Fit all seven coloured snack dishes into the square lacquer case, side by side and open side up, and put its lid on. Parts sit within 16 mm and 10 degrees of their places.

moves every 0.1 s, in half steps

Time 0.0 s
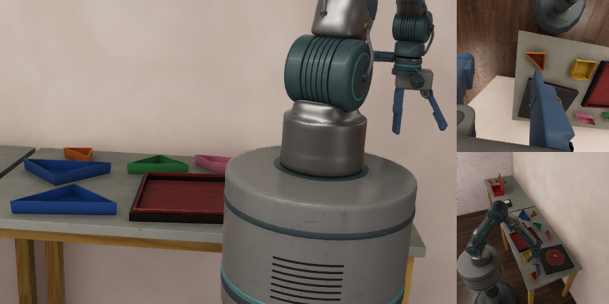C518 R614600613500600500402500519090e582462562

R497498499
B501503500
B502509500
B504519500
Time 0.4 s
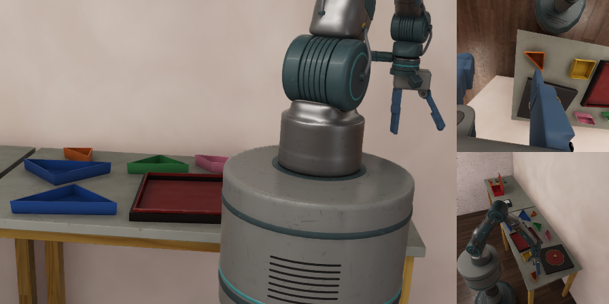C518 R612600614500600500402500519090e581462563

B506529500
B507538499
B509545499
B510552500
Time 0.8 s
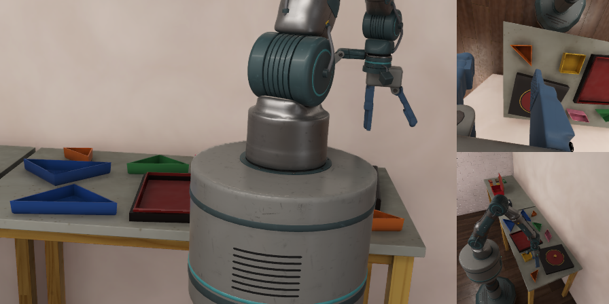C518 R596600621500600500402500520090e566462569

B512557500
B513562499
B513565499
B513567500
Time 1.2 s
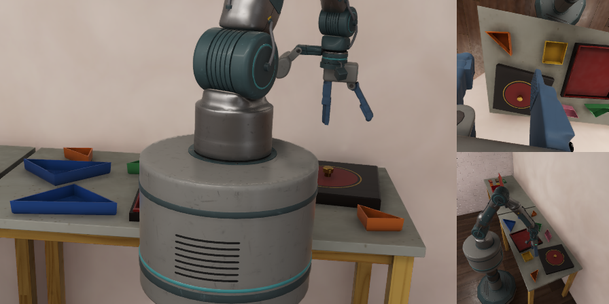C518 R570600632500600500402500520090e541462580

B513567500
B513566499
B513564499
B512560499
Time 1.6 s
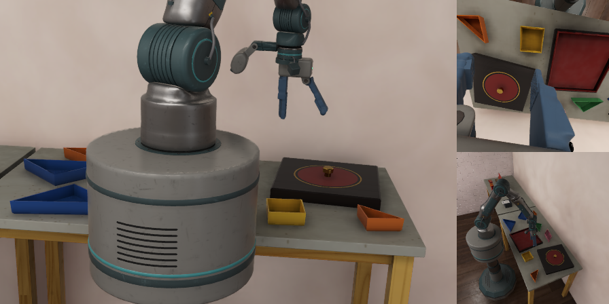C518 R544600643500600500402500520090e515462591

B511554500
B510548500
B508541500
B506532499
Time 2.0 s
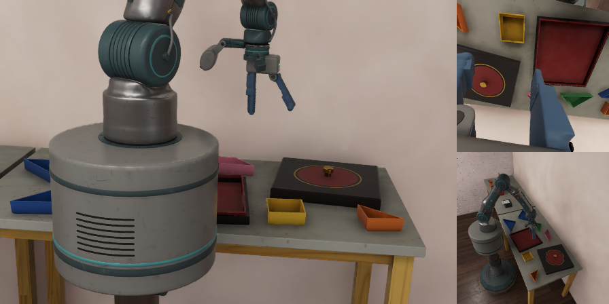C518 R525600651500600500402500520090e494462600

B505523500
B503513500
R503498496
hold
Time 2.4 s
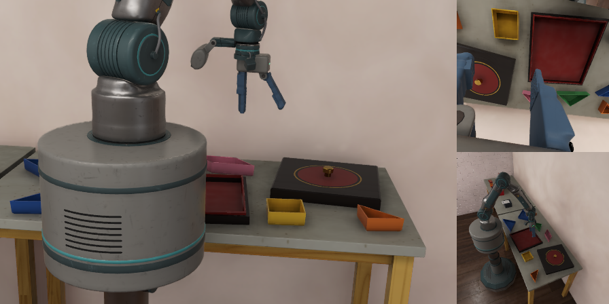C518 R520600653500600500402500520090e488462602

hold
hold
hold
hold
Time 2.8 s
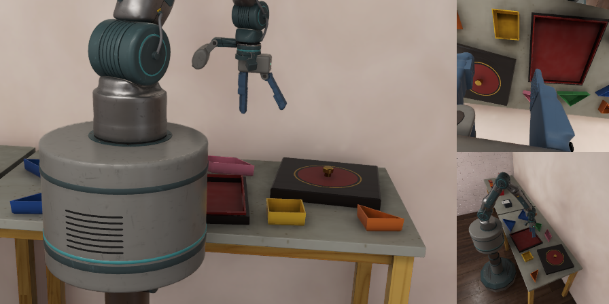C518 R521600653500600500402500520090e488462602

R498504496e501510502
R498516496e501520502
R497528499e502532504
R497538499e503540505
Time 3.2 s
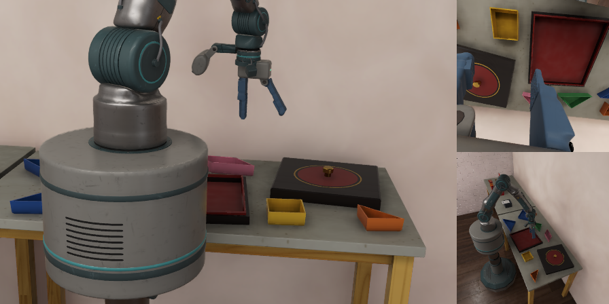C518 R521604653500600500402500520090e489466602

R497546499e503546507
R499548498e503548507
R499544498e503546505
R496536497e501542502
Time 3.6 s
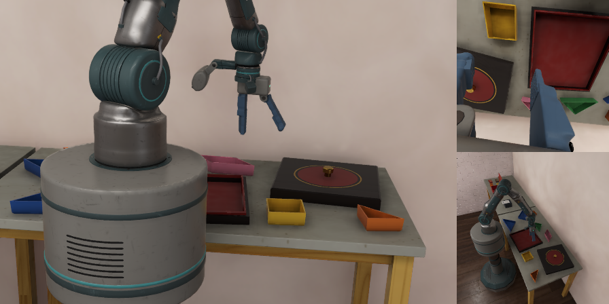C518 R521615653500600500402500520090e489476603

R496536497e501540502
R497534499e501540502
R499536498e502542504
R499536498e501540502
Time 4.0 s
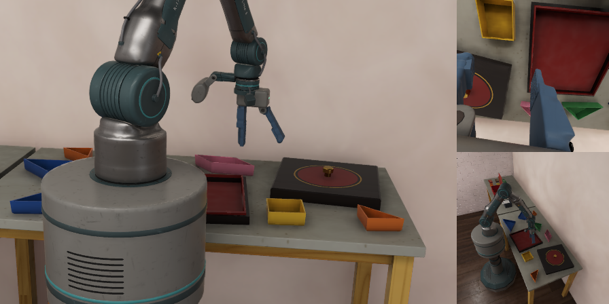C518 R521624653500600500402500520090e489484603

R497538499e501542502
R497538499e501544502
R497538499e501544502
R499538498e501544502
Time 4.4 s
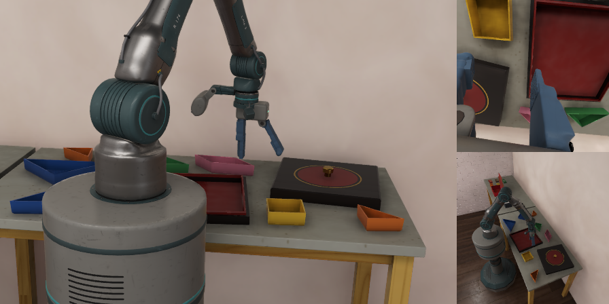C518 R521632653500600500402500520090e489493603

R499540498e501544502
R497540499e501544502
R496540497e501544502
R496538497e501542502
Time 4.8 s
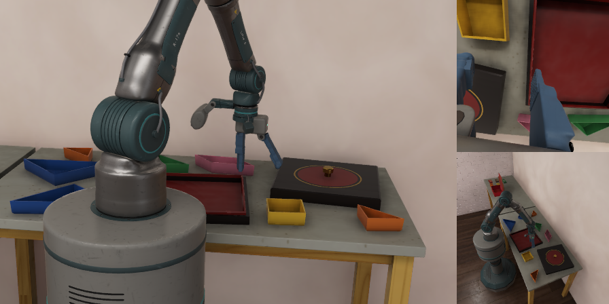C518 R521643653500600500402500520090e489503603

R499530498e499538498
R499520498e496532495
R499508498
hold
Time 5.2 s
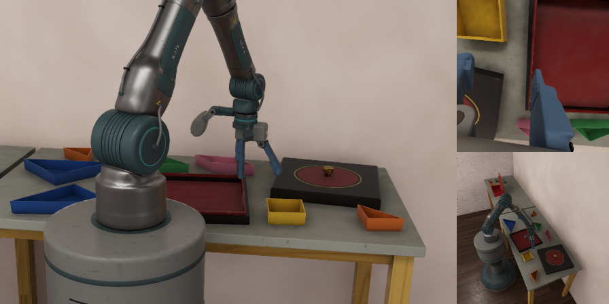C518 R521647653500600500402500520090e488509602

hold
hold
R497500499
R497500499500500500460
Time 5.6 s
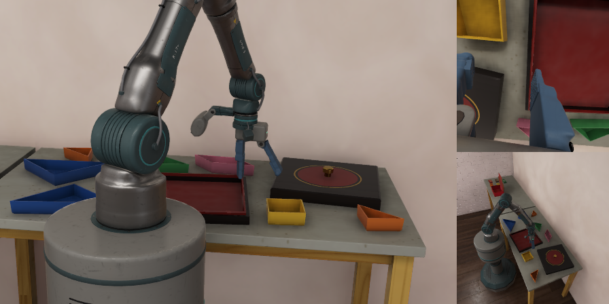C518 R521647653500600500402500520090e489509602

R481498502500502500460
R460496508500506500460
R432496515500508500460
R410498521500512500460
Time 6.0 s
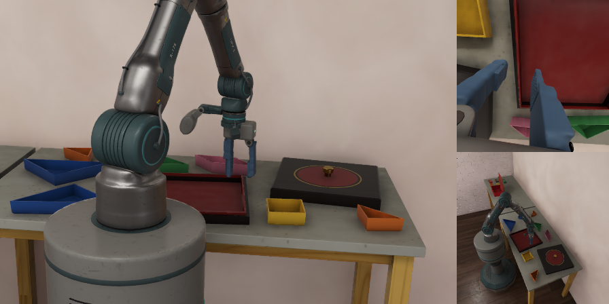C518 R513647655500600500403500524046e485508603

R396498524501514502500
R391496526501514502500
R391496526501514502500
R391496526502514504500
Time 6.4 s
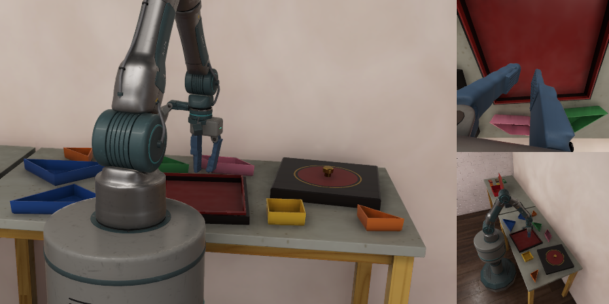C518 R487646661500600500406500535024e474507605

R390496525502514504500
R390498525501514502500
R391498526501514502500
R391496526502514504500
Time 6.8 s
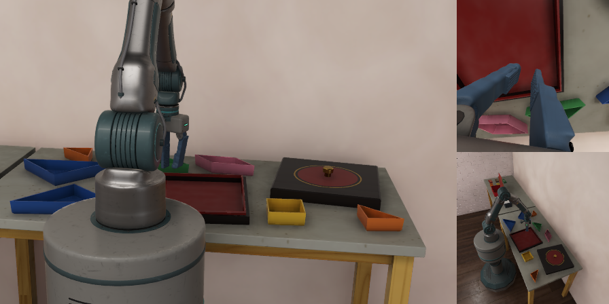C518 R463646667499600501411499545024e463507608

R392496526502516504500
R392496526502516504500
R391496528502514504500
R391498526502514504500
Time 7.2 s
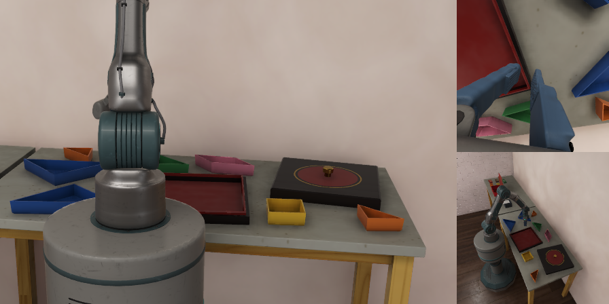C518 R440646673499600502417498555024e452509611

R392498526502514504500
R392496526502514504500
R393496527502514504500
R393496527501514502500
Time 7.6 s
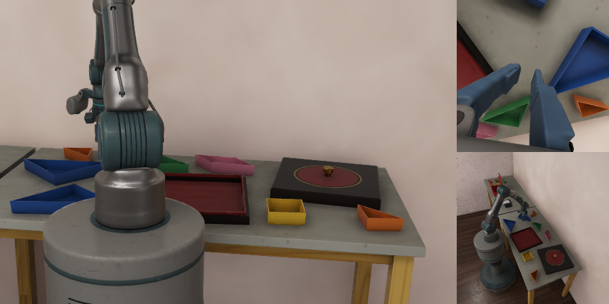C518 R416646679498600502423497564024e441513614

R397498526501514502500
R400502524502514504500
R420504519502510504500
R446504513501506502500
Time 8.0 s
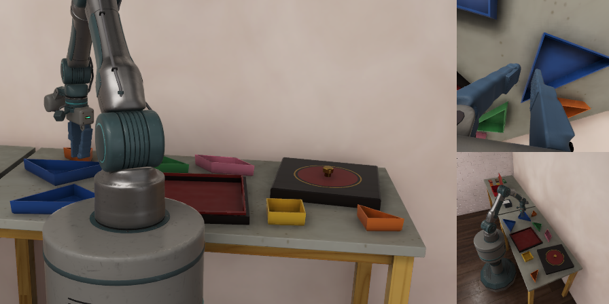C518 R396647684498600503429496571024e430519618

R472502507501504502500
R492502502
hold
hold
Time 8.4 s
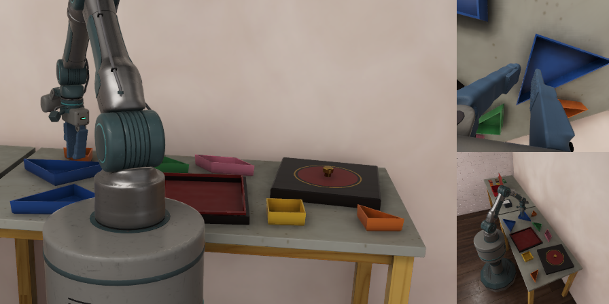C518 R394647685497600503430496572024e428520619

R501498497
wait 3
R503496496
R503494496
R503494496
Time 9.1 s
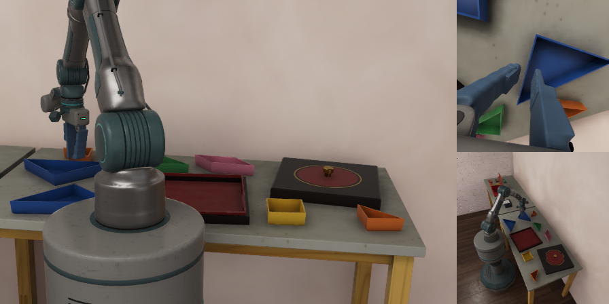C518 R394647685497600503430496572024e428520619

hold
hold
R501510497
R502524495
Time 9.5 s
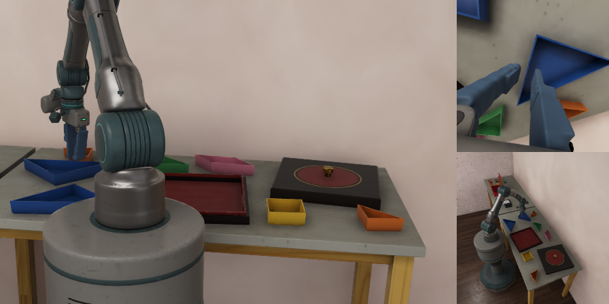C518 R394649684497600503430496572024e428520619

R503538492503500501500
R503544492
R505544493
R505538496
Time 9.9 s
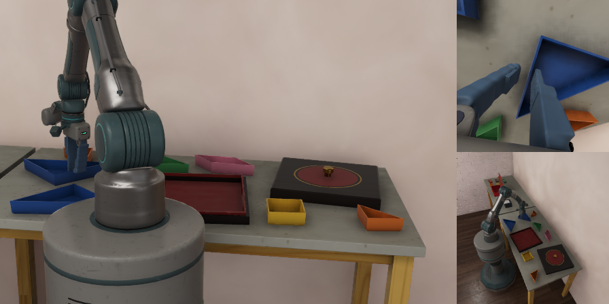C518 R395659683497600504430495572024e426524622

R505526496
R504516494
hold
R501500497
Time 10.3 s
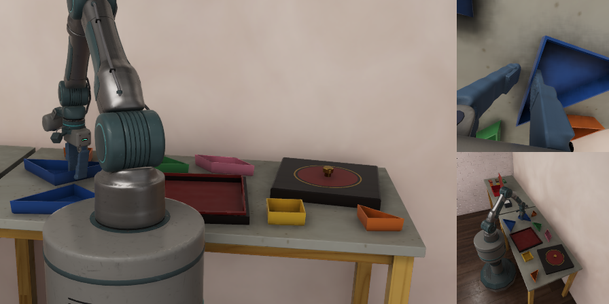C518 R395662683496600504430495572024e426526624

hold
R501498497500500500476
hold
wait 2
R502496499
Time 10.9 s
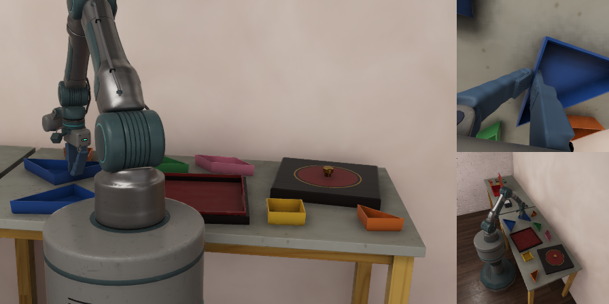C518 R395662683497600504430495572002e426526624

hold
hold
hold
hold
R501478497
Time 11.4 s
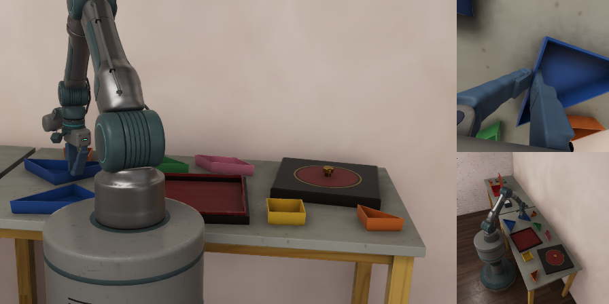C518 R395662683497600504430495572002e426526624

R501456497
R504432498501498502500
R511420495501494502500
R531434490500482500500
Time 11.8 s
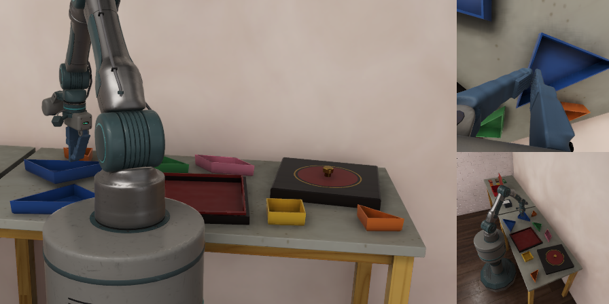C518 R397648682496600505428494569000e429519618

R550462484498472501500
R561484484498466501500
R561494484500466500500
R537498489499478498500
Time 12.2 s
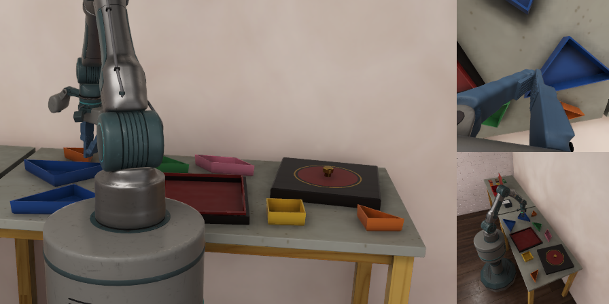C518 R409645679495600503413494550000e436514615

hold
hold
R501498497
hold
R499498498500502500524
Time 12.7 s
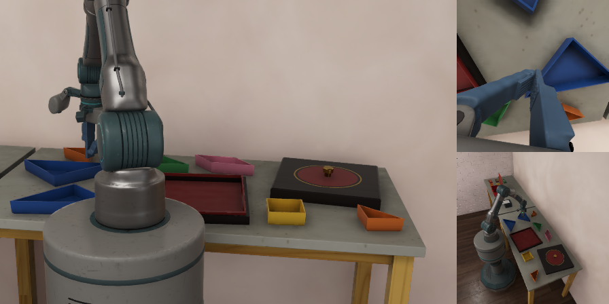C518 R409645679495600502413495549000e437514615

R491498500500506500500
R479498502500512500500
R466500503500520500500
R458502505502526499500
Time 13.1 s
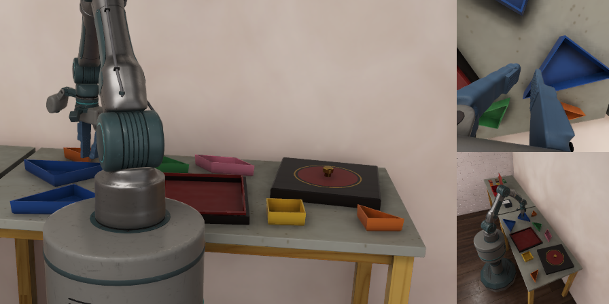C518 R406645680496600502416495554024e434515615

R455506504502528499500
R460506504501526502500
R472504502501520502500
R485502501501512502500
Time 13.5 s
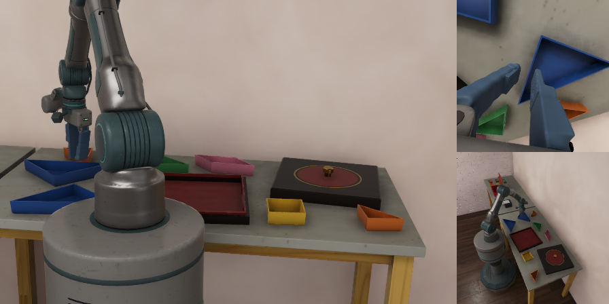C518 R397647681496600503429495570024e429518617

R493502499
R499500498500500500500
hold
hold
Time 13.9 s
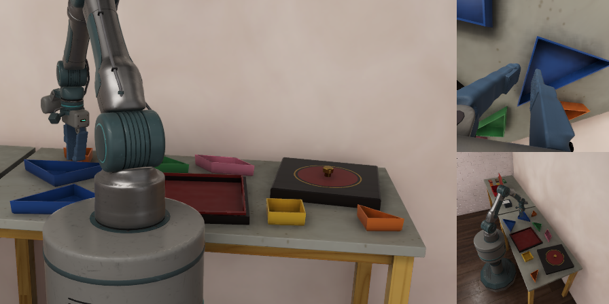C518 R395648681497600504431495572024e429519617

R501510497
R502526499
R502542499
R503548496
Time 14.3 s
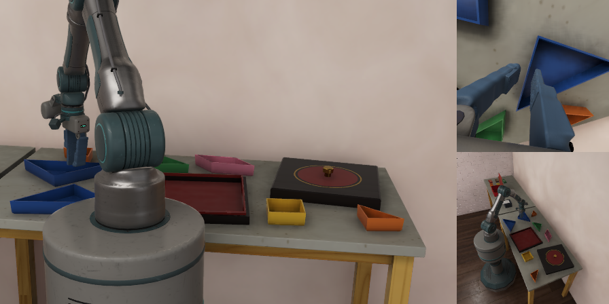C518 R395653682497600503431495572024e427521620

R503546496
R504540494
R504528494
R505516496
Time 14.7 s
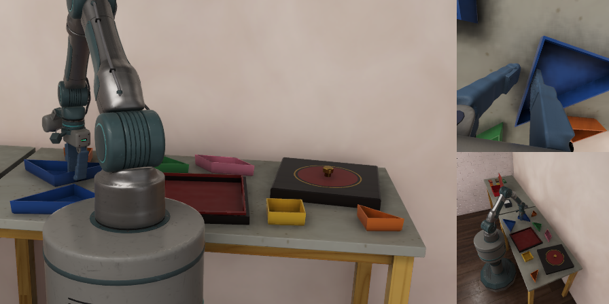C518 R395663681497600503431495572024e426526624

hold
R501500497
hold
R501498497500500500476
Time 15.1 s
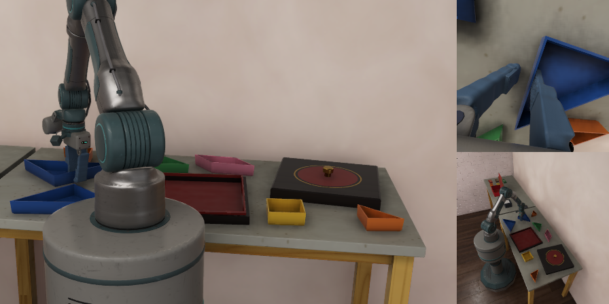C518 R395664681496600504431495572024e425526624

R502496499
hold
hold
hold
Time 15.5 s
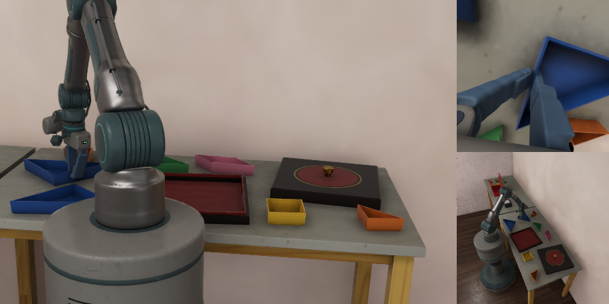C518 R396664681497600503431495572002e425527624

hold
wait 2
R501482497
R501468497
R501452497
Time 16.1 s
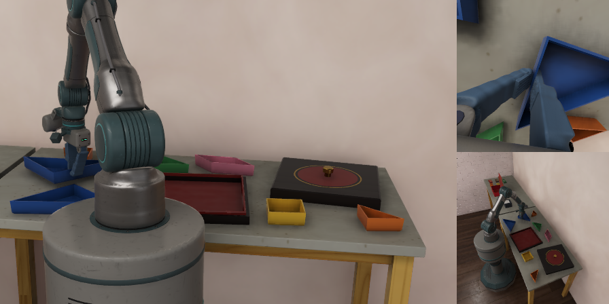C518 R396661681497600503431495572002e426525623

R502444499
R502444499
R502450499
R499462498
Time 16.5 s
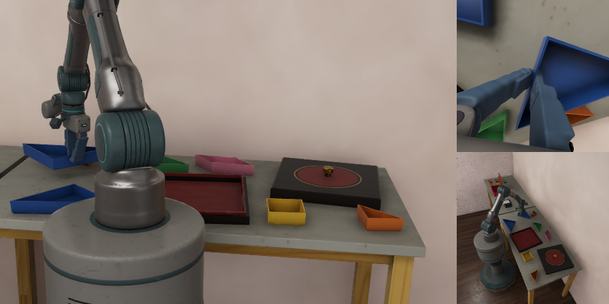C518 R396650681497600503431495572002e428519618

R501476497
R502486499
hold
hold
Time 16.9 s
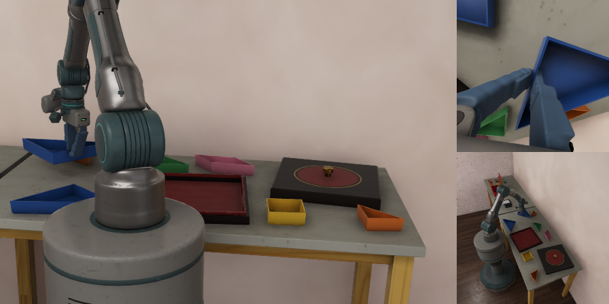C518 R396647681497600503431495572002e429518617

R501498497503500501500
hold
R501496497501500502500
hold
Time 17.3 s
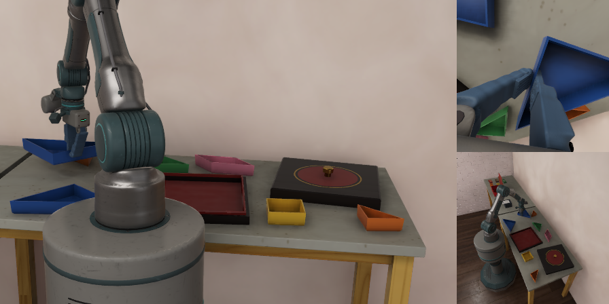C518 R396647681496600504431495572002e429518616

hold
R513496496500492500500
R527494491500484500500
R541494489501476502500
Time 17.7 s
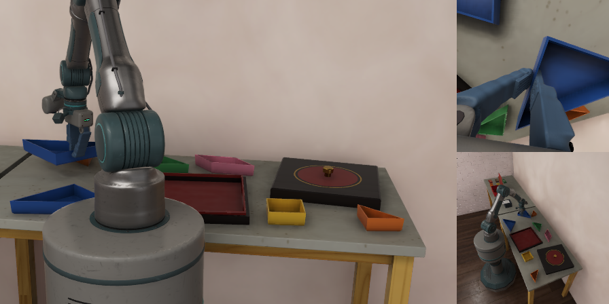C518 R398647680496600503427495568002e431517616

R553494485501470502500
R559494485500468500500
R561494484500466500500
R561496484500464500500
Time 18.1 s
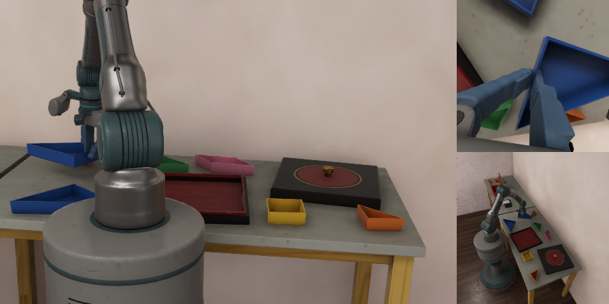C518 R409647678495600502414495551002e437514615

R561496484500464500500
R561496484502466499500
R561494484502466499500
R561494484500464500500
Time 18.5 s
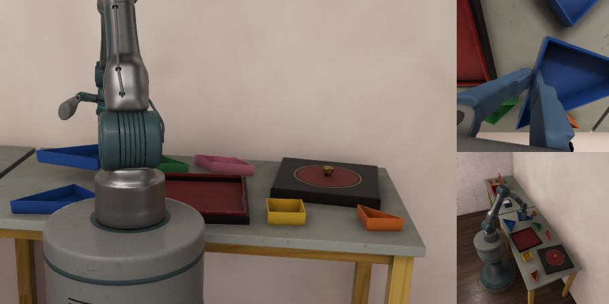C518 R423647674495600502403495523002e444511613

R561494484500464500500
R561494484500464500500
R561494484500464500500
R561496484500466500500
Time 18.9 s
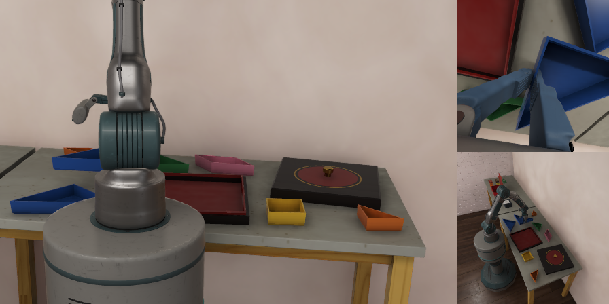C518 R437646671494600500400494495002e450509611

R561496484500466500500
R561496484500464500500
R561494484500464500500
R561494484499464498500
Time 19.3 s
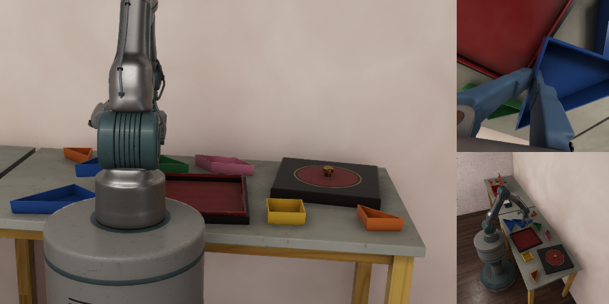C518 R450646668494600499405494468002e457508609

R561496484499464498500
R561496484500466500500
R561498484500466500500
R559508485500466500500
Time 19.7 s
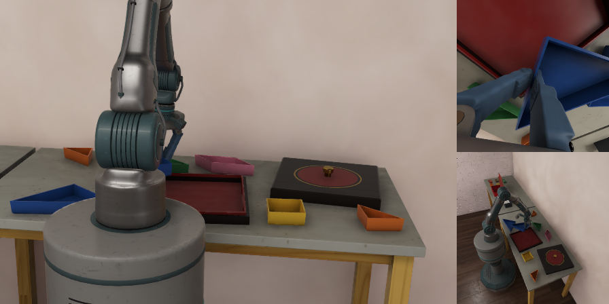C518 R461646665495600498416495446002e462507608

R553518485499468498500
R541524489499476498500
R525522492500486500500
R511514495500494500500
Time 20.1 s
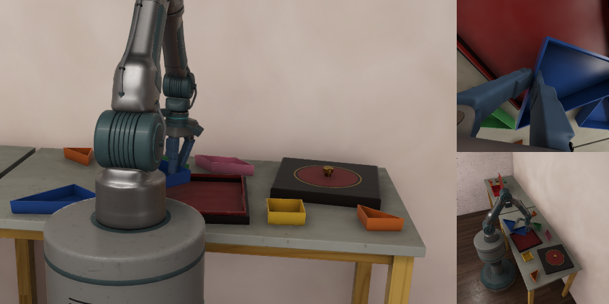C518 R472651663496600497430495429002e467509611

R503504496
hold
R499498498498500501500
hold
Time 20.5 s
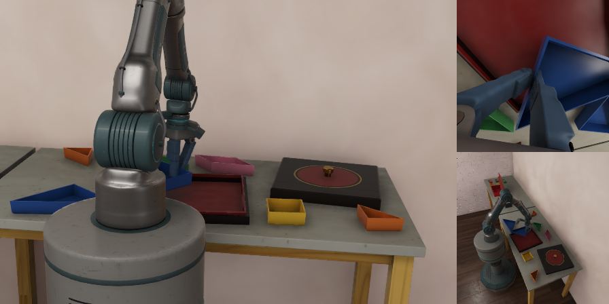C518 R473652663497600497430495429002e467510612

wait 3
R499496498
R497496499
hold
hold
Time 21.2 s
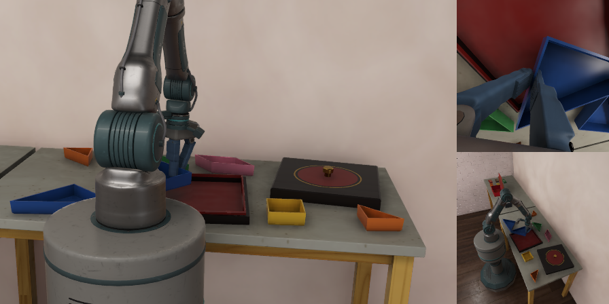C518 R472652663496600496430495429002e467510612

hold
R504508498500498500500
R505520497501498497500
R504528498
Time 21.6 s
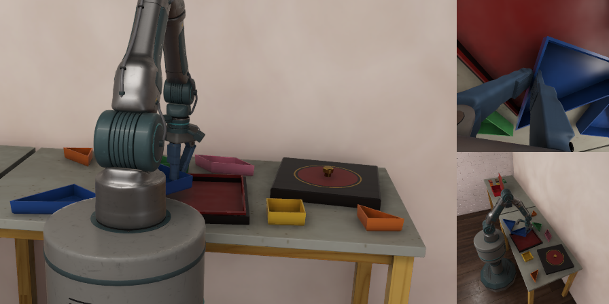C518 R473655663498600496431496428002e467511613

R501528497
R499526498
R499522498
R498514496
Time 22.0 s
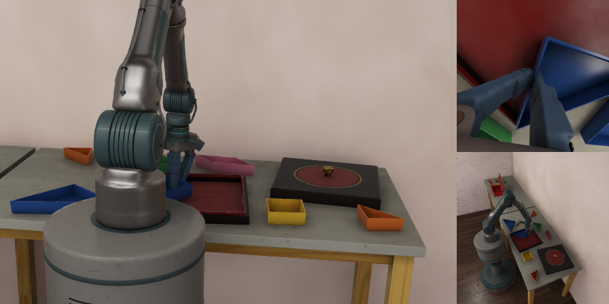C518 R473661663498600497431496428002e468514618

R498506496
R499500498
hold
R499498498
hold
R499500498500498500510
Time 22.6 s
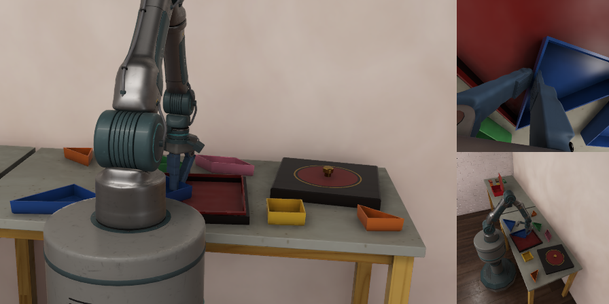C518 R473662663497600497431496428002e468515619

R499500498500498500508
hold
hold
hold
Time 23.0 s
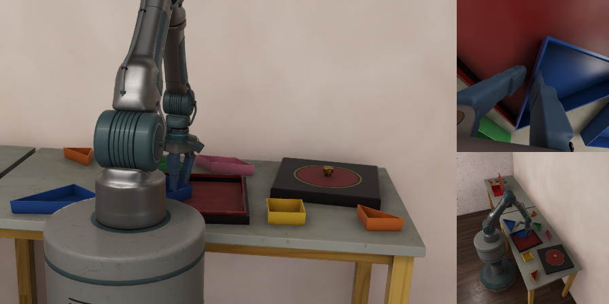C518 R473662663497600497431496428014e468515619

hold
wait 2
R499478498
R499456498500500500510
R494434496
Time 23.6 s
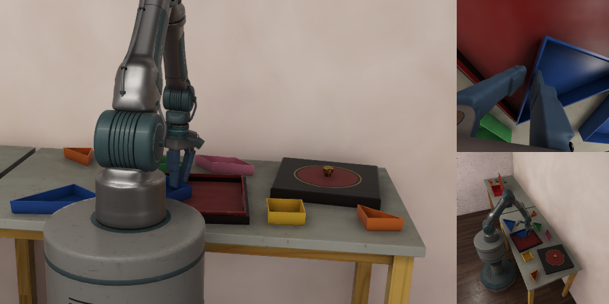C518 R473658663497600497431496428014e468512616

R483426493
R451442482
R419470470
R400488464
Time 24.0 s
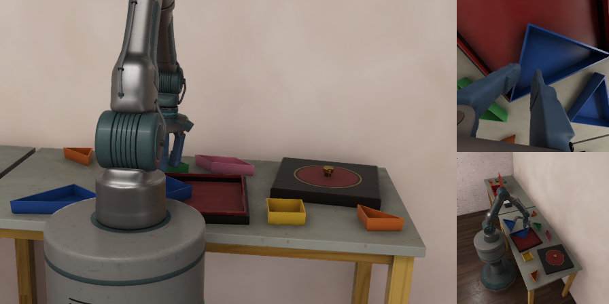C518 R465647660497600497431496428024e461505605

R396496464498498501500
R395498462
R395498462
R397498461
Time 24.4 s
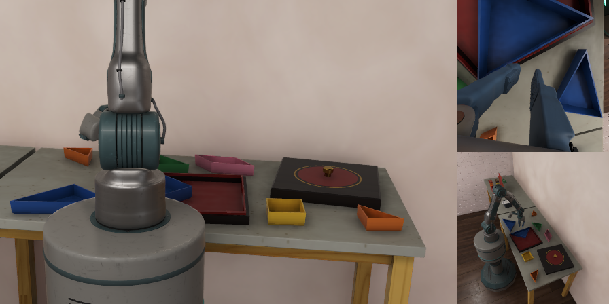C518 R440646652498600497432496427024e451503601

R398500463499498503500
R400502464
R406506466499498503500
R429506472
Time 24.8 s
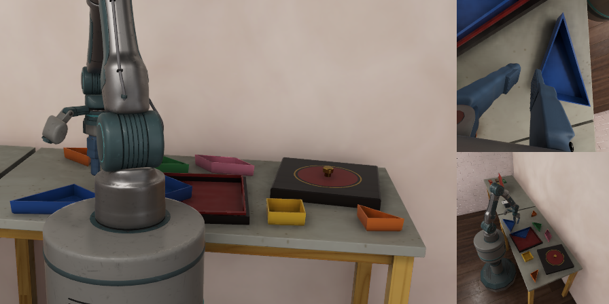C518 R419647644498600496433496426024e441504598

R454506482
R479504493
R494504496
hold
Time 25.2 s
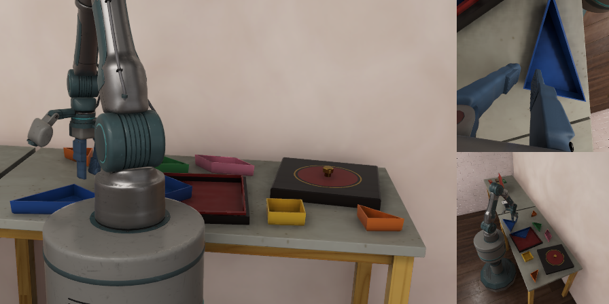C518 R412648642498600496433495426024e438504598

hold
hold
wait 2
R504498498
hold
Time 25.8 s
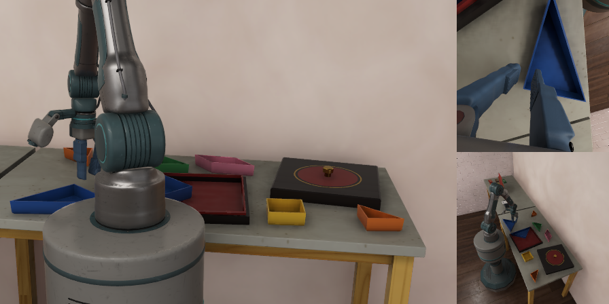C518 R412648642497600496433495426024e438504598

hold
hold
R501510497
R503524496501500502500
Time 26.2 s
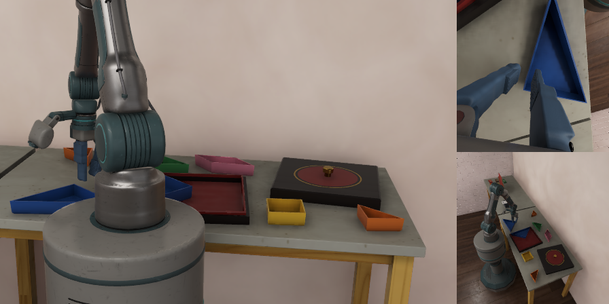C518 R413649642497600496433495426024e437505599

R502538495
R503546496
R503546496
R504538498
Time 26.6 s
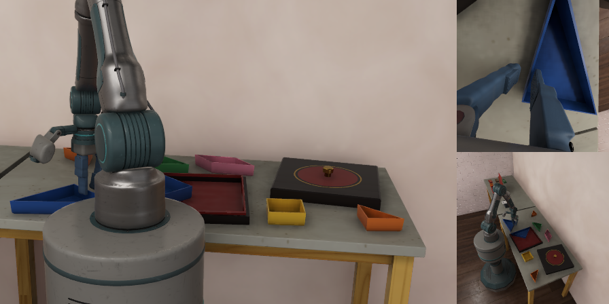C518 R413659642497600496433495426024e434510607

R504526500
R504516500
hold
hold
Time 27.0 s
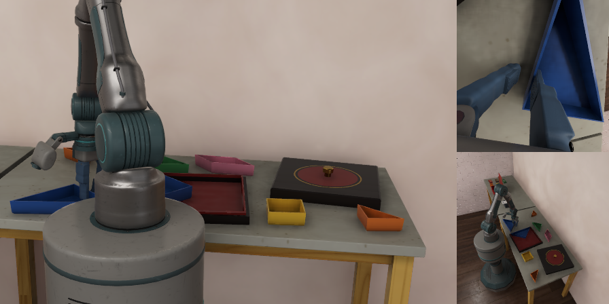C518 R413663642496600496433495426024e433512610

R501498497500498500476
hold
hold
hold
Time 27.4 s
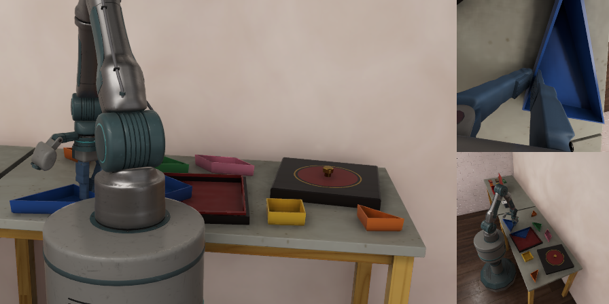C518 R413663642497600496433495426002e433512610

hold
hold
R502478499
R502456499
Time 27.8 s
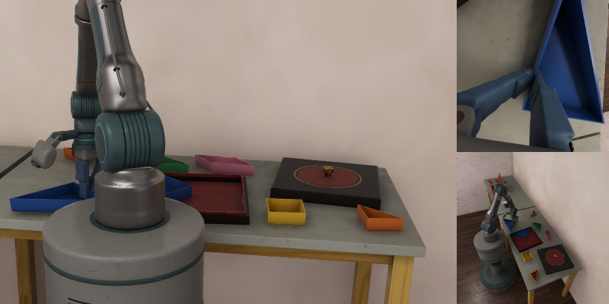C518 R413661642497600496434495425002e433511609

R505434497
R514422497
R543432497500502500500
R574452497
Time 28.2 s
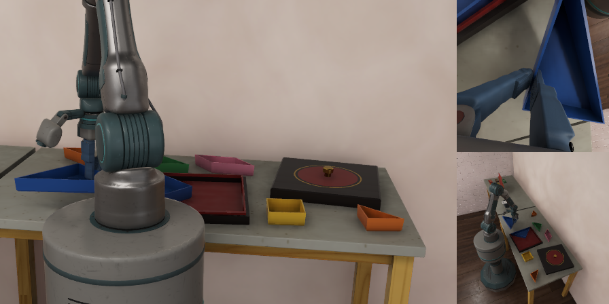C518 R420647642496600497433495426002e441503598

R595476498
R605492496500502500500
R609498496
R609498496499502498500
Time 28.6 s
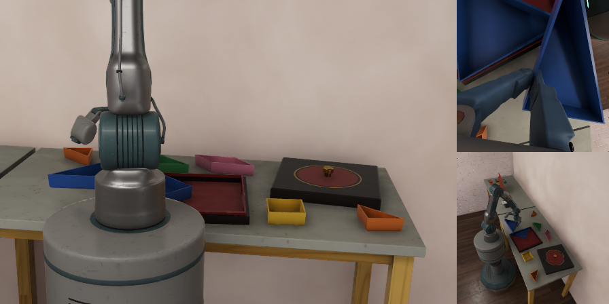C518 R442645641495600497433495426002e452500594

R609498496499502498500
R609498496
R609498496499502498500
R609498496499504498500
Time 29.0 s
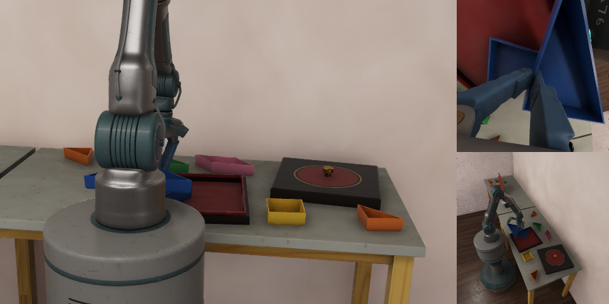C518 R465645641495600497432494427002e462500594

R610498498
R607500497
R603506497
R596510496501502497500
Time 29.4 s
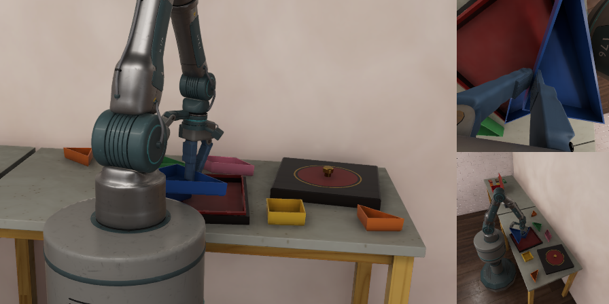C518 R485646641495600497431494428002e472501595

R572512498
R546510498499502498500
R521508498
R506504499
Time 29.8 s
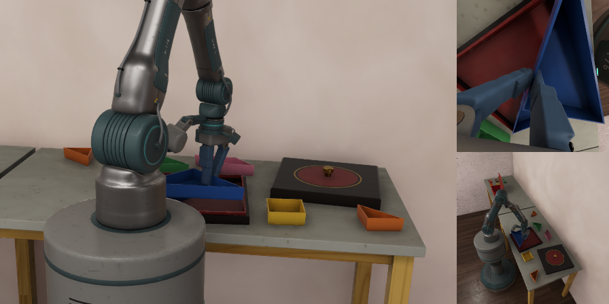C518 R497648641496600497430495429002e478503597

hold
hold
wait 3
R496498497
hold
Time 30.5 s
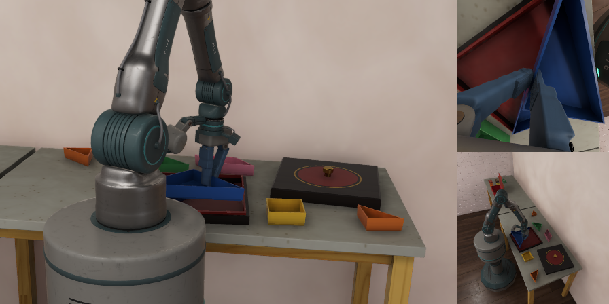C518 R496649641496600497430495429002e478504597

hold
hold
R499506498498498501500
R498518496
R498526496500498500500
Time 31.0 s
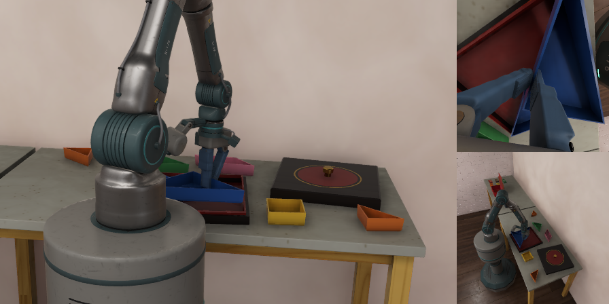C518 R496651640496600496431495428002e479505599

R498526496
R499528498
R499530498
R499526498
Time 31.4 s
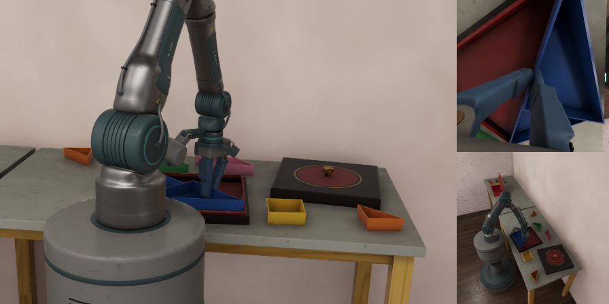C518 R496657640496600497431495428002e482508605

R496518497
R496510497
R496506497
R499502498
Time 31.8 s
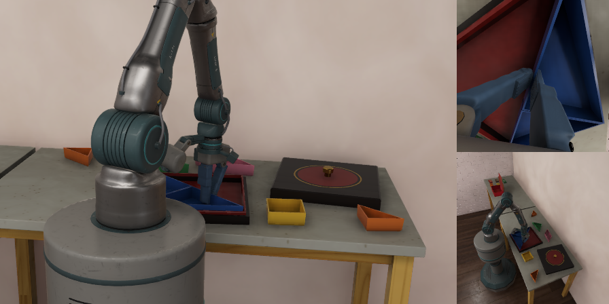C518 R496661640497600497431495428002e483510608

hold
hold
R499502498500500500510
R499502498500500500508
hold
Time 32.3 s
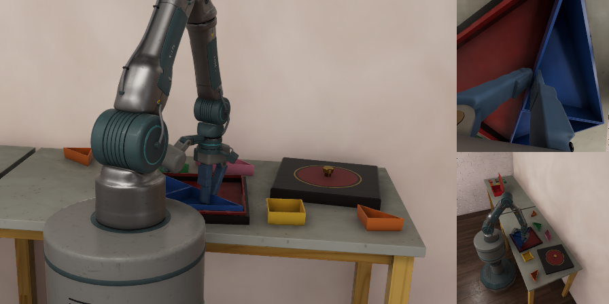C518 R496662640497600497431495428010e483510608

hold
hold
hold
R500482500
R500462500500500500510
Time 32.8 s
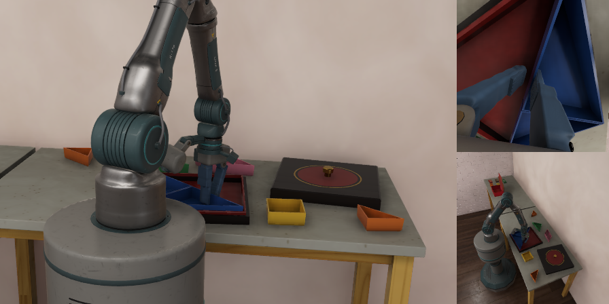C518 R496661640497600496431495428014e482510607

R501440497500502500500
R509430496500504500500
R535440490500514500500
R565460484500524500500
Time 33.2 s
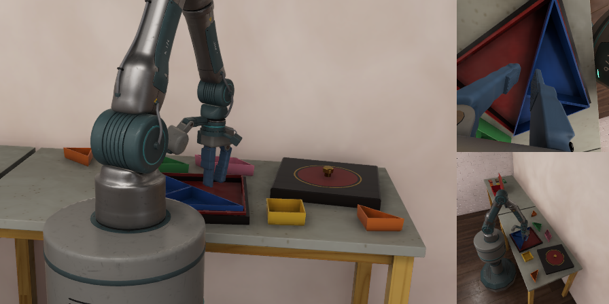C518 R500648639496600497428495431024e479503596

R585480479500530500500
R591492478500534500500
R593498477499536498500
R593500477499534498500
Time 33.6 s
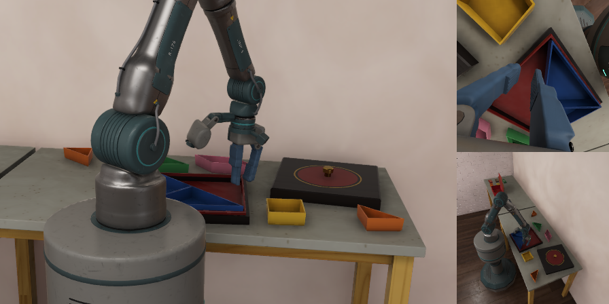C518 R517645636495600498415495448024e488504593

R593500477501534497500
R592500475499534498500
R591498476499534498500
R591500478499534498500
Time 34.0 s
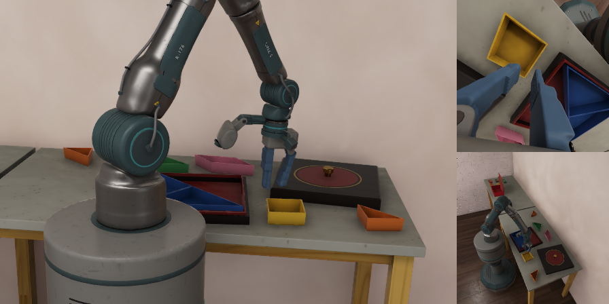C518 R540646630495600499403495475024e498508591

R588502480499534498500
R580506481498530496500
R559504485500522496500
R537504489501514497500
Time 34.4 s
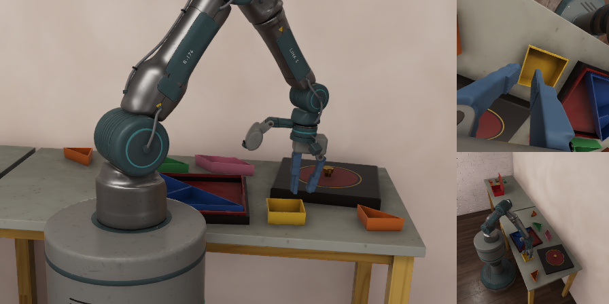C518 R556647627495600500400495495024e508512590

R514502493
R504502498499502498500
hold
hold
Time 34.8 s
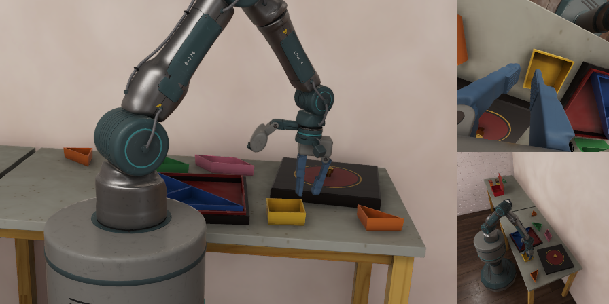C518 R559648626496600500400496500024e509513590

hold
R497510499
R497524499
R499538498
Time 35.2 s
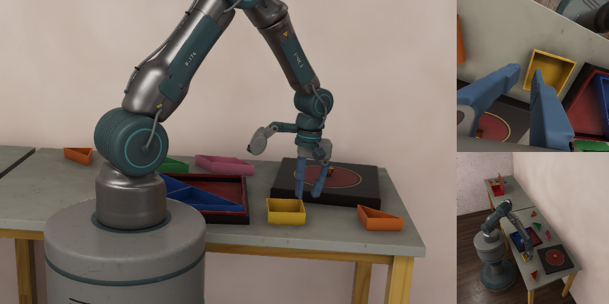C518 R559650626496600500400496500024e511514591

R499546498
R499546498
R500538500
R502526499
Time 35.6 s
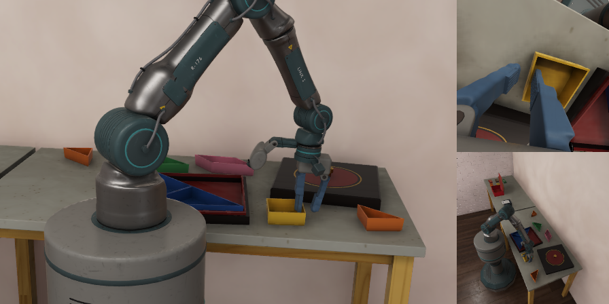C518 R560660626496600500400496500024e516520594

R502514499
R499506498
hold
hold
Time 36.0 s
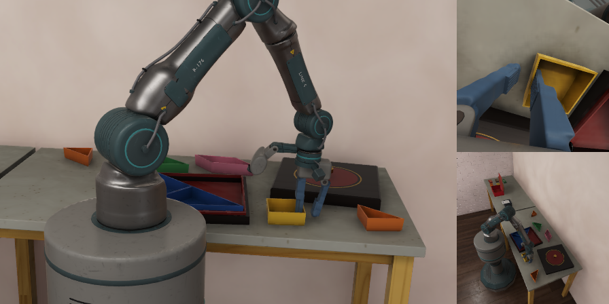C518 R560663626496600500400496500024e517521595

R499496498500500500476
hold
hold
hold
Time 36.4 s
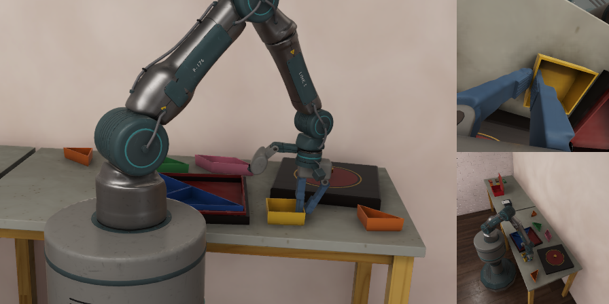C518 R560663626496600500400496500002e517521595

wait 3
R497496499
hold
R497496499
hold
hold
R497476499
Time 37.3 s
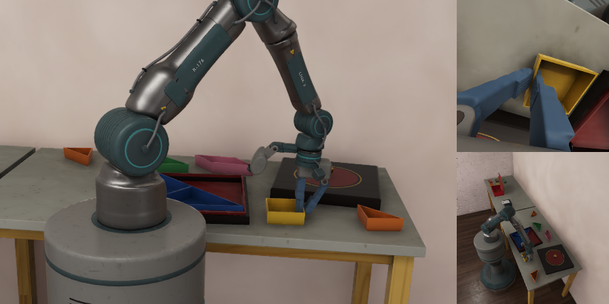C518 R560663626496600500400496500002e517521595

R497454499
R493432499500502500500
R486422503501506502500
R460436513501518502500
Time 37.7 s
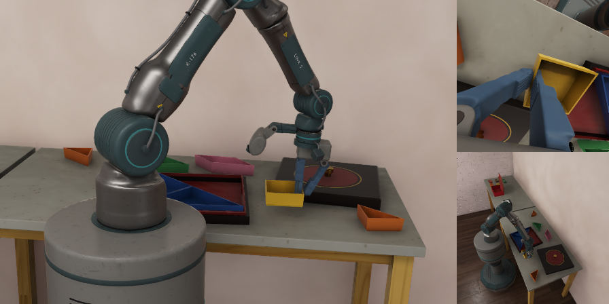C518 R558648627496600501400496504002e510514591

R432462524500530500500
R416482529500534500500
R414492529501536502500
R414498529501538502500
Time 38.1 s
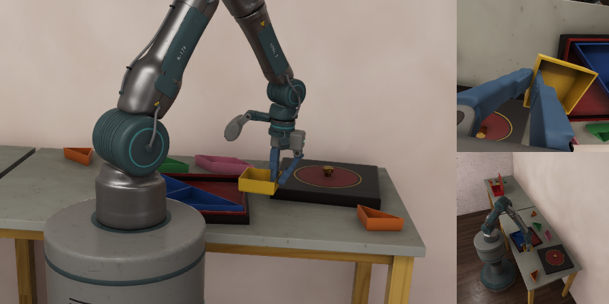C518 R540645633496600501405496530002e499508591

R414498529501538502500
R414496529501536502500
R413498527501536502500
R416502528501536502500
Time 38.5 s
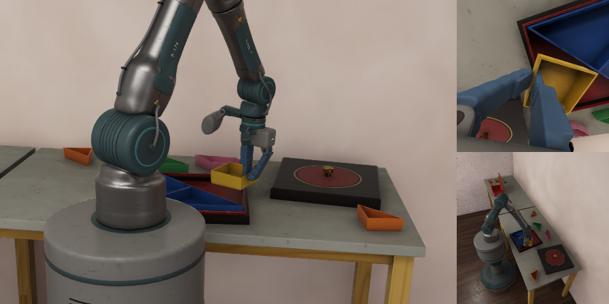C518 R522646639497600502417496556002e490505593

R424504526501534502500
R443506519501526502500
R461508512503516501500
R480506505503508501500
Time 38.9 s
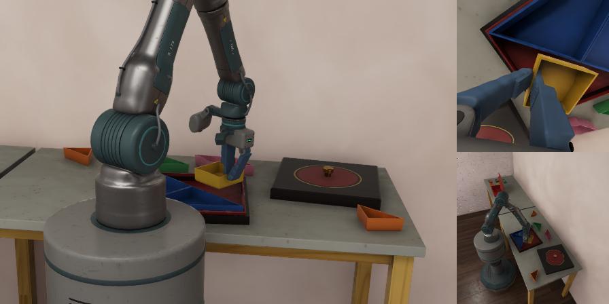C518 R511647643497600503427496569002e485505596

hold
R499500498
hold
hold
hold
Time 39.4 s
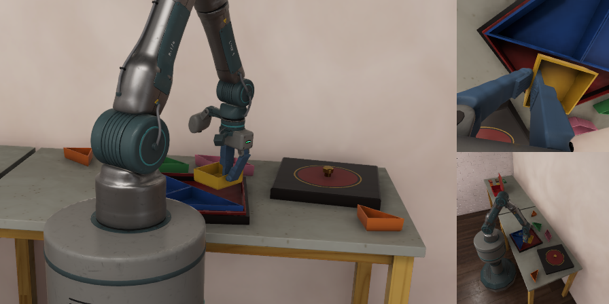C518 R511648643497600504428495569002e485505597

R496508502
R495520504
R495526504
R498526501500500500500
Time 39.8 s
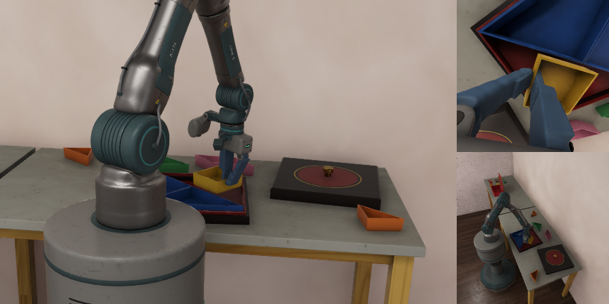C518 R510651644497600503428495569002e486507600

R499530498
R499530498
R498526496
R499518494
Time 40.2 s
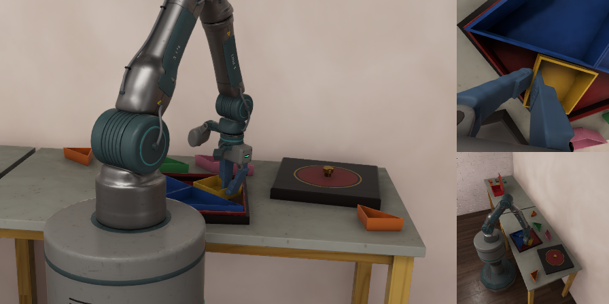C518 R510659644497600503428495569002e489511605

R499512494
R497506495
R498500496
hold
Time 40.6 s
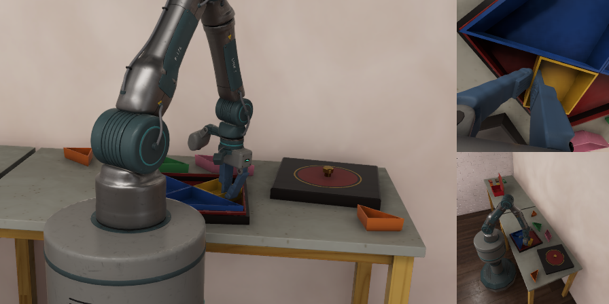C518 R510661644497600503428495569002e490512606

hold
R499500498500500500510
R499500498500500500508
hold
hold
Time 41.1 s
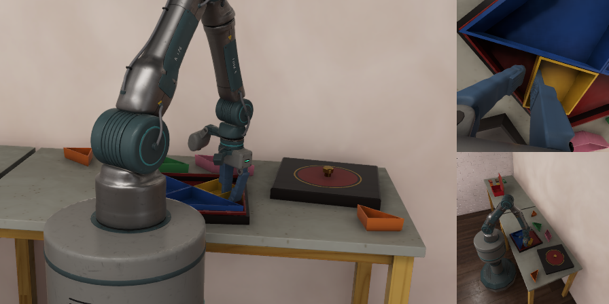C518 R511661643496600503428495569015e491512606

hold
hold
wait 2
R497478499
R497456499500500500510
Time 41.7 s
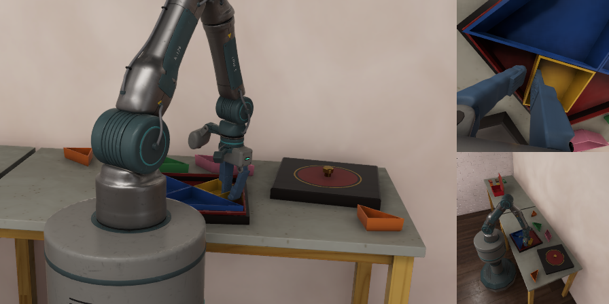C518 R510658644496600503428495569014e490511605

R493434503
R485426514500504500500
R461446539499514498500
R437474562499522498500
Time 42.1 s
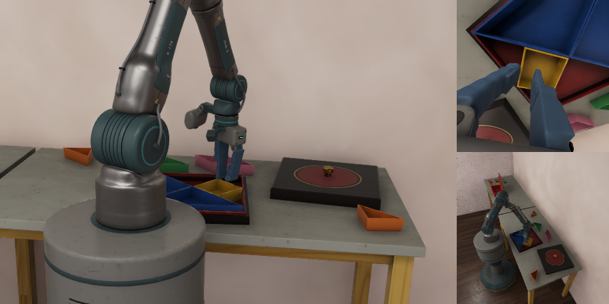C518 R505646649498600503433496574024e482505598

R423492575500524500500
R421496576501526502500
R421498576501526502500
R422498578501526502500
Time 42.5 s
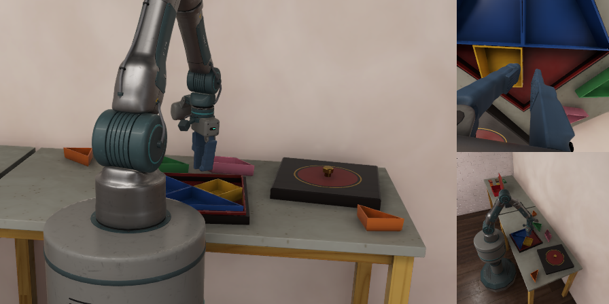C518 R488646666498600503449496586024e474507606

R422500578501526502500
R421498576503526501500
R421498576502526499500
R421498576500526500500
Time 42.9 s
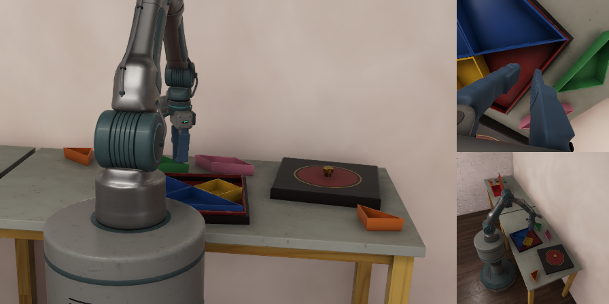C518 R471645683500600503467497594024e466512615

R424500577503526501500
R426500576503526501500
R427502573503524501500
R433504568501522502500
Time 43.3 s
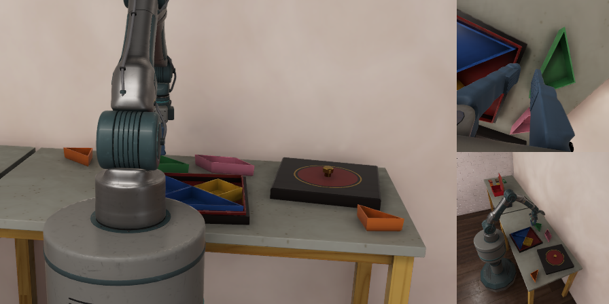C518 R455646700500600504486497599024e458519624

R449504551501516502500
R467504532503510501500
R484504512503506501500
hold
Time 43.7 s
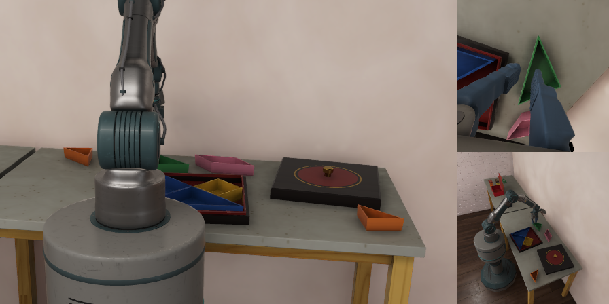C518 R448647706500600504493496600024e454524629

R504500498
hold
hold
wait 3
R503498496
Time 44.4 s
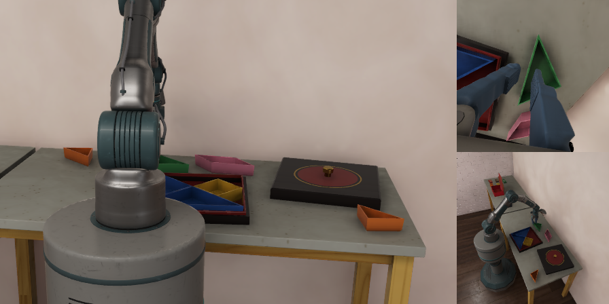C518 R449648706500600504493496600024e454524630

hold
hold
hold
R502516499
R502538499
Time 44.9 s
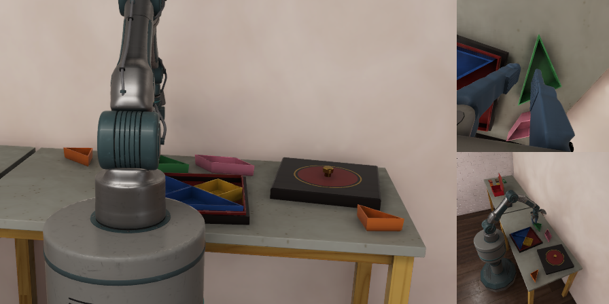C518 R449648706500600504493496600024e454525630

R503554496501500502500
R502554495
R501542493
R501526493502500499500
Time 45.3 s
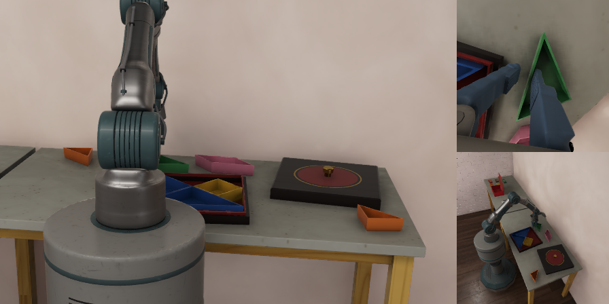C518 R449661706499600504493496600024e454530635

R502512495
hold
hold
R499496498500500500476
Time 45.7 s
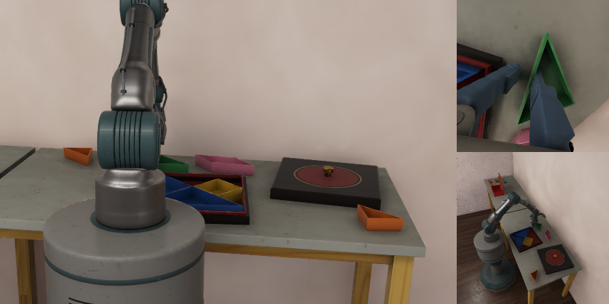C518 R449663705500600505493495600024e454531635

hold
hold
hold
hold
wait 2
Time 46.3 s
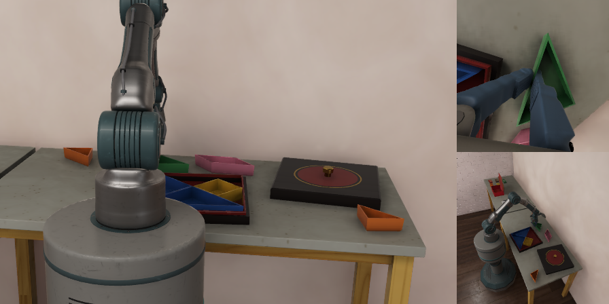C518 R449663705500600505493495600002e454531635

hold
R502480499
R504460498
R505436496500502500500
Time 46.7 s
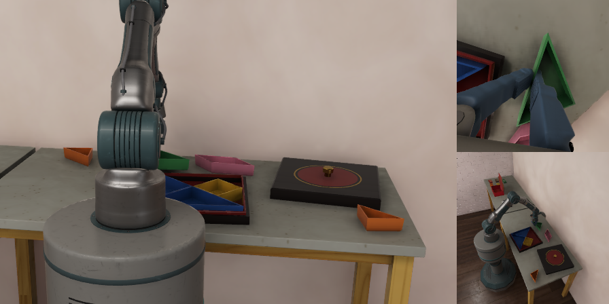C518 R449657705500600505493495600002e454529634

R509426491500506500500
R532436480500516500500
R557458466500526500500
R570478457500532500500
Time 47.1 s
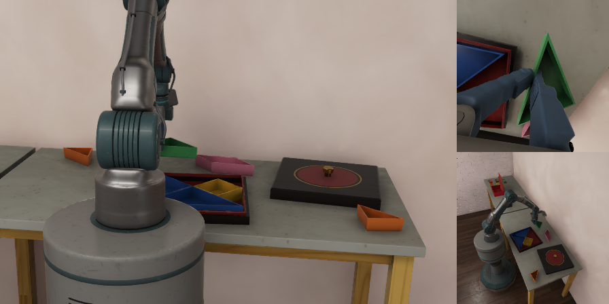C518 R456646701500600505505495600002e458520626

R576490454500534500500
R576498454500534500500
R575498453499534498500
R575496453499536498500
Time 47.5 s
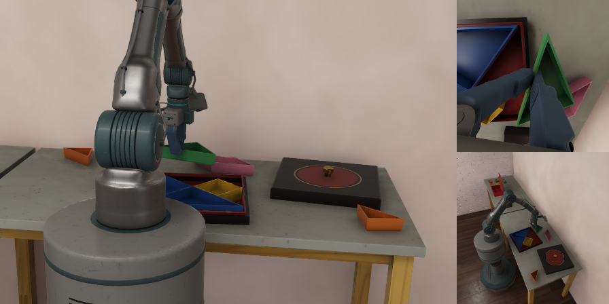C518 R472646692501600505530495595002e465516620

R575496453499536498500
R573498453499534498500
R574498455499534498500
R571502454499534498500
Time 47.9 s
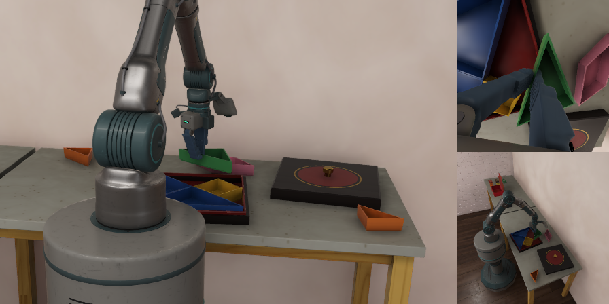C518 R490646681502600504558495581002e473513615

R565504460499530498500
R547506468499522498500
R531506481499514498500
R514506489499508498500
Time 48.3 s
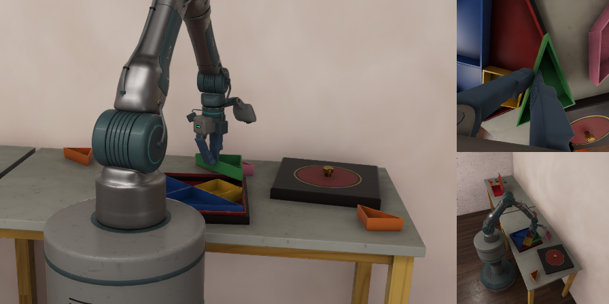C518 R499648675503600504569496572002e478512613

hold
hold
R497498499
hold
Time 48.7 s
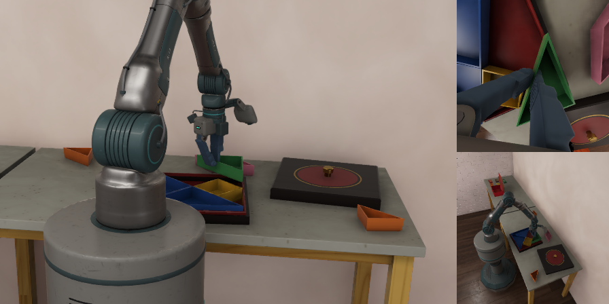C518 R500648675503600503570496571002e478513613

hold
hold
hold
R497496499
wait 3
R497504499502498499500
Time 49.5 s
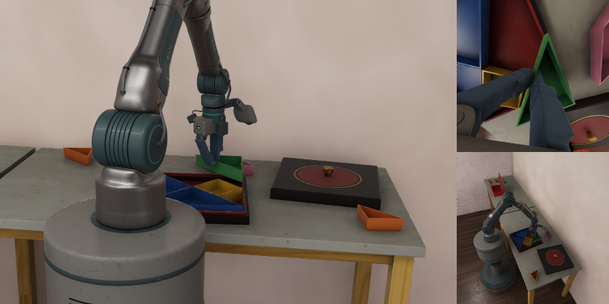C518 R500648675503600503570496571002e478513613

R497512499
R499522498
R499528498
R499530498
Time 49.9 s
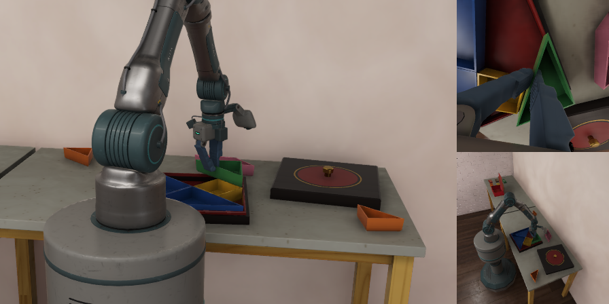C518 R499653675503600504569495572002e479515616

R499530498
R499526498
R499520498
R499512498
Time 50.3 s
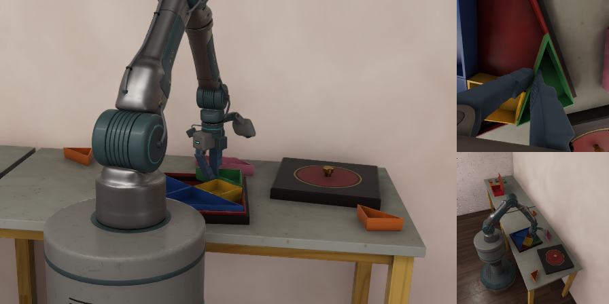C518 R499659675503600504569495572002e480518620

R499506498
hold
R499498498
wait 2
R499498498500500500510
R499498498502500499508
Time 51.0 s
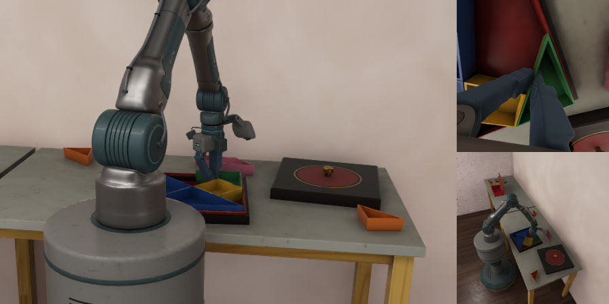C518 R499661675503600504569495572002e480519620

hold
R499498498500500500500
hold
hold
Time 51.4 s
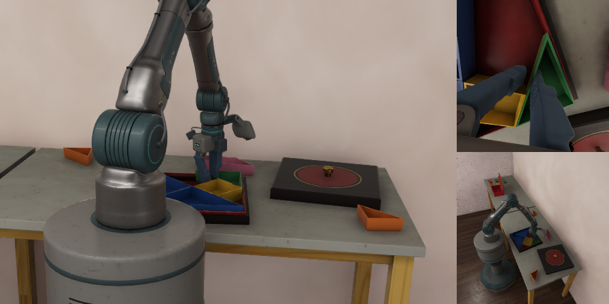C518 R499661675504600504569495572014e480519620

R499498498
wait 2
R499478498
R497458499500500500510
R494434501
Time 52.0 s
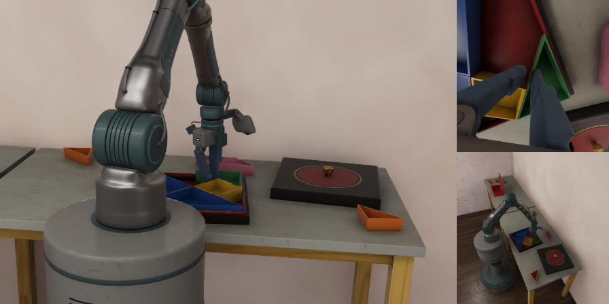C518 R499656675504600504569495572014e479516618

R483424506
R451442522500498500500
R420472537
R404492545
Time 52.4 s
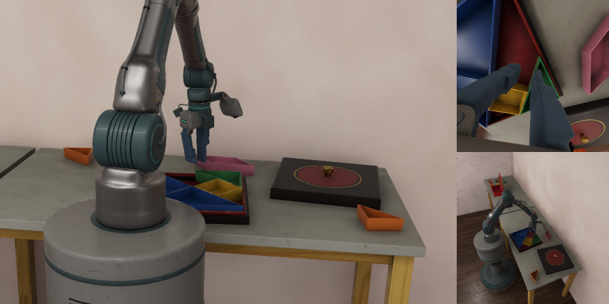C518 R487645681504600504569494573024e472512614

R400498546500498500500
R399498544
R400496546
R402498545501498502500
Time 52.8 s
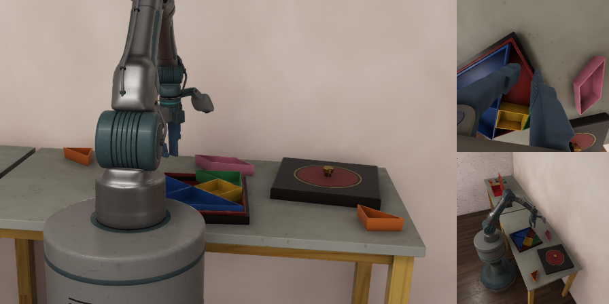C518 R468645690504600504568494573024e462515619

R402498545
R402498545501498502500
R402498545
R403498543
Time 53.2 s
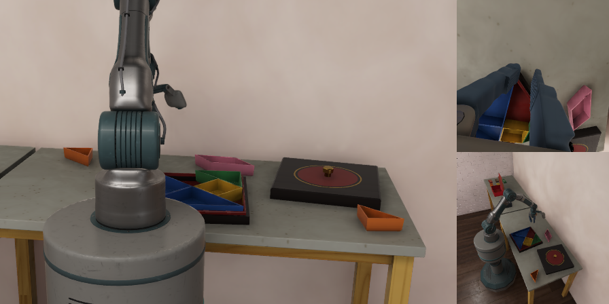C518 R444645702504600504567494574024e452520625

R404498545501498502500
R404498545
R404498545503498501500
R404498545
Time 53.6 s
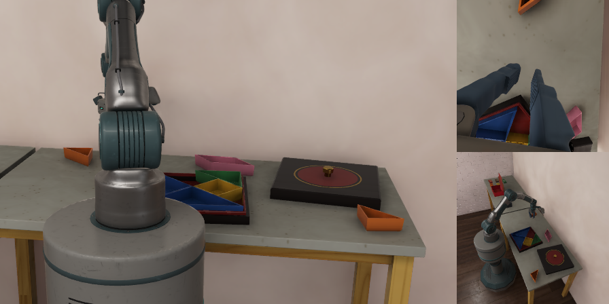C518 R425645711504600504566494575024e441528631

R404498545500498500500
R404498545
R404498545501498502500
R407500543
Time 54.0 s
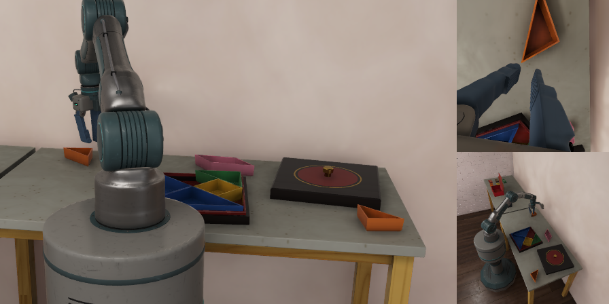C518 R400645722504600504565494576024e430540638

R415502539503498501500
R436504529
R460504517
R483502506
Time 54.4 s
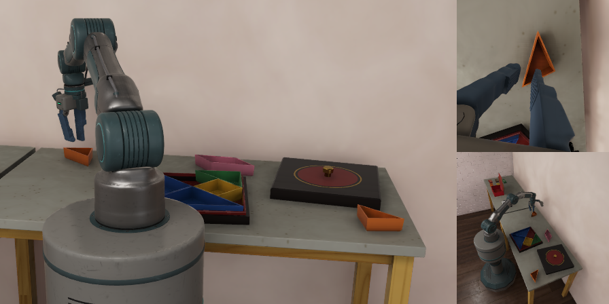C518 R388646728505600504565494576024e422553642

R496500500
R501500497
hold
hold
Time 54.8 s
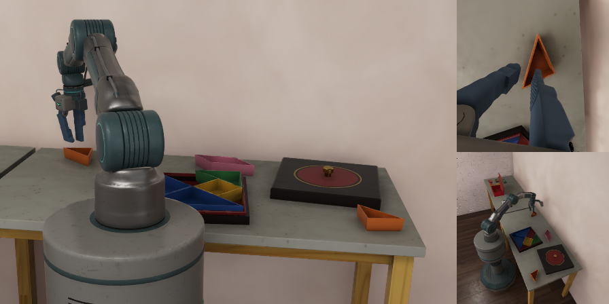C518 R387647728504600505565494576024e422554642

hold
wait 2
R505496497
hold
hold
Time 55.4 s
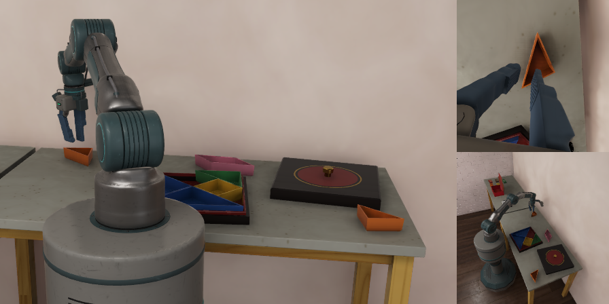C518 R388647728504600505565494576024e422554642

R503496496
hold
hold
R499516498
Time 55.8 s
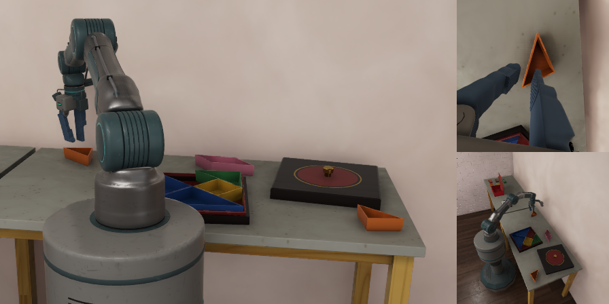C518 R388647728504600505565494576024e422553642

R498538496499500503500
R498554496
R498552496
R497542495
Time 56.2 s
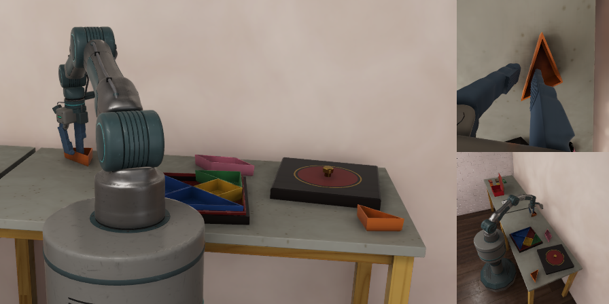C518 R387659728503600504565495576024e421559644

R499526494
R502512495
hold
R501496497
R501496497500500500476
hold
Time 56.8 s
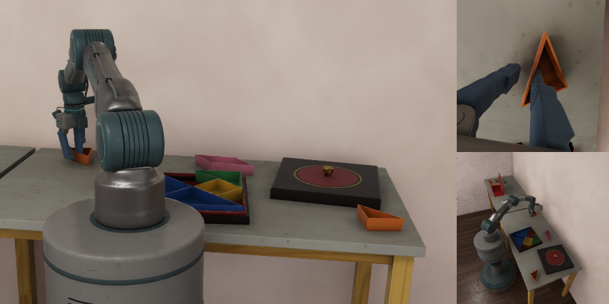C518 R387662728503600504565495576024e421560645

hold
hold
hold
hold
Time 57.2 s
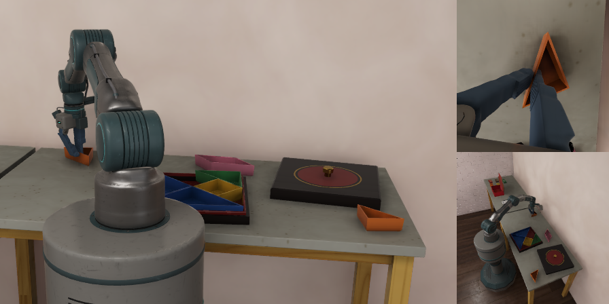C518 R387662728503600504565495576002e421561645

hold
hold
R501478497
R501456497
R506432495500498500500
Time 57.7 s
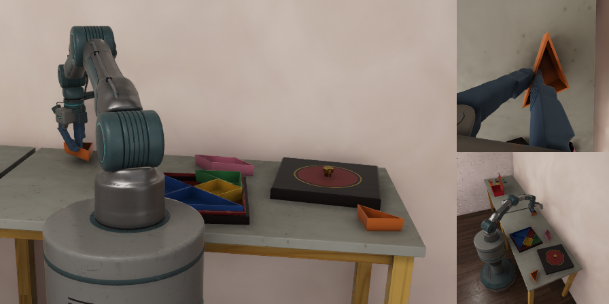C518 R387658728503600504565495576002e421558644

R514424489500494500500
R538438473500482500500
R561464457500472500500
R573484449500466500500
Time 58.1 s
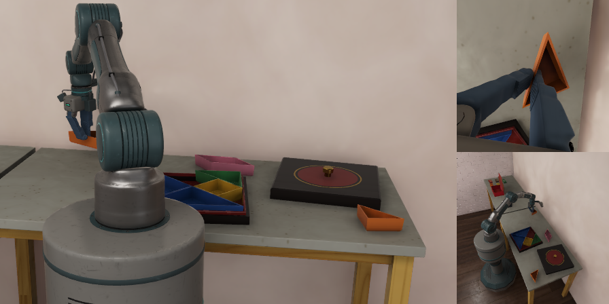C518 R396646721502600505552495585002e426544638

R575492448500464500500
R575496448500464500500
R574496446499464498500
R576496445499464498500
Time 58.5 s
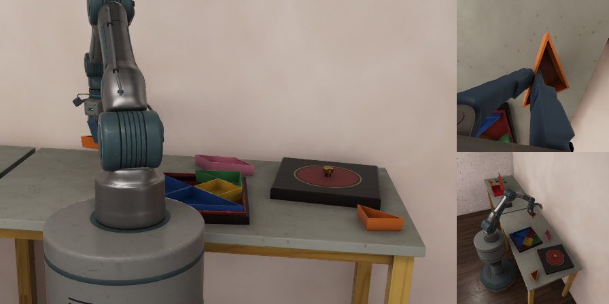C518 R413645710501600506526494596002e435530631

R577496447500464500500
R575496448498464501500
R575498448498464501500
R575498448499464498500
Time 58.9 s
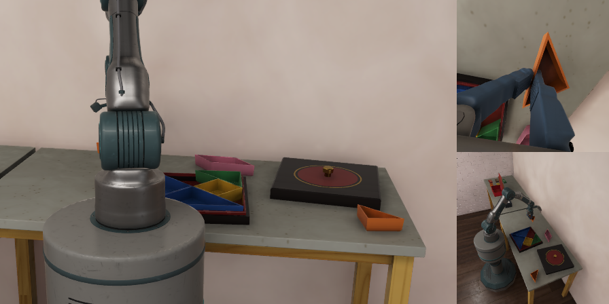C518 R429646699499600506498494600002e444521625

R574496446499464498500
R574496446500464500500
R577496447500464500500
R577496447500464500500
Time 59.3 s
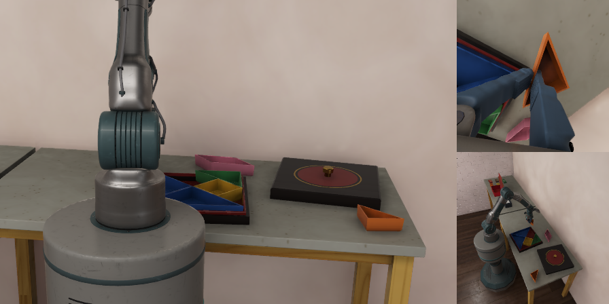C518 R443645689498600506474494596002e452514618

R575496448500462500500
R574498446499462498500
R576498445499464498500
R575496448500464500500
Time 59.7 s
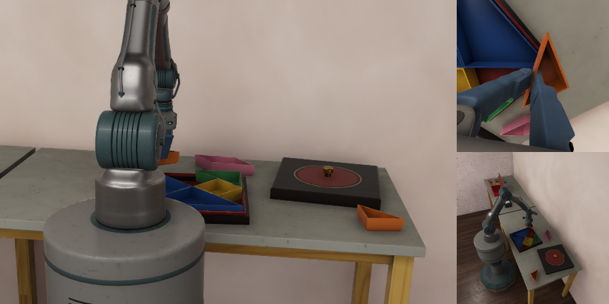C518 R460645678497600505448494585002e460509612

R575496448498464501500
R575498448497464499500
R574498446499464498500
R574498446499462498500
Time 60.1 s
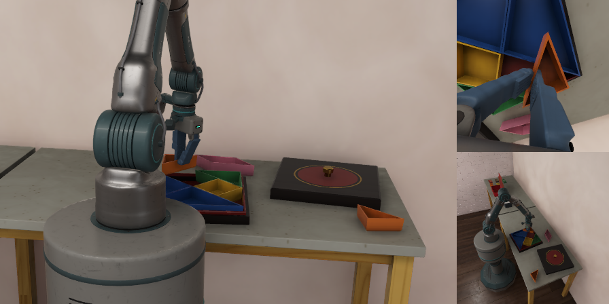C518 R478645665495600504425494565002e468507606

R574498446499462498500
R575498448500464500500
R575496448500464500500
R574496446499464498500
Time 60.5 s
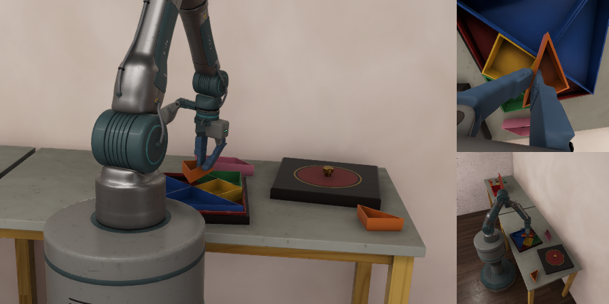C518 R492645655494600503411493545002e476505601

R574498446499464498500
R575498448499464498500
R575498448499464498500
R571500450499464498500
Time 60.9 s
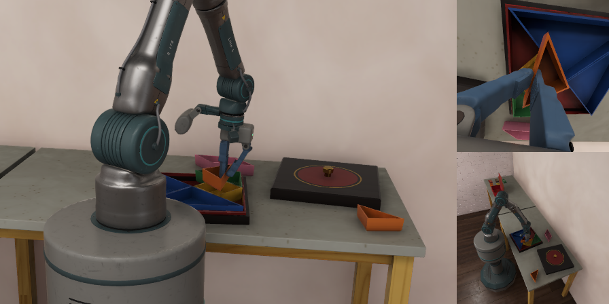C518 R511645643493600501401493515002e484504596

R566504452499466498500
R549506463499476498500
R531504476499484498500
R514504489
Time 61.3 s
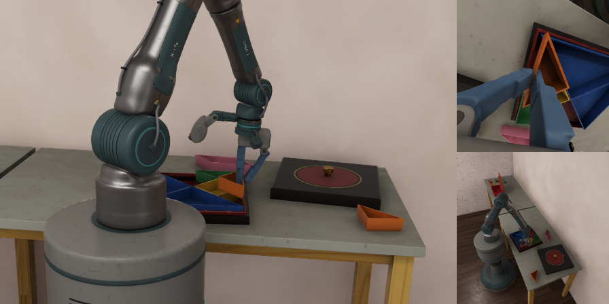C518 R520647636494600500400494499002e489505593

hold
hold
R497498499
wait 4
R496498500
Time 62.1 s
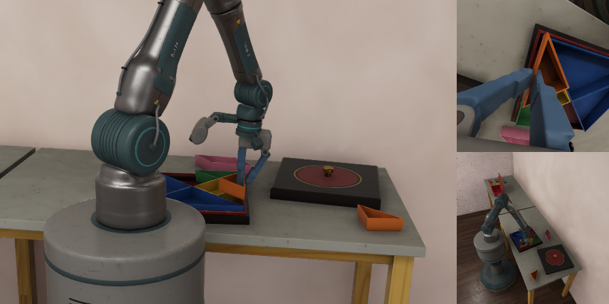C518 R521647636494600500400494499002e490505594

R494498501
hold
hold
hold
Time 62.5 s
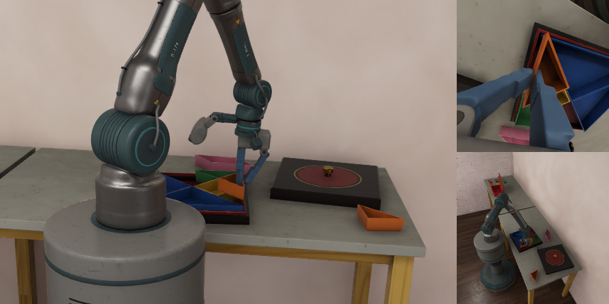C518 R520648636494600500400494499002e490505594

R499506498500498500500
R499516498
R497524499499498498500
R497528499
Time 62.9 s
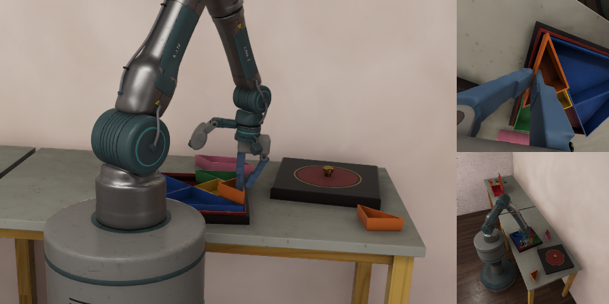C518 R520651636494600499400494498002e491507596

R497530499
R499530498
R499526498
R496520497
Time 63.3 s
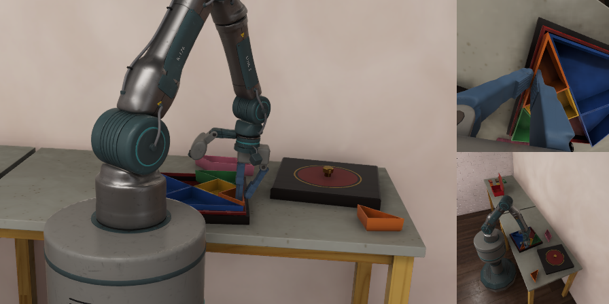C518 R520658636495600499400495497002e495511601

R496512497
R496506497
hold
R497500499
hold
R497500499500500500500
hold
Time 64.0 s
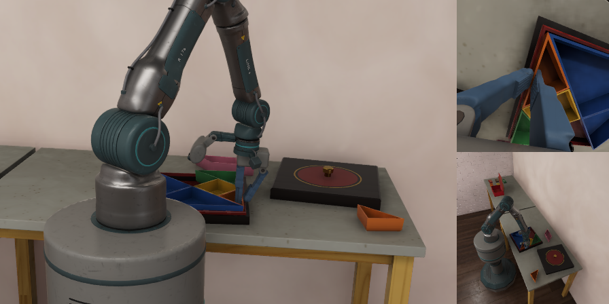C518 R520660636495600500400495498002e496512602

hold
R497500499500500500510
R497500499500500500508
hold
hold
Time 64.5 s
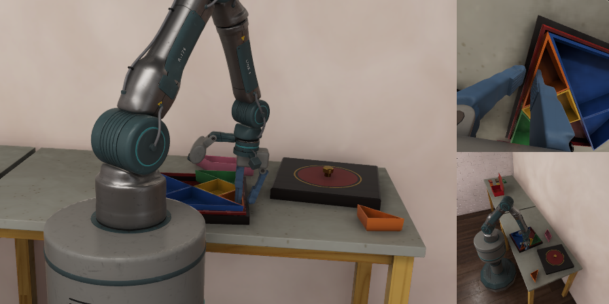C518 R520660636495600500400495498014e496512602

hold
hold
R499478498
R499456498500500500510
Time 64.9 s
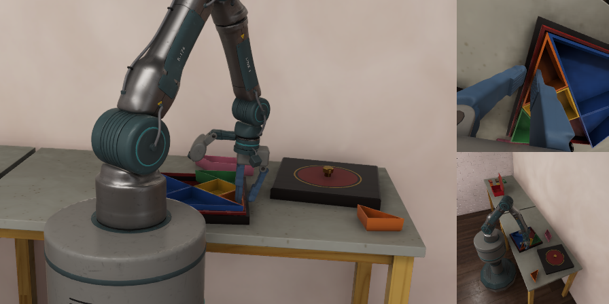C518 R520658636495600500400495497014e495511601

R507434497500498500500
R522428496500494500500
R557448490500484500500
R590478483500476500500
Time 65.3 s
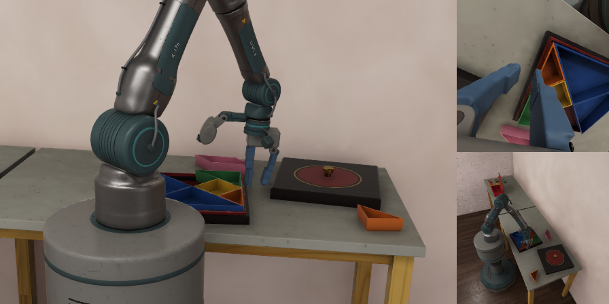C518 R529646635495600500401495489024e492506593

R607496482500472500500
R608500481499470498500
R608498481499470498500
R607498482499472498500
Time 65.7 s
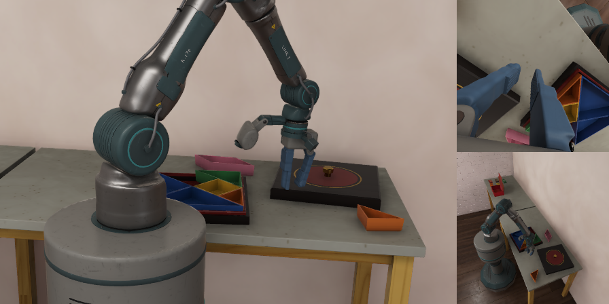C518 R553646631494600499406494467024e504511592

R607500482499472498500
R607500482501470497500
R608498481501470497500
R607498482500472496500
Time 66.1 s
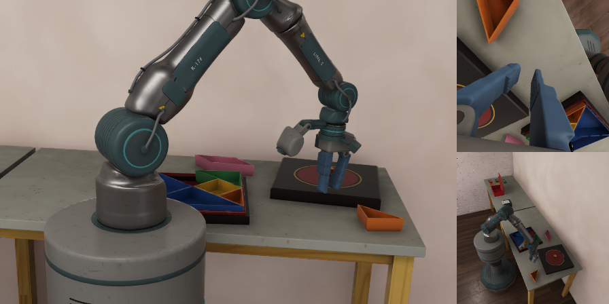C518 R574646628495600498414494450024e517519592

R607498482498472496500
R607498482499472498500
R603502483501472497500
R594504483501474497500
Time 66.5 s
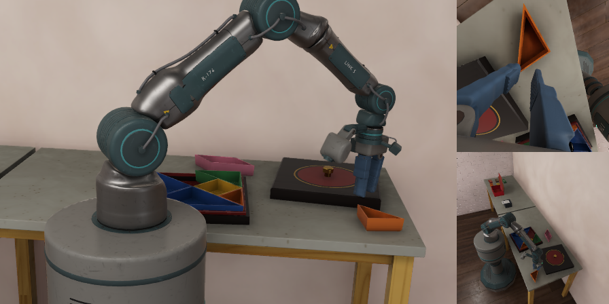C518 R600646624496600497428495430024e529530591

R571504486501480497500
R545504492501488497500
R521504497501494497500
hold
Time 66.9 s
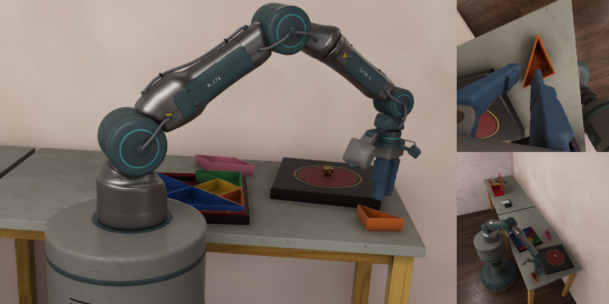C518 R609647623496600497434495425024e535537590

R497500499499500498500
hold
hold
hold
R499510498
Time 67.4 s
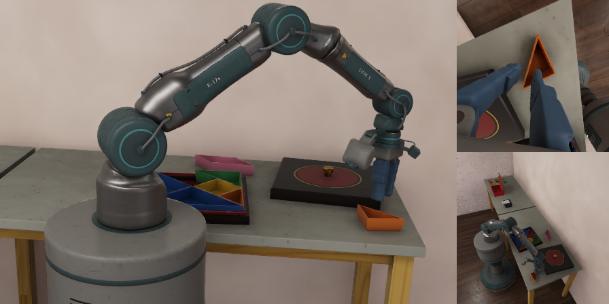C518 R609648623497600496434495425024e535537590

R499522498
R499536498
R498544501
R498544501
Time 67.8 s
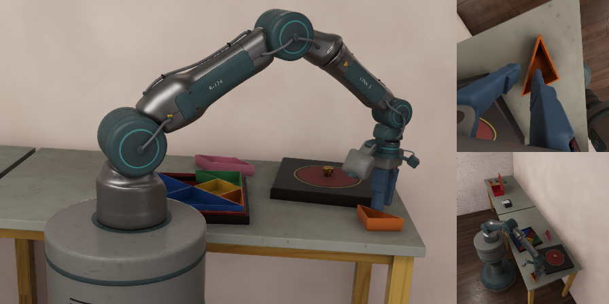C518 R609656623497600496434495425024e538541591

R500536500
R500526500
R500514500
R498504501
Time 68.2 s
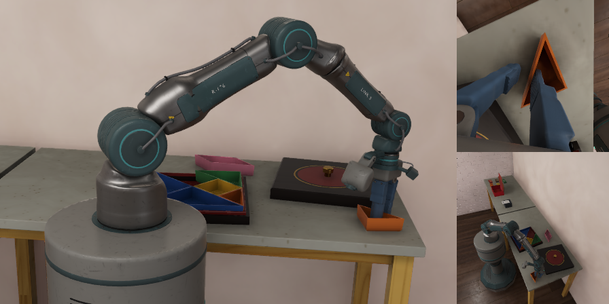C518 R610662623497600496434495425024e540545592

hold
R497498499
R499498498502500499476
hold
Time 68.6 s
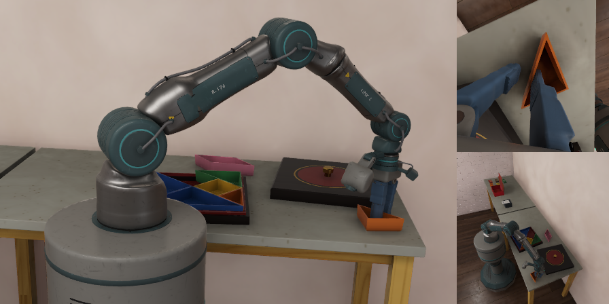C518 R610663623497600497434496425024e540545592

hold
R497496499
hold
hold
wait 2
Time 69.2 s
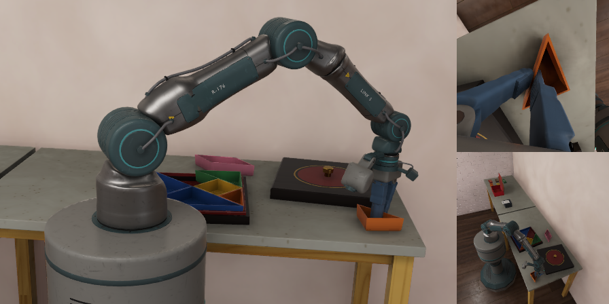C518 R610663623497600497434496425002e540545592

R497478499
R497456499
R493432499
R484422503500498500500
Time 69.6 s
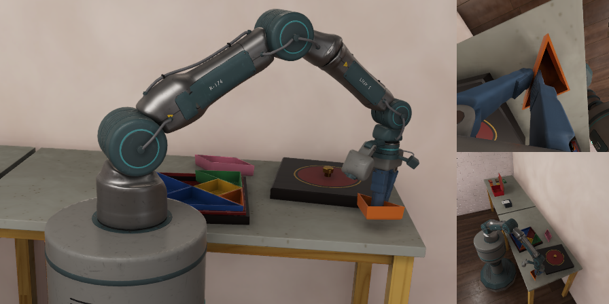C518 R609653623498600497435496425002e537540591

R454436516500492500500
R422460527498488501500
R403480534498484501500
R399492536500482500500
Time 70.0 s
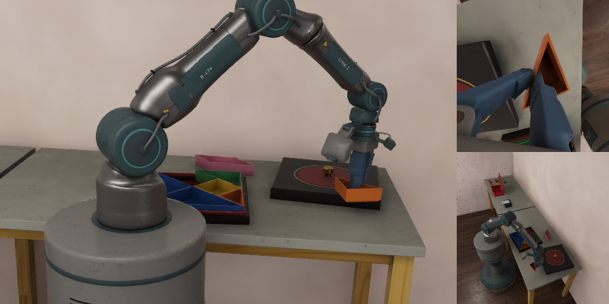C518 R592645630498600496443496418002e527528593

R397498535501484502500
R397498535501484502500
R398496536501482502500
R398496536499482503500
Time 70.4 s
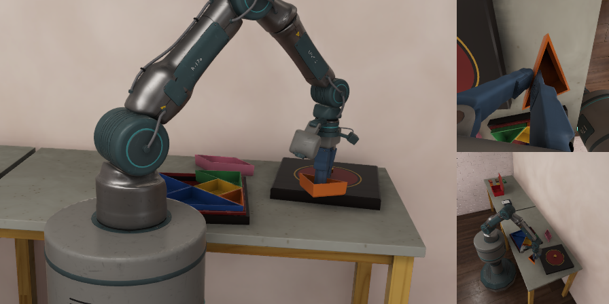C518 R570646638499600496454496411002e515520596

R397496535499484503500
R397496535500484500500
R397496535500484500500
R398496536501482502500
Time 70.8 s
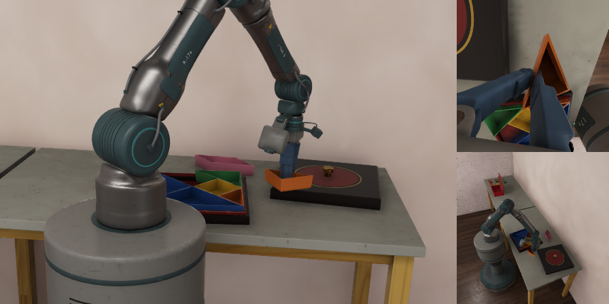C518 R551645644499600495463496407002e503514600

R398498536501482502500
R398498536501484502500
R396496537501484502500
R395496535501482502500
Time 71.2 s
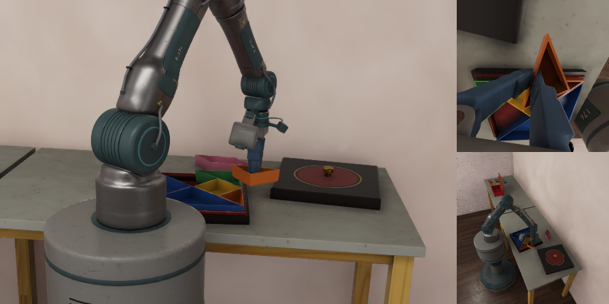C518 R525646654500600495478496403002e492511603

R398496536501482502500
R398498536501484502500
R398498536499484503500
R398498536499482503500
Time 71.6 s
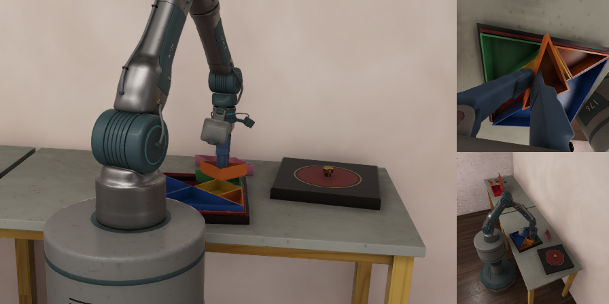C518 R503646662500600495490495401002e481509607

R401502535501484502500
R408506531501486502500
R430506525501488502500
R455506517501492502500
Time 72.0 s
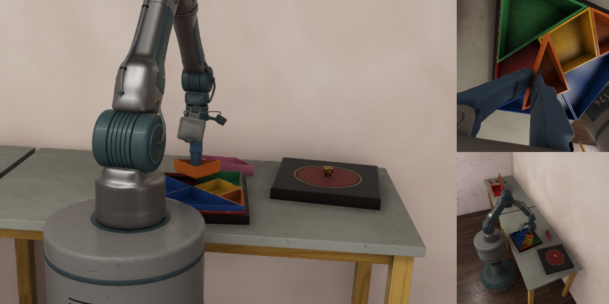C518 R487647668501600495500495400002e472510611

R479506508
R496504500
hold
hold
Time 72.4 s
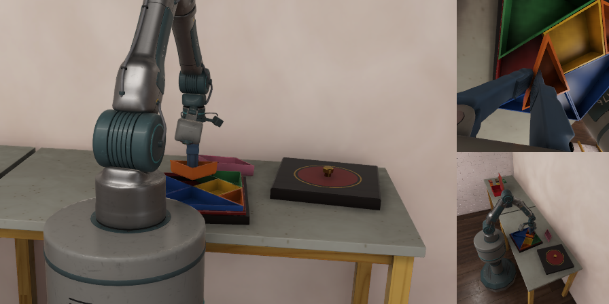C518 R485648669500600495501495400002e472511612

hold
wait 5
R501506497
R503518496502498499500
R501526497
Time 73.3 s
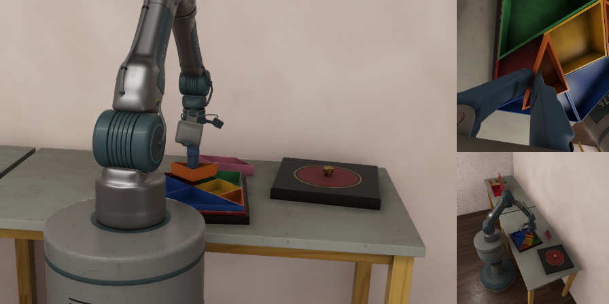C518 R485650668500600496502496400002e472512614

R499528498
R499530498
R499530498
R501526497
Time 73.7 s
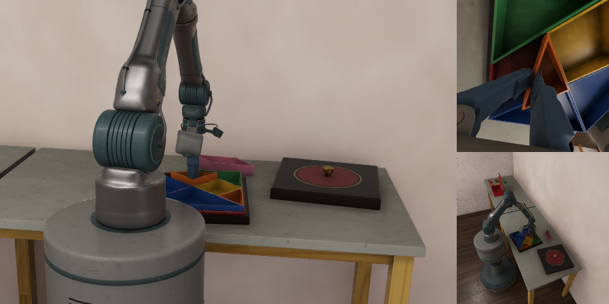C518 R485657668500600496502496400002e473515618

R501520497
R500512496
R499506498
R499502498
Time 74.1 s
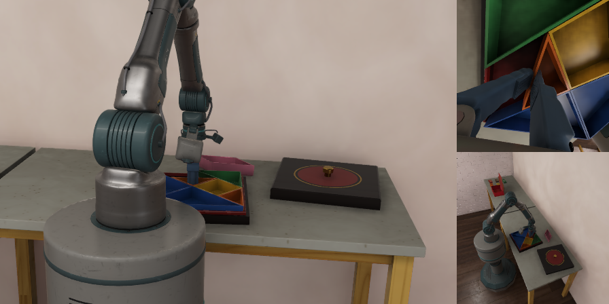C518 R485661668500600496502496400002e474517620

hold
R499498498499500498500
hold
hold
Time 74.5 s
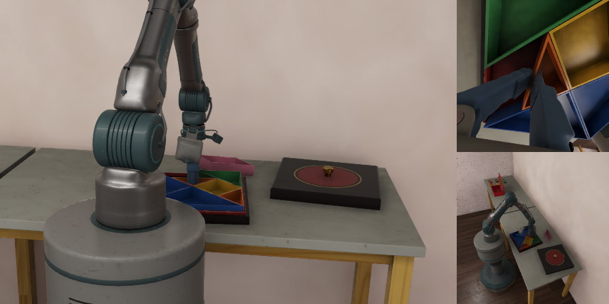C518 R485661668501600496502496400002e474517620

R499500498500500500510
R499500498500500500508
hold
hold
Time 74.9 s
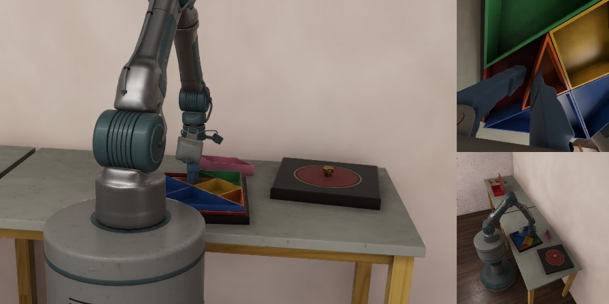C518 R485661668500600495502495400014e474517621

hold
hold
R499478498
R500458500502500499510
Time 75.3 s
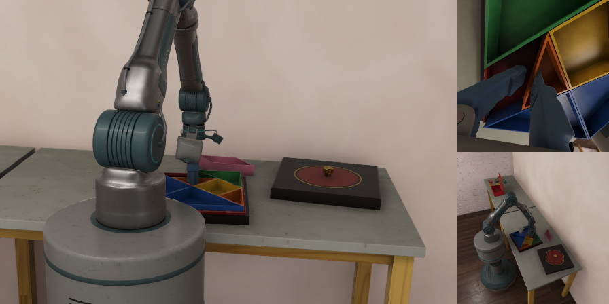C518 R485660668501600495502495400014e473516620

R502436504
R506426513500502500500
R517440545498504501500
R529468577498506501500
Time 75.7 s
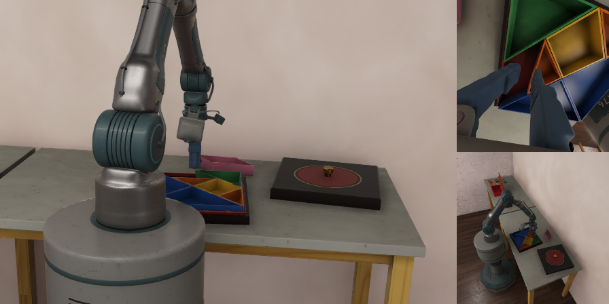C518 R486647671501600496501496400024e472512614

R536490596498508501500
R537496600500508500500
R536498598502508499500
R538498597502508499500
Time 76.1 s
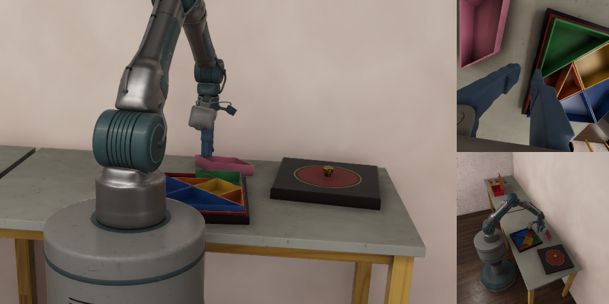C518 R495645695500600494495494400024e477522625

R539498599502508499500
R536500598502508499500
R535502594502508499500
R531504587502506499500
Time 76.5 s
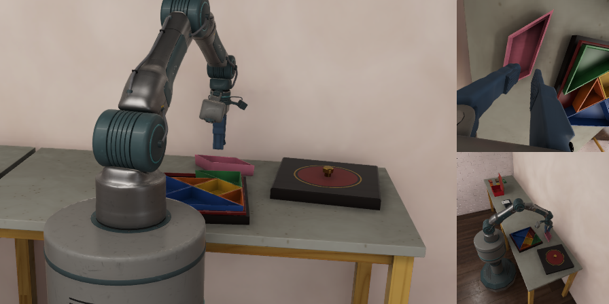C518 R503645716500600494489494401024e481538638

R525506566503504501500
R517506543503504501500
R507502519
R500502504
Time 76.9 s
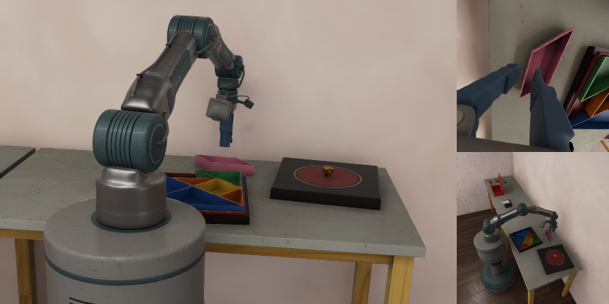C518 R507647727499600494486494401024e484550644

hold
hold
hold
R497510499
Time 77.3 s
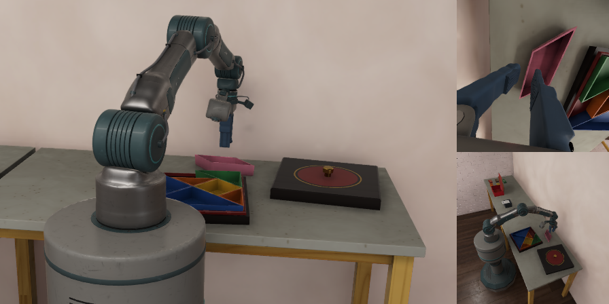C518 R507647727499600495486495401024e484550644

R497524499
R497538499
R497546499
R498544501
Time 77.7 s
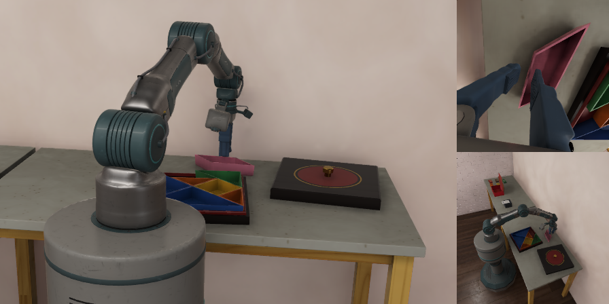C518 R507656728499600495486495401024e484554646

R498538501
R499524503
R498516501
R500506500
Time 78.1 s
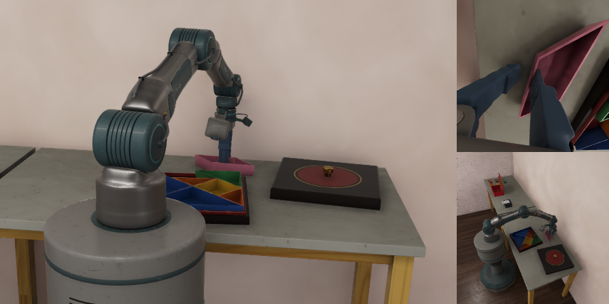C518 R506662728499600495486495401024e485558648

hold
hold
R498496496499500498476
hold
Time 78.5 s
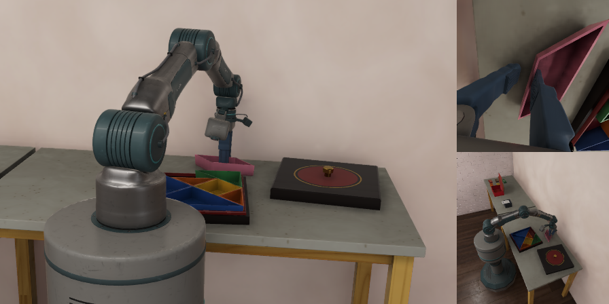C518 R507662728500600494486494401023e484558648

hold
hold
hold
hold
R499478498
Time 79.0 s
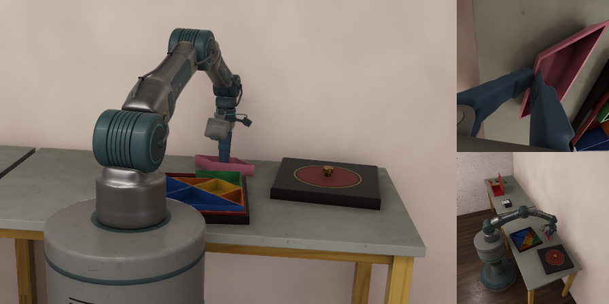C518 R507662728500600494486494401002e484558648

R499456498
R497432493
R487422482500498500500
R467436456500494500500
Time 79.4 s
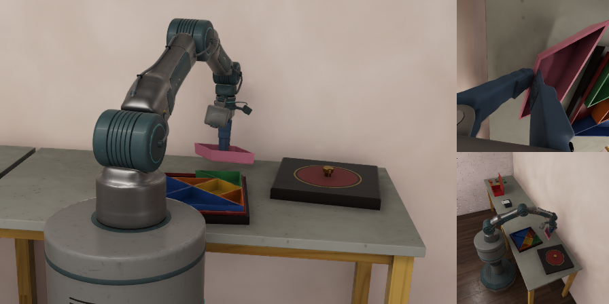C518 R506650727500600495487495401002e483550645

R448464430500492500500
R438486414500492500500
R434494410498492501500
R434496410496490502500
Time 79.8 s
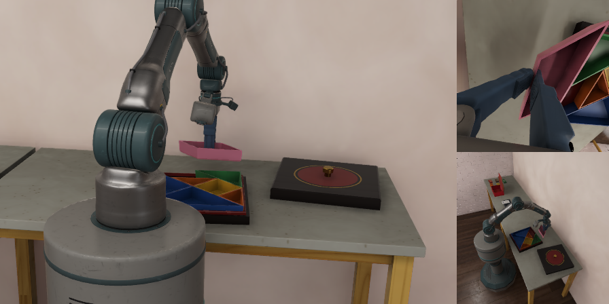C518 R493646710500600496493496400002e476531634

R437496411498490501500
R437500413498490501500
R440502418498492501500
R454504438498494501500
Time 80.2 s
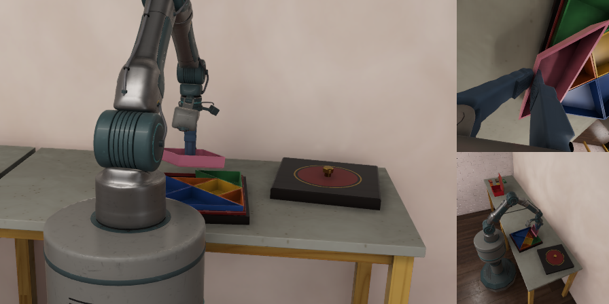C518 R479646691501600496500496400002e469519623

R472504460498496501500
R486504480
R497502493
hold
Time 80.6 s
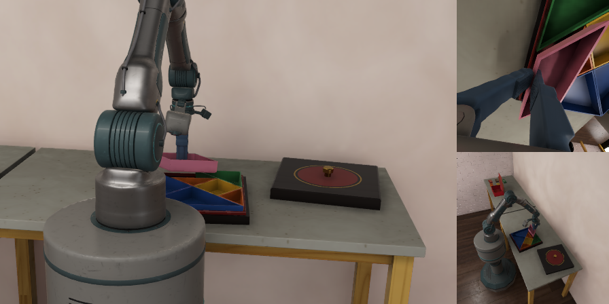C518 R475647686500600495502495400002e467517621

R502498499
hold
hold
R498506496
R496516495
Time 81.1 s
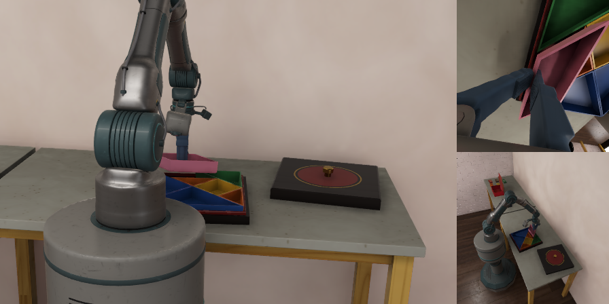C518 R476648686500600495502495400002e467517622

R496526497
R499528498
R501530497
R501530497
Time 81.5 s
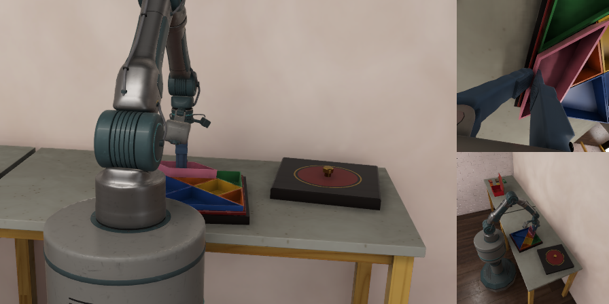C518 R475655686500600495502495400002e468520625

R501526497
R501520497
R501512497
R501504497
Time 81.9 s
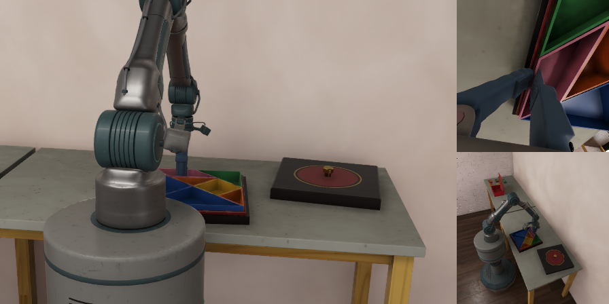C518 R475660686500600495502495400002e468523628

R501500497
hold
hold
R501498497500500500510
R501498497500500500508
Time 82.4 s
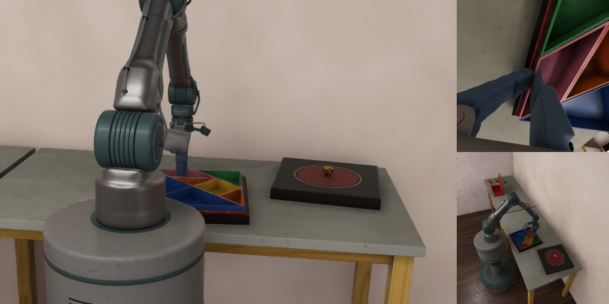C518 R475660685501600495502495400006e468523628

hold
hold
hold
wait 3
R499478498
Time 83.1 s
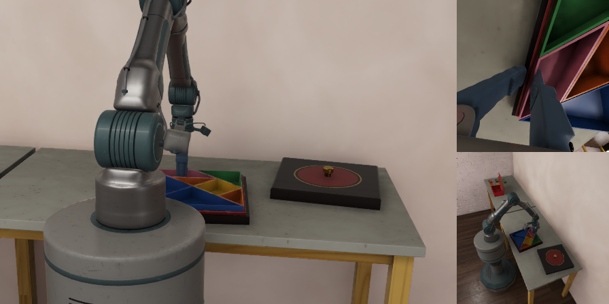C518 R476660685501600495502495400014e468523628

R499456498501500502536
R504432498
R514422497500500500500
R547434500
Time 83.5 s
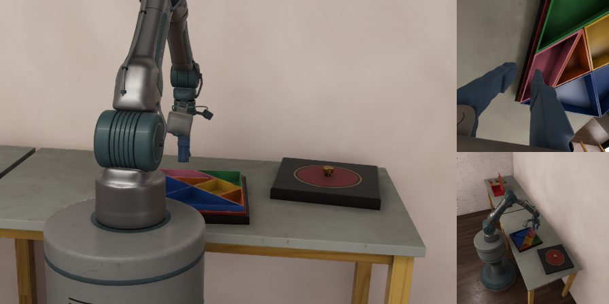C518 R478646685500600495502495400043e468517621

R580456499
R600478500
R608492499503500501500
R611498499
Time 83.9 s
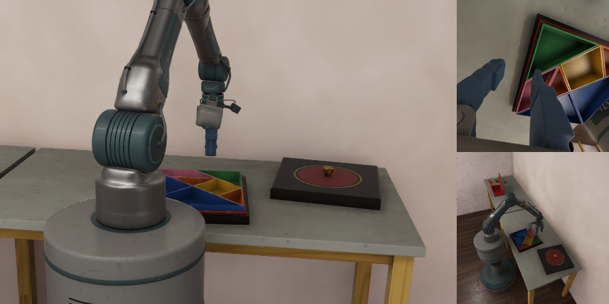C518 R500642686499600496502496400050e477516619

R611498499
R609498500501500497500
R608498499
R608498499504500498500
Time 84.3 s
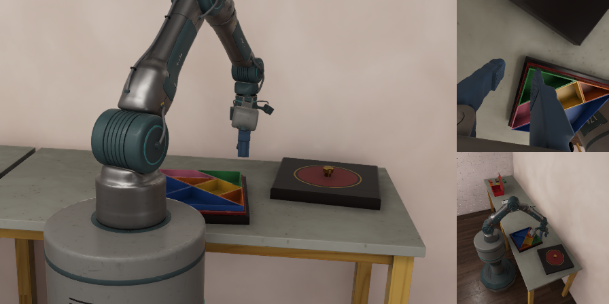C518 R524642686499600497502497400050e489521619

R609498500
R609498500
R607498501
R606498499502500499500
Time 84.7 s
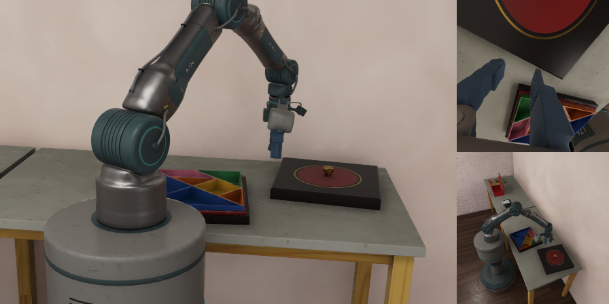C518 R548642687499600498502498400050e502528620

R606496499504500498500
R608496499
R606498499
R603502501502500499500
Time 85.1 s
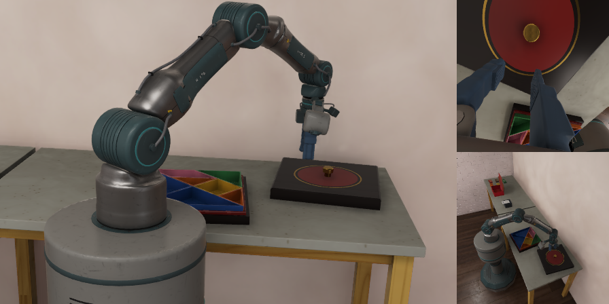C518 R572642687499600499502499400050e514539621

R596504500
R572504498
R546504498
R520502499
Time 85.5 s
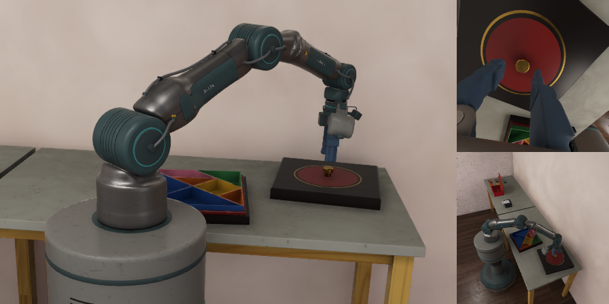C518 R587644687499600499503499400050e524551622

R504502500
hold
R497498499502500499500
hold
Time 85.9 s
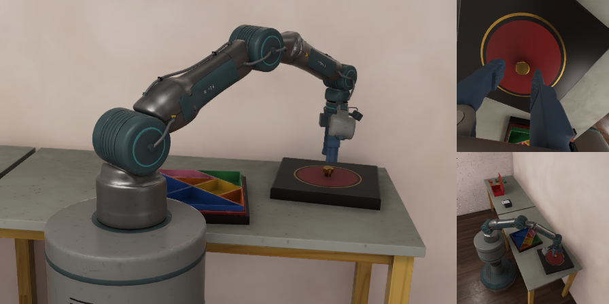C518 R587644687499600500503500400050e524552622

R496496497
R496498497
R496512500499502498500
R496530500501502497500
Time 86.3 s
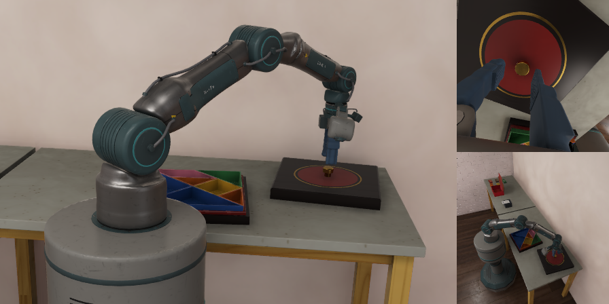C518 R587646687500600500502500400050e524553622

R495542503
R497544504
R496536506
R496520506
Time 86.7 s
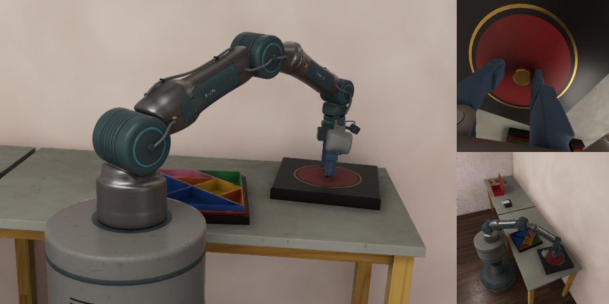C518 R587655689500600500502500400050e525557624

R497506504
hold
hold
R497496499500500500460
R497496499500500500460
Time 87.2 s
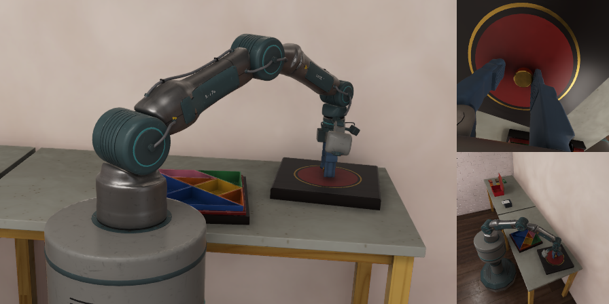C518 R587656689500600500502500400050e525558624

R497496499500500500460
R497496499500500500460
R497496499500500500490
R497496499500500500490
R497496499500500500490
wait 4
R497478499
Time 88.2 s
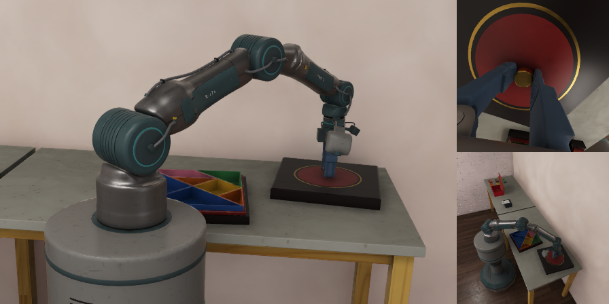C518 R587656689500600500502500400031e525558624

R497458499
R497426499
R491406495
R458424483502498499500
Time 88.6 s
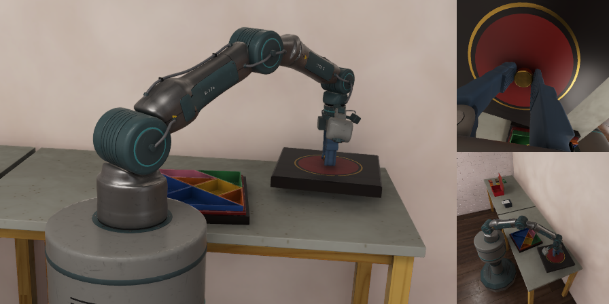C518 R586644689500600499502499400031e523552623

R423458469502496499500
R403480460502494499500
R400486460500494500500
R399490458500494500500
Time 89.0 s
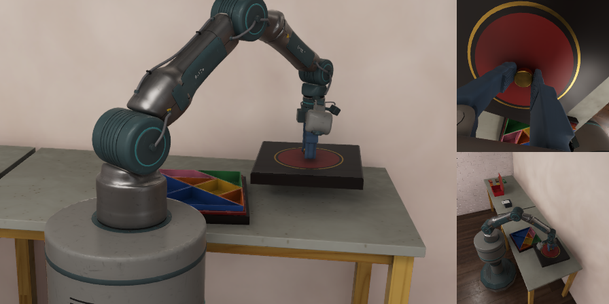C518 R568640682501600500505500400031e512532617

R399492458500494500500
R399490458499494503500
R400490460499494503500
R400490460501494502500
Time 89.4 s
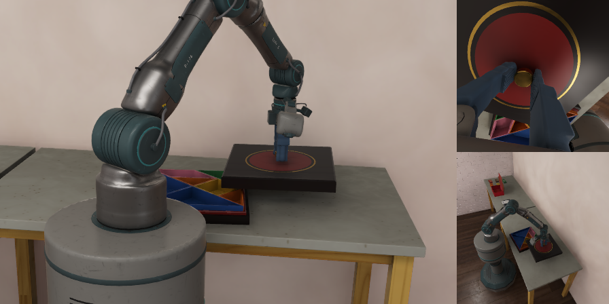C518 R546640673501600500510500400031e500519611

R398490459500494500500
R398490459500494500500
R398492460499494503500
R400492460499494503500
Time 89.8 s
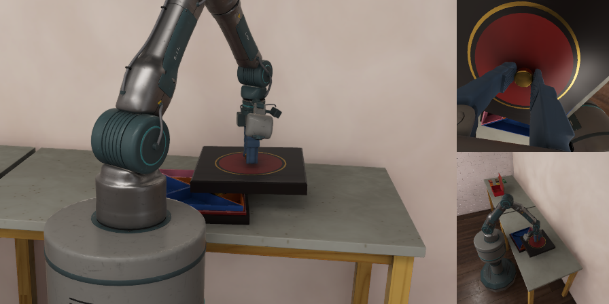C518 R524640664501600500514500401031e488510604

R400492460501494502500
R399490458500494500500
R400492460500494500500
R404496462501494502500
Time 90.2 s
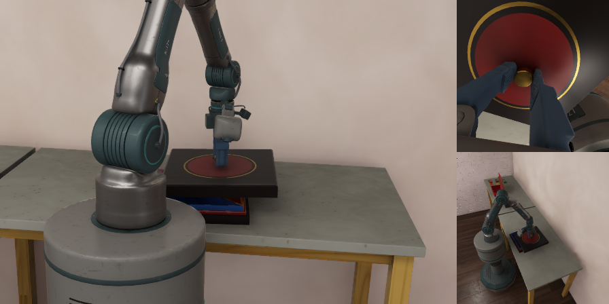C518 R503640655502600500518500402031e477503598

R412500465499494503500
R433502472499496503500
R455502482501496502500
R479500493
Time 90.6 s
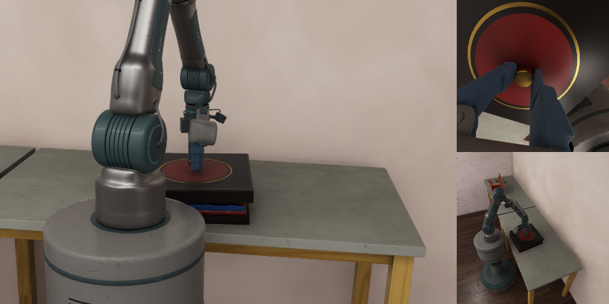C518 R488642649501600500522500402031e471501594

hold
R500494500
hold
hold
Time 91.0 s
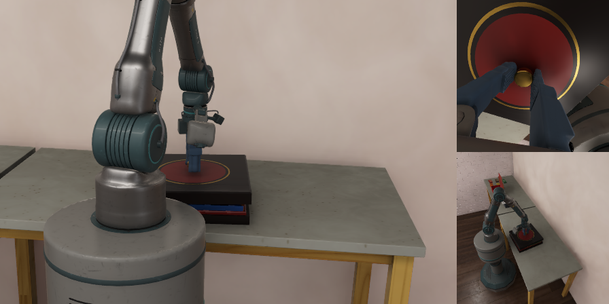C518 R487642649500600500522500403031e471501595

R500502496501502502500
R499512494499504503500
R499516494
R499516498
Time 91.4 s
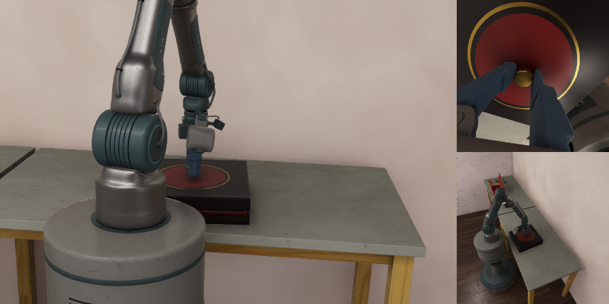C518 R487646648499600499520499402031e472503598

R499514498
R499510498
R499504498
R499502498
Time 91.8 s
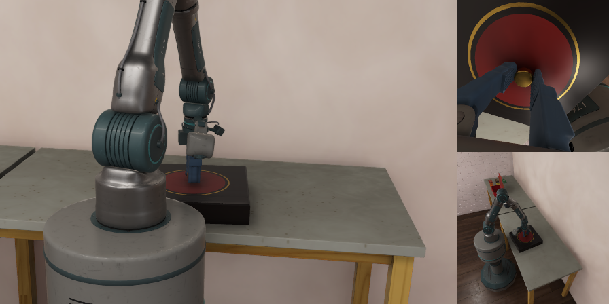C518 R487650648499600499521499402031e473504601

R500500500
R500500500
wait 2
R499504498500500500519
R499502498500500500524
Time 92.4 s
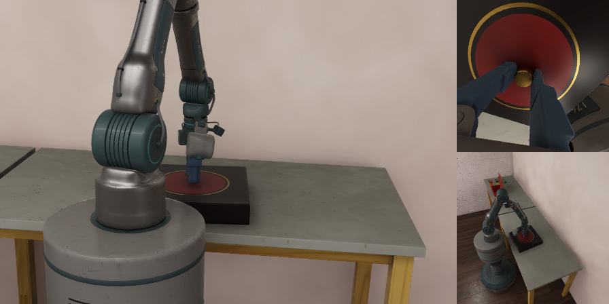C518 R487650648499600499521499402031e473505602

hold
hold
hold
R499496498500500500535
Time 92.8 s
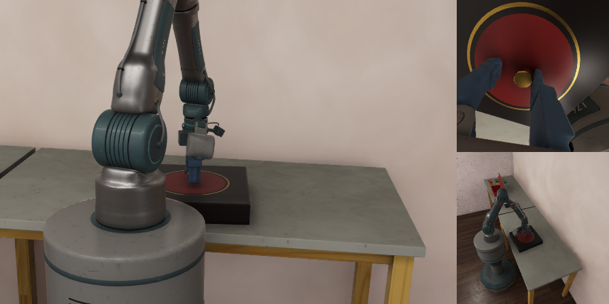C518 R487650648499600499521499402055e473505602

R500482496
R501464493
R500438491
R499418494
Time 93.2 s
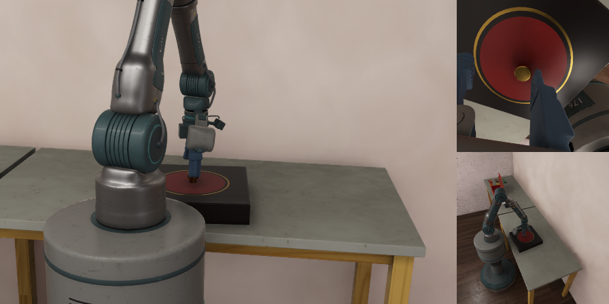C518 R487643647499600499521499402090e471501595

R498410496
R499412498
R499422498
R499436498
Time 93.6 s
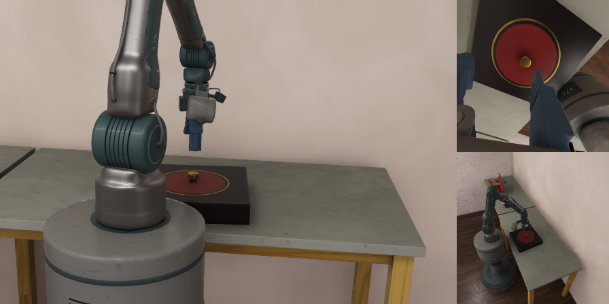C518 R487625647499600499521499402090e467496581

R499456498
R500470500
R499484498
hold
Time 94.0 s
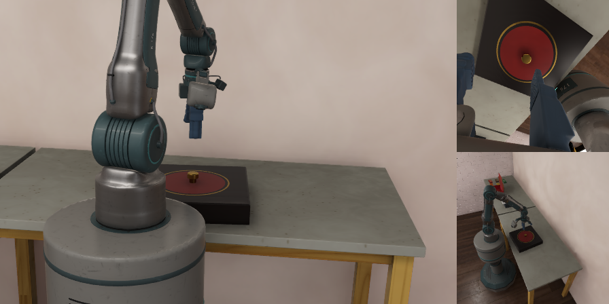C518 R487618647499600499521499402090e465495576

hold
hold
hold
hold
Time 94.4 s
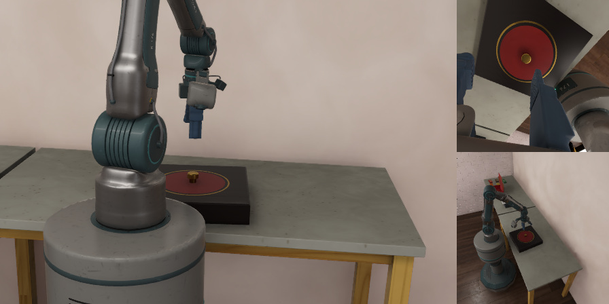C518 R487618647499600499520499402090e465495576

hold
hold
hold
hold
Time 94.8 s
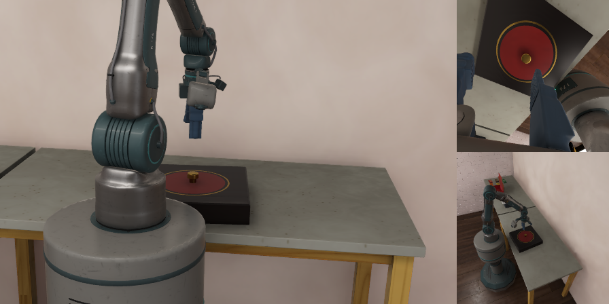C518 R487618647499600499520499402090e465495576

done
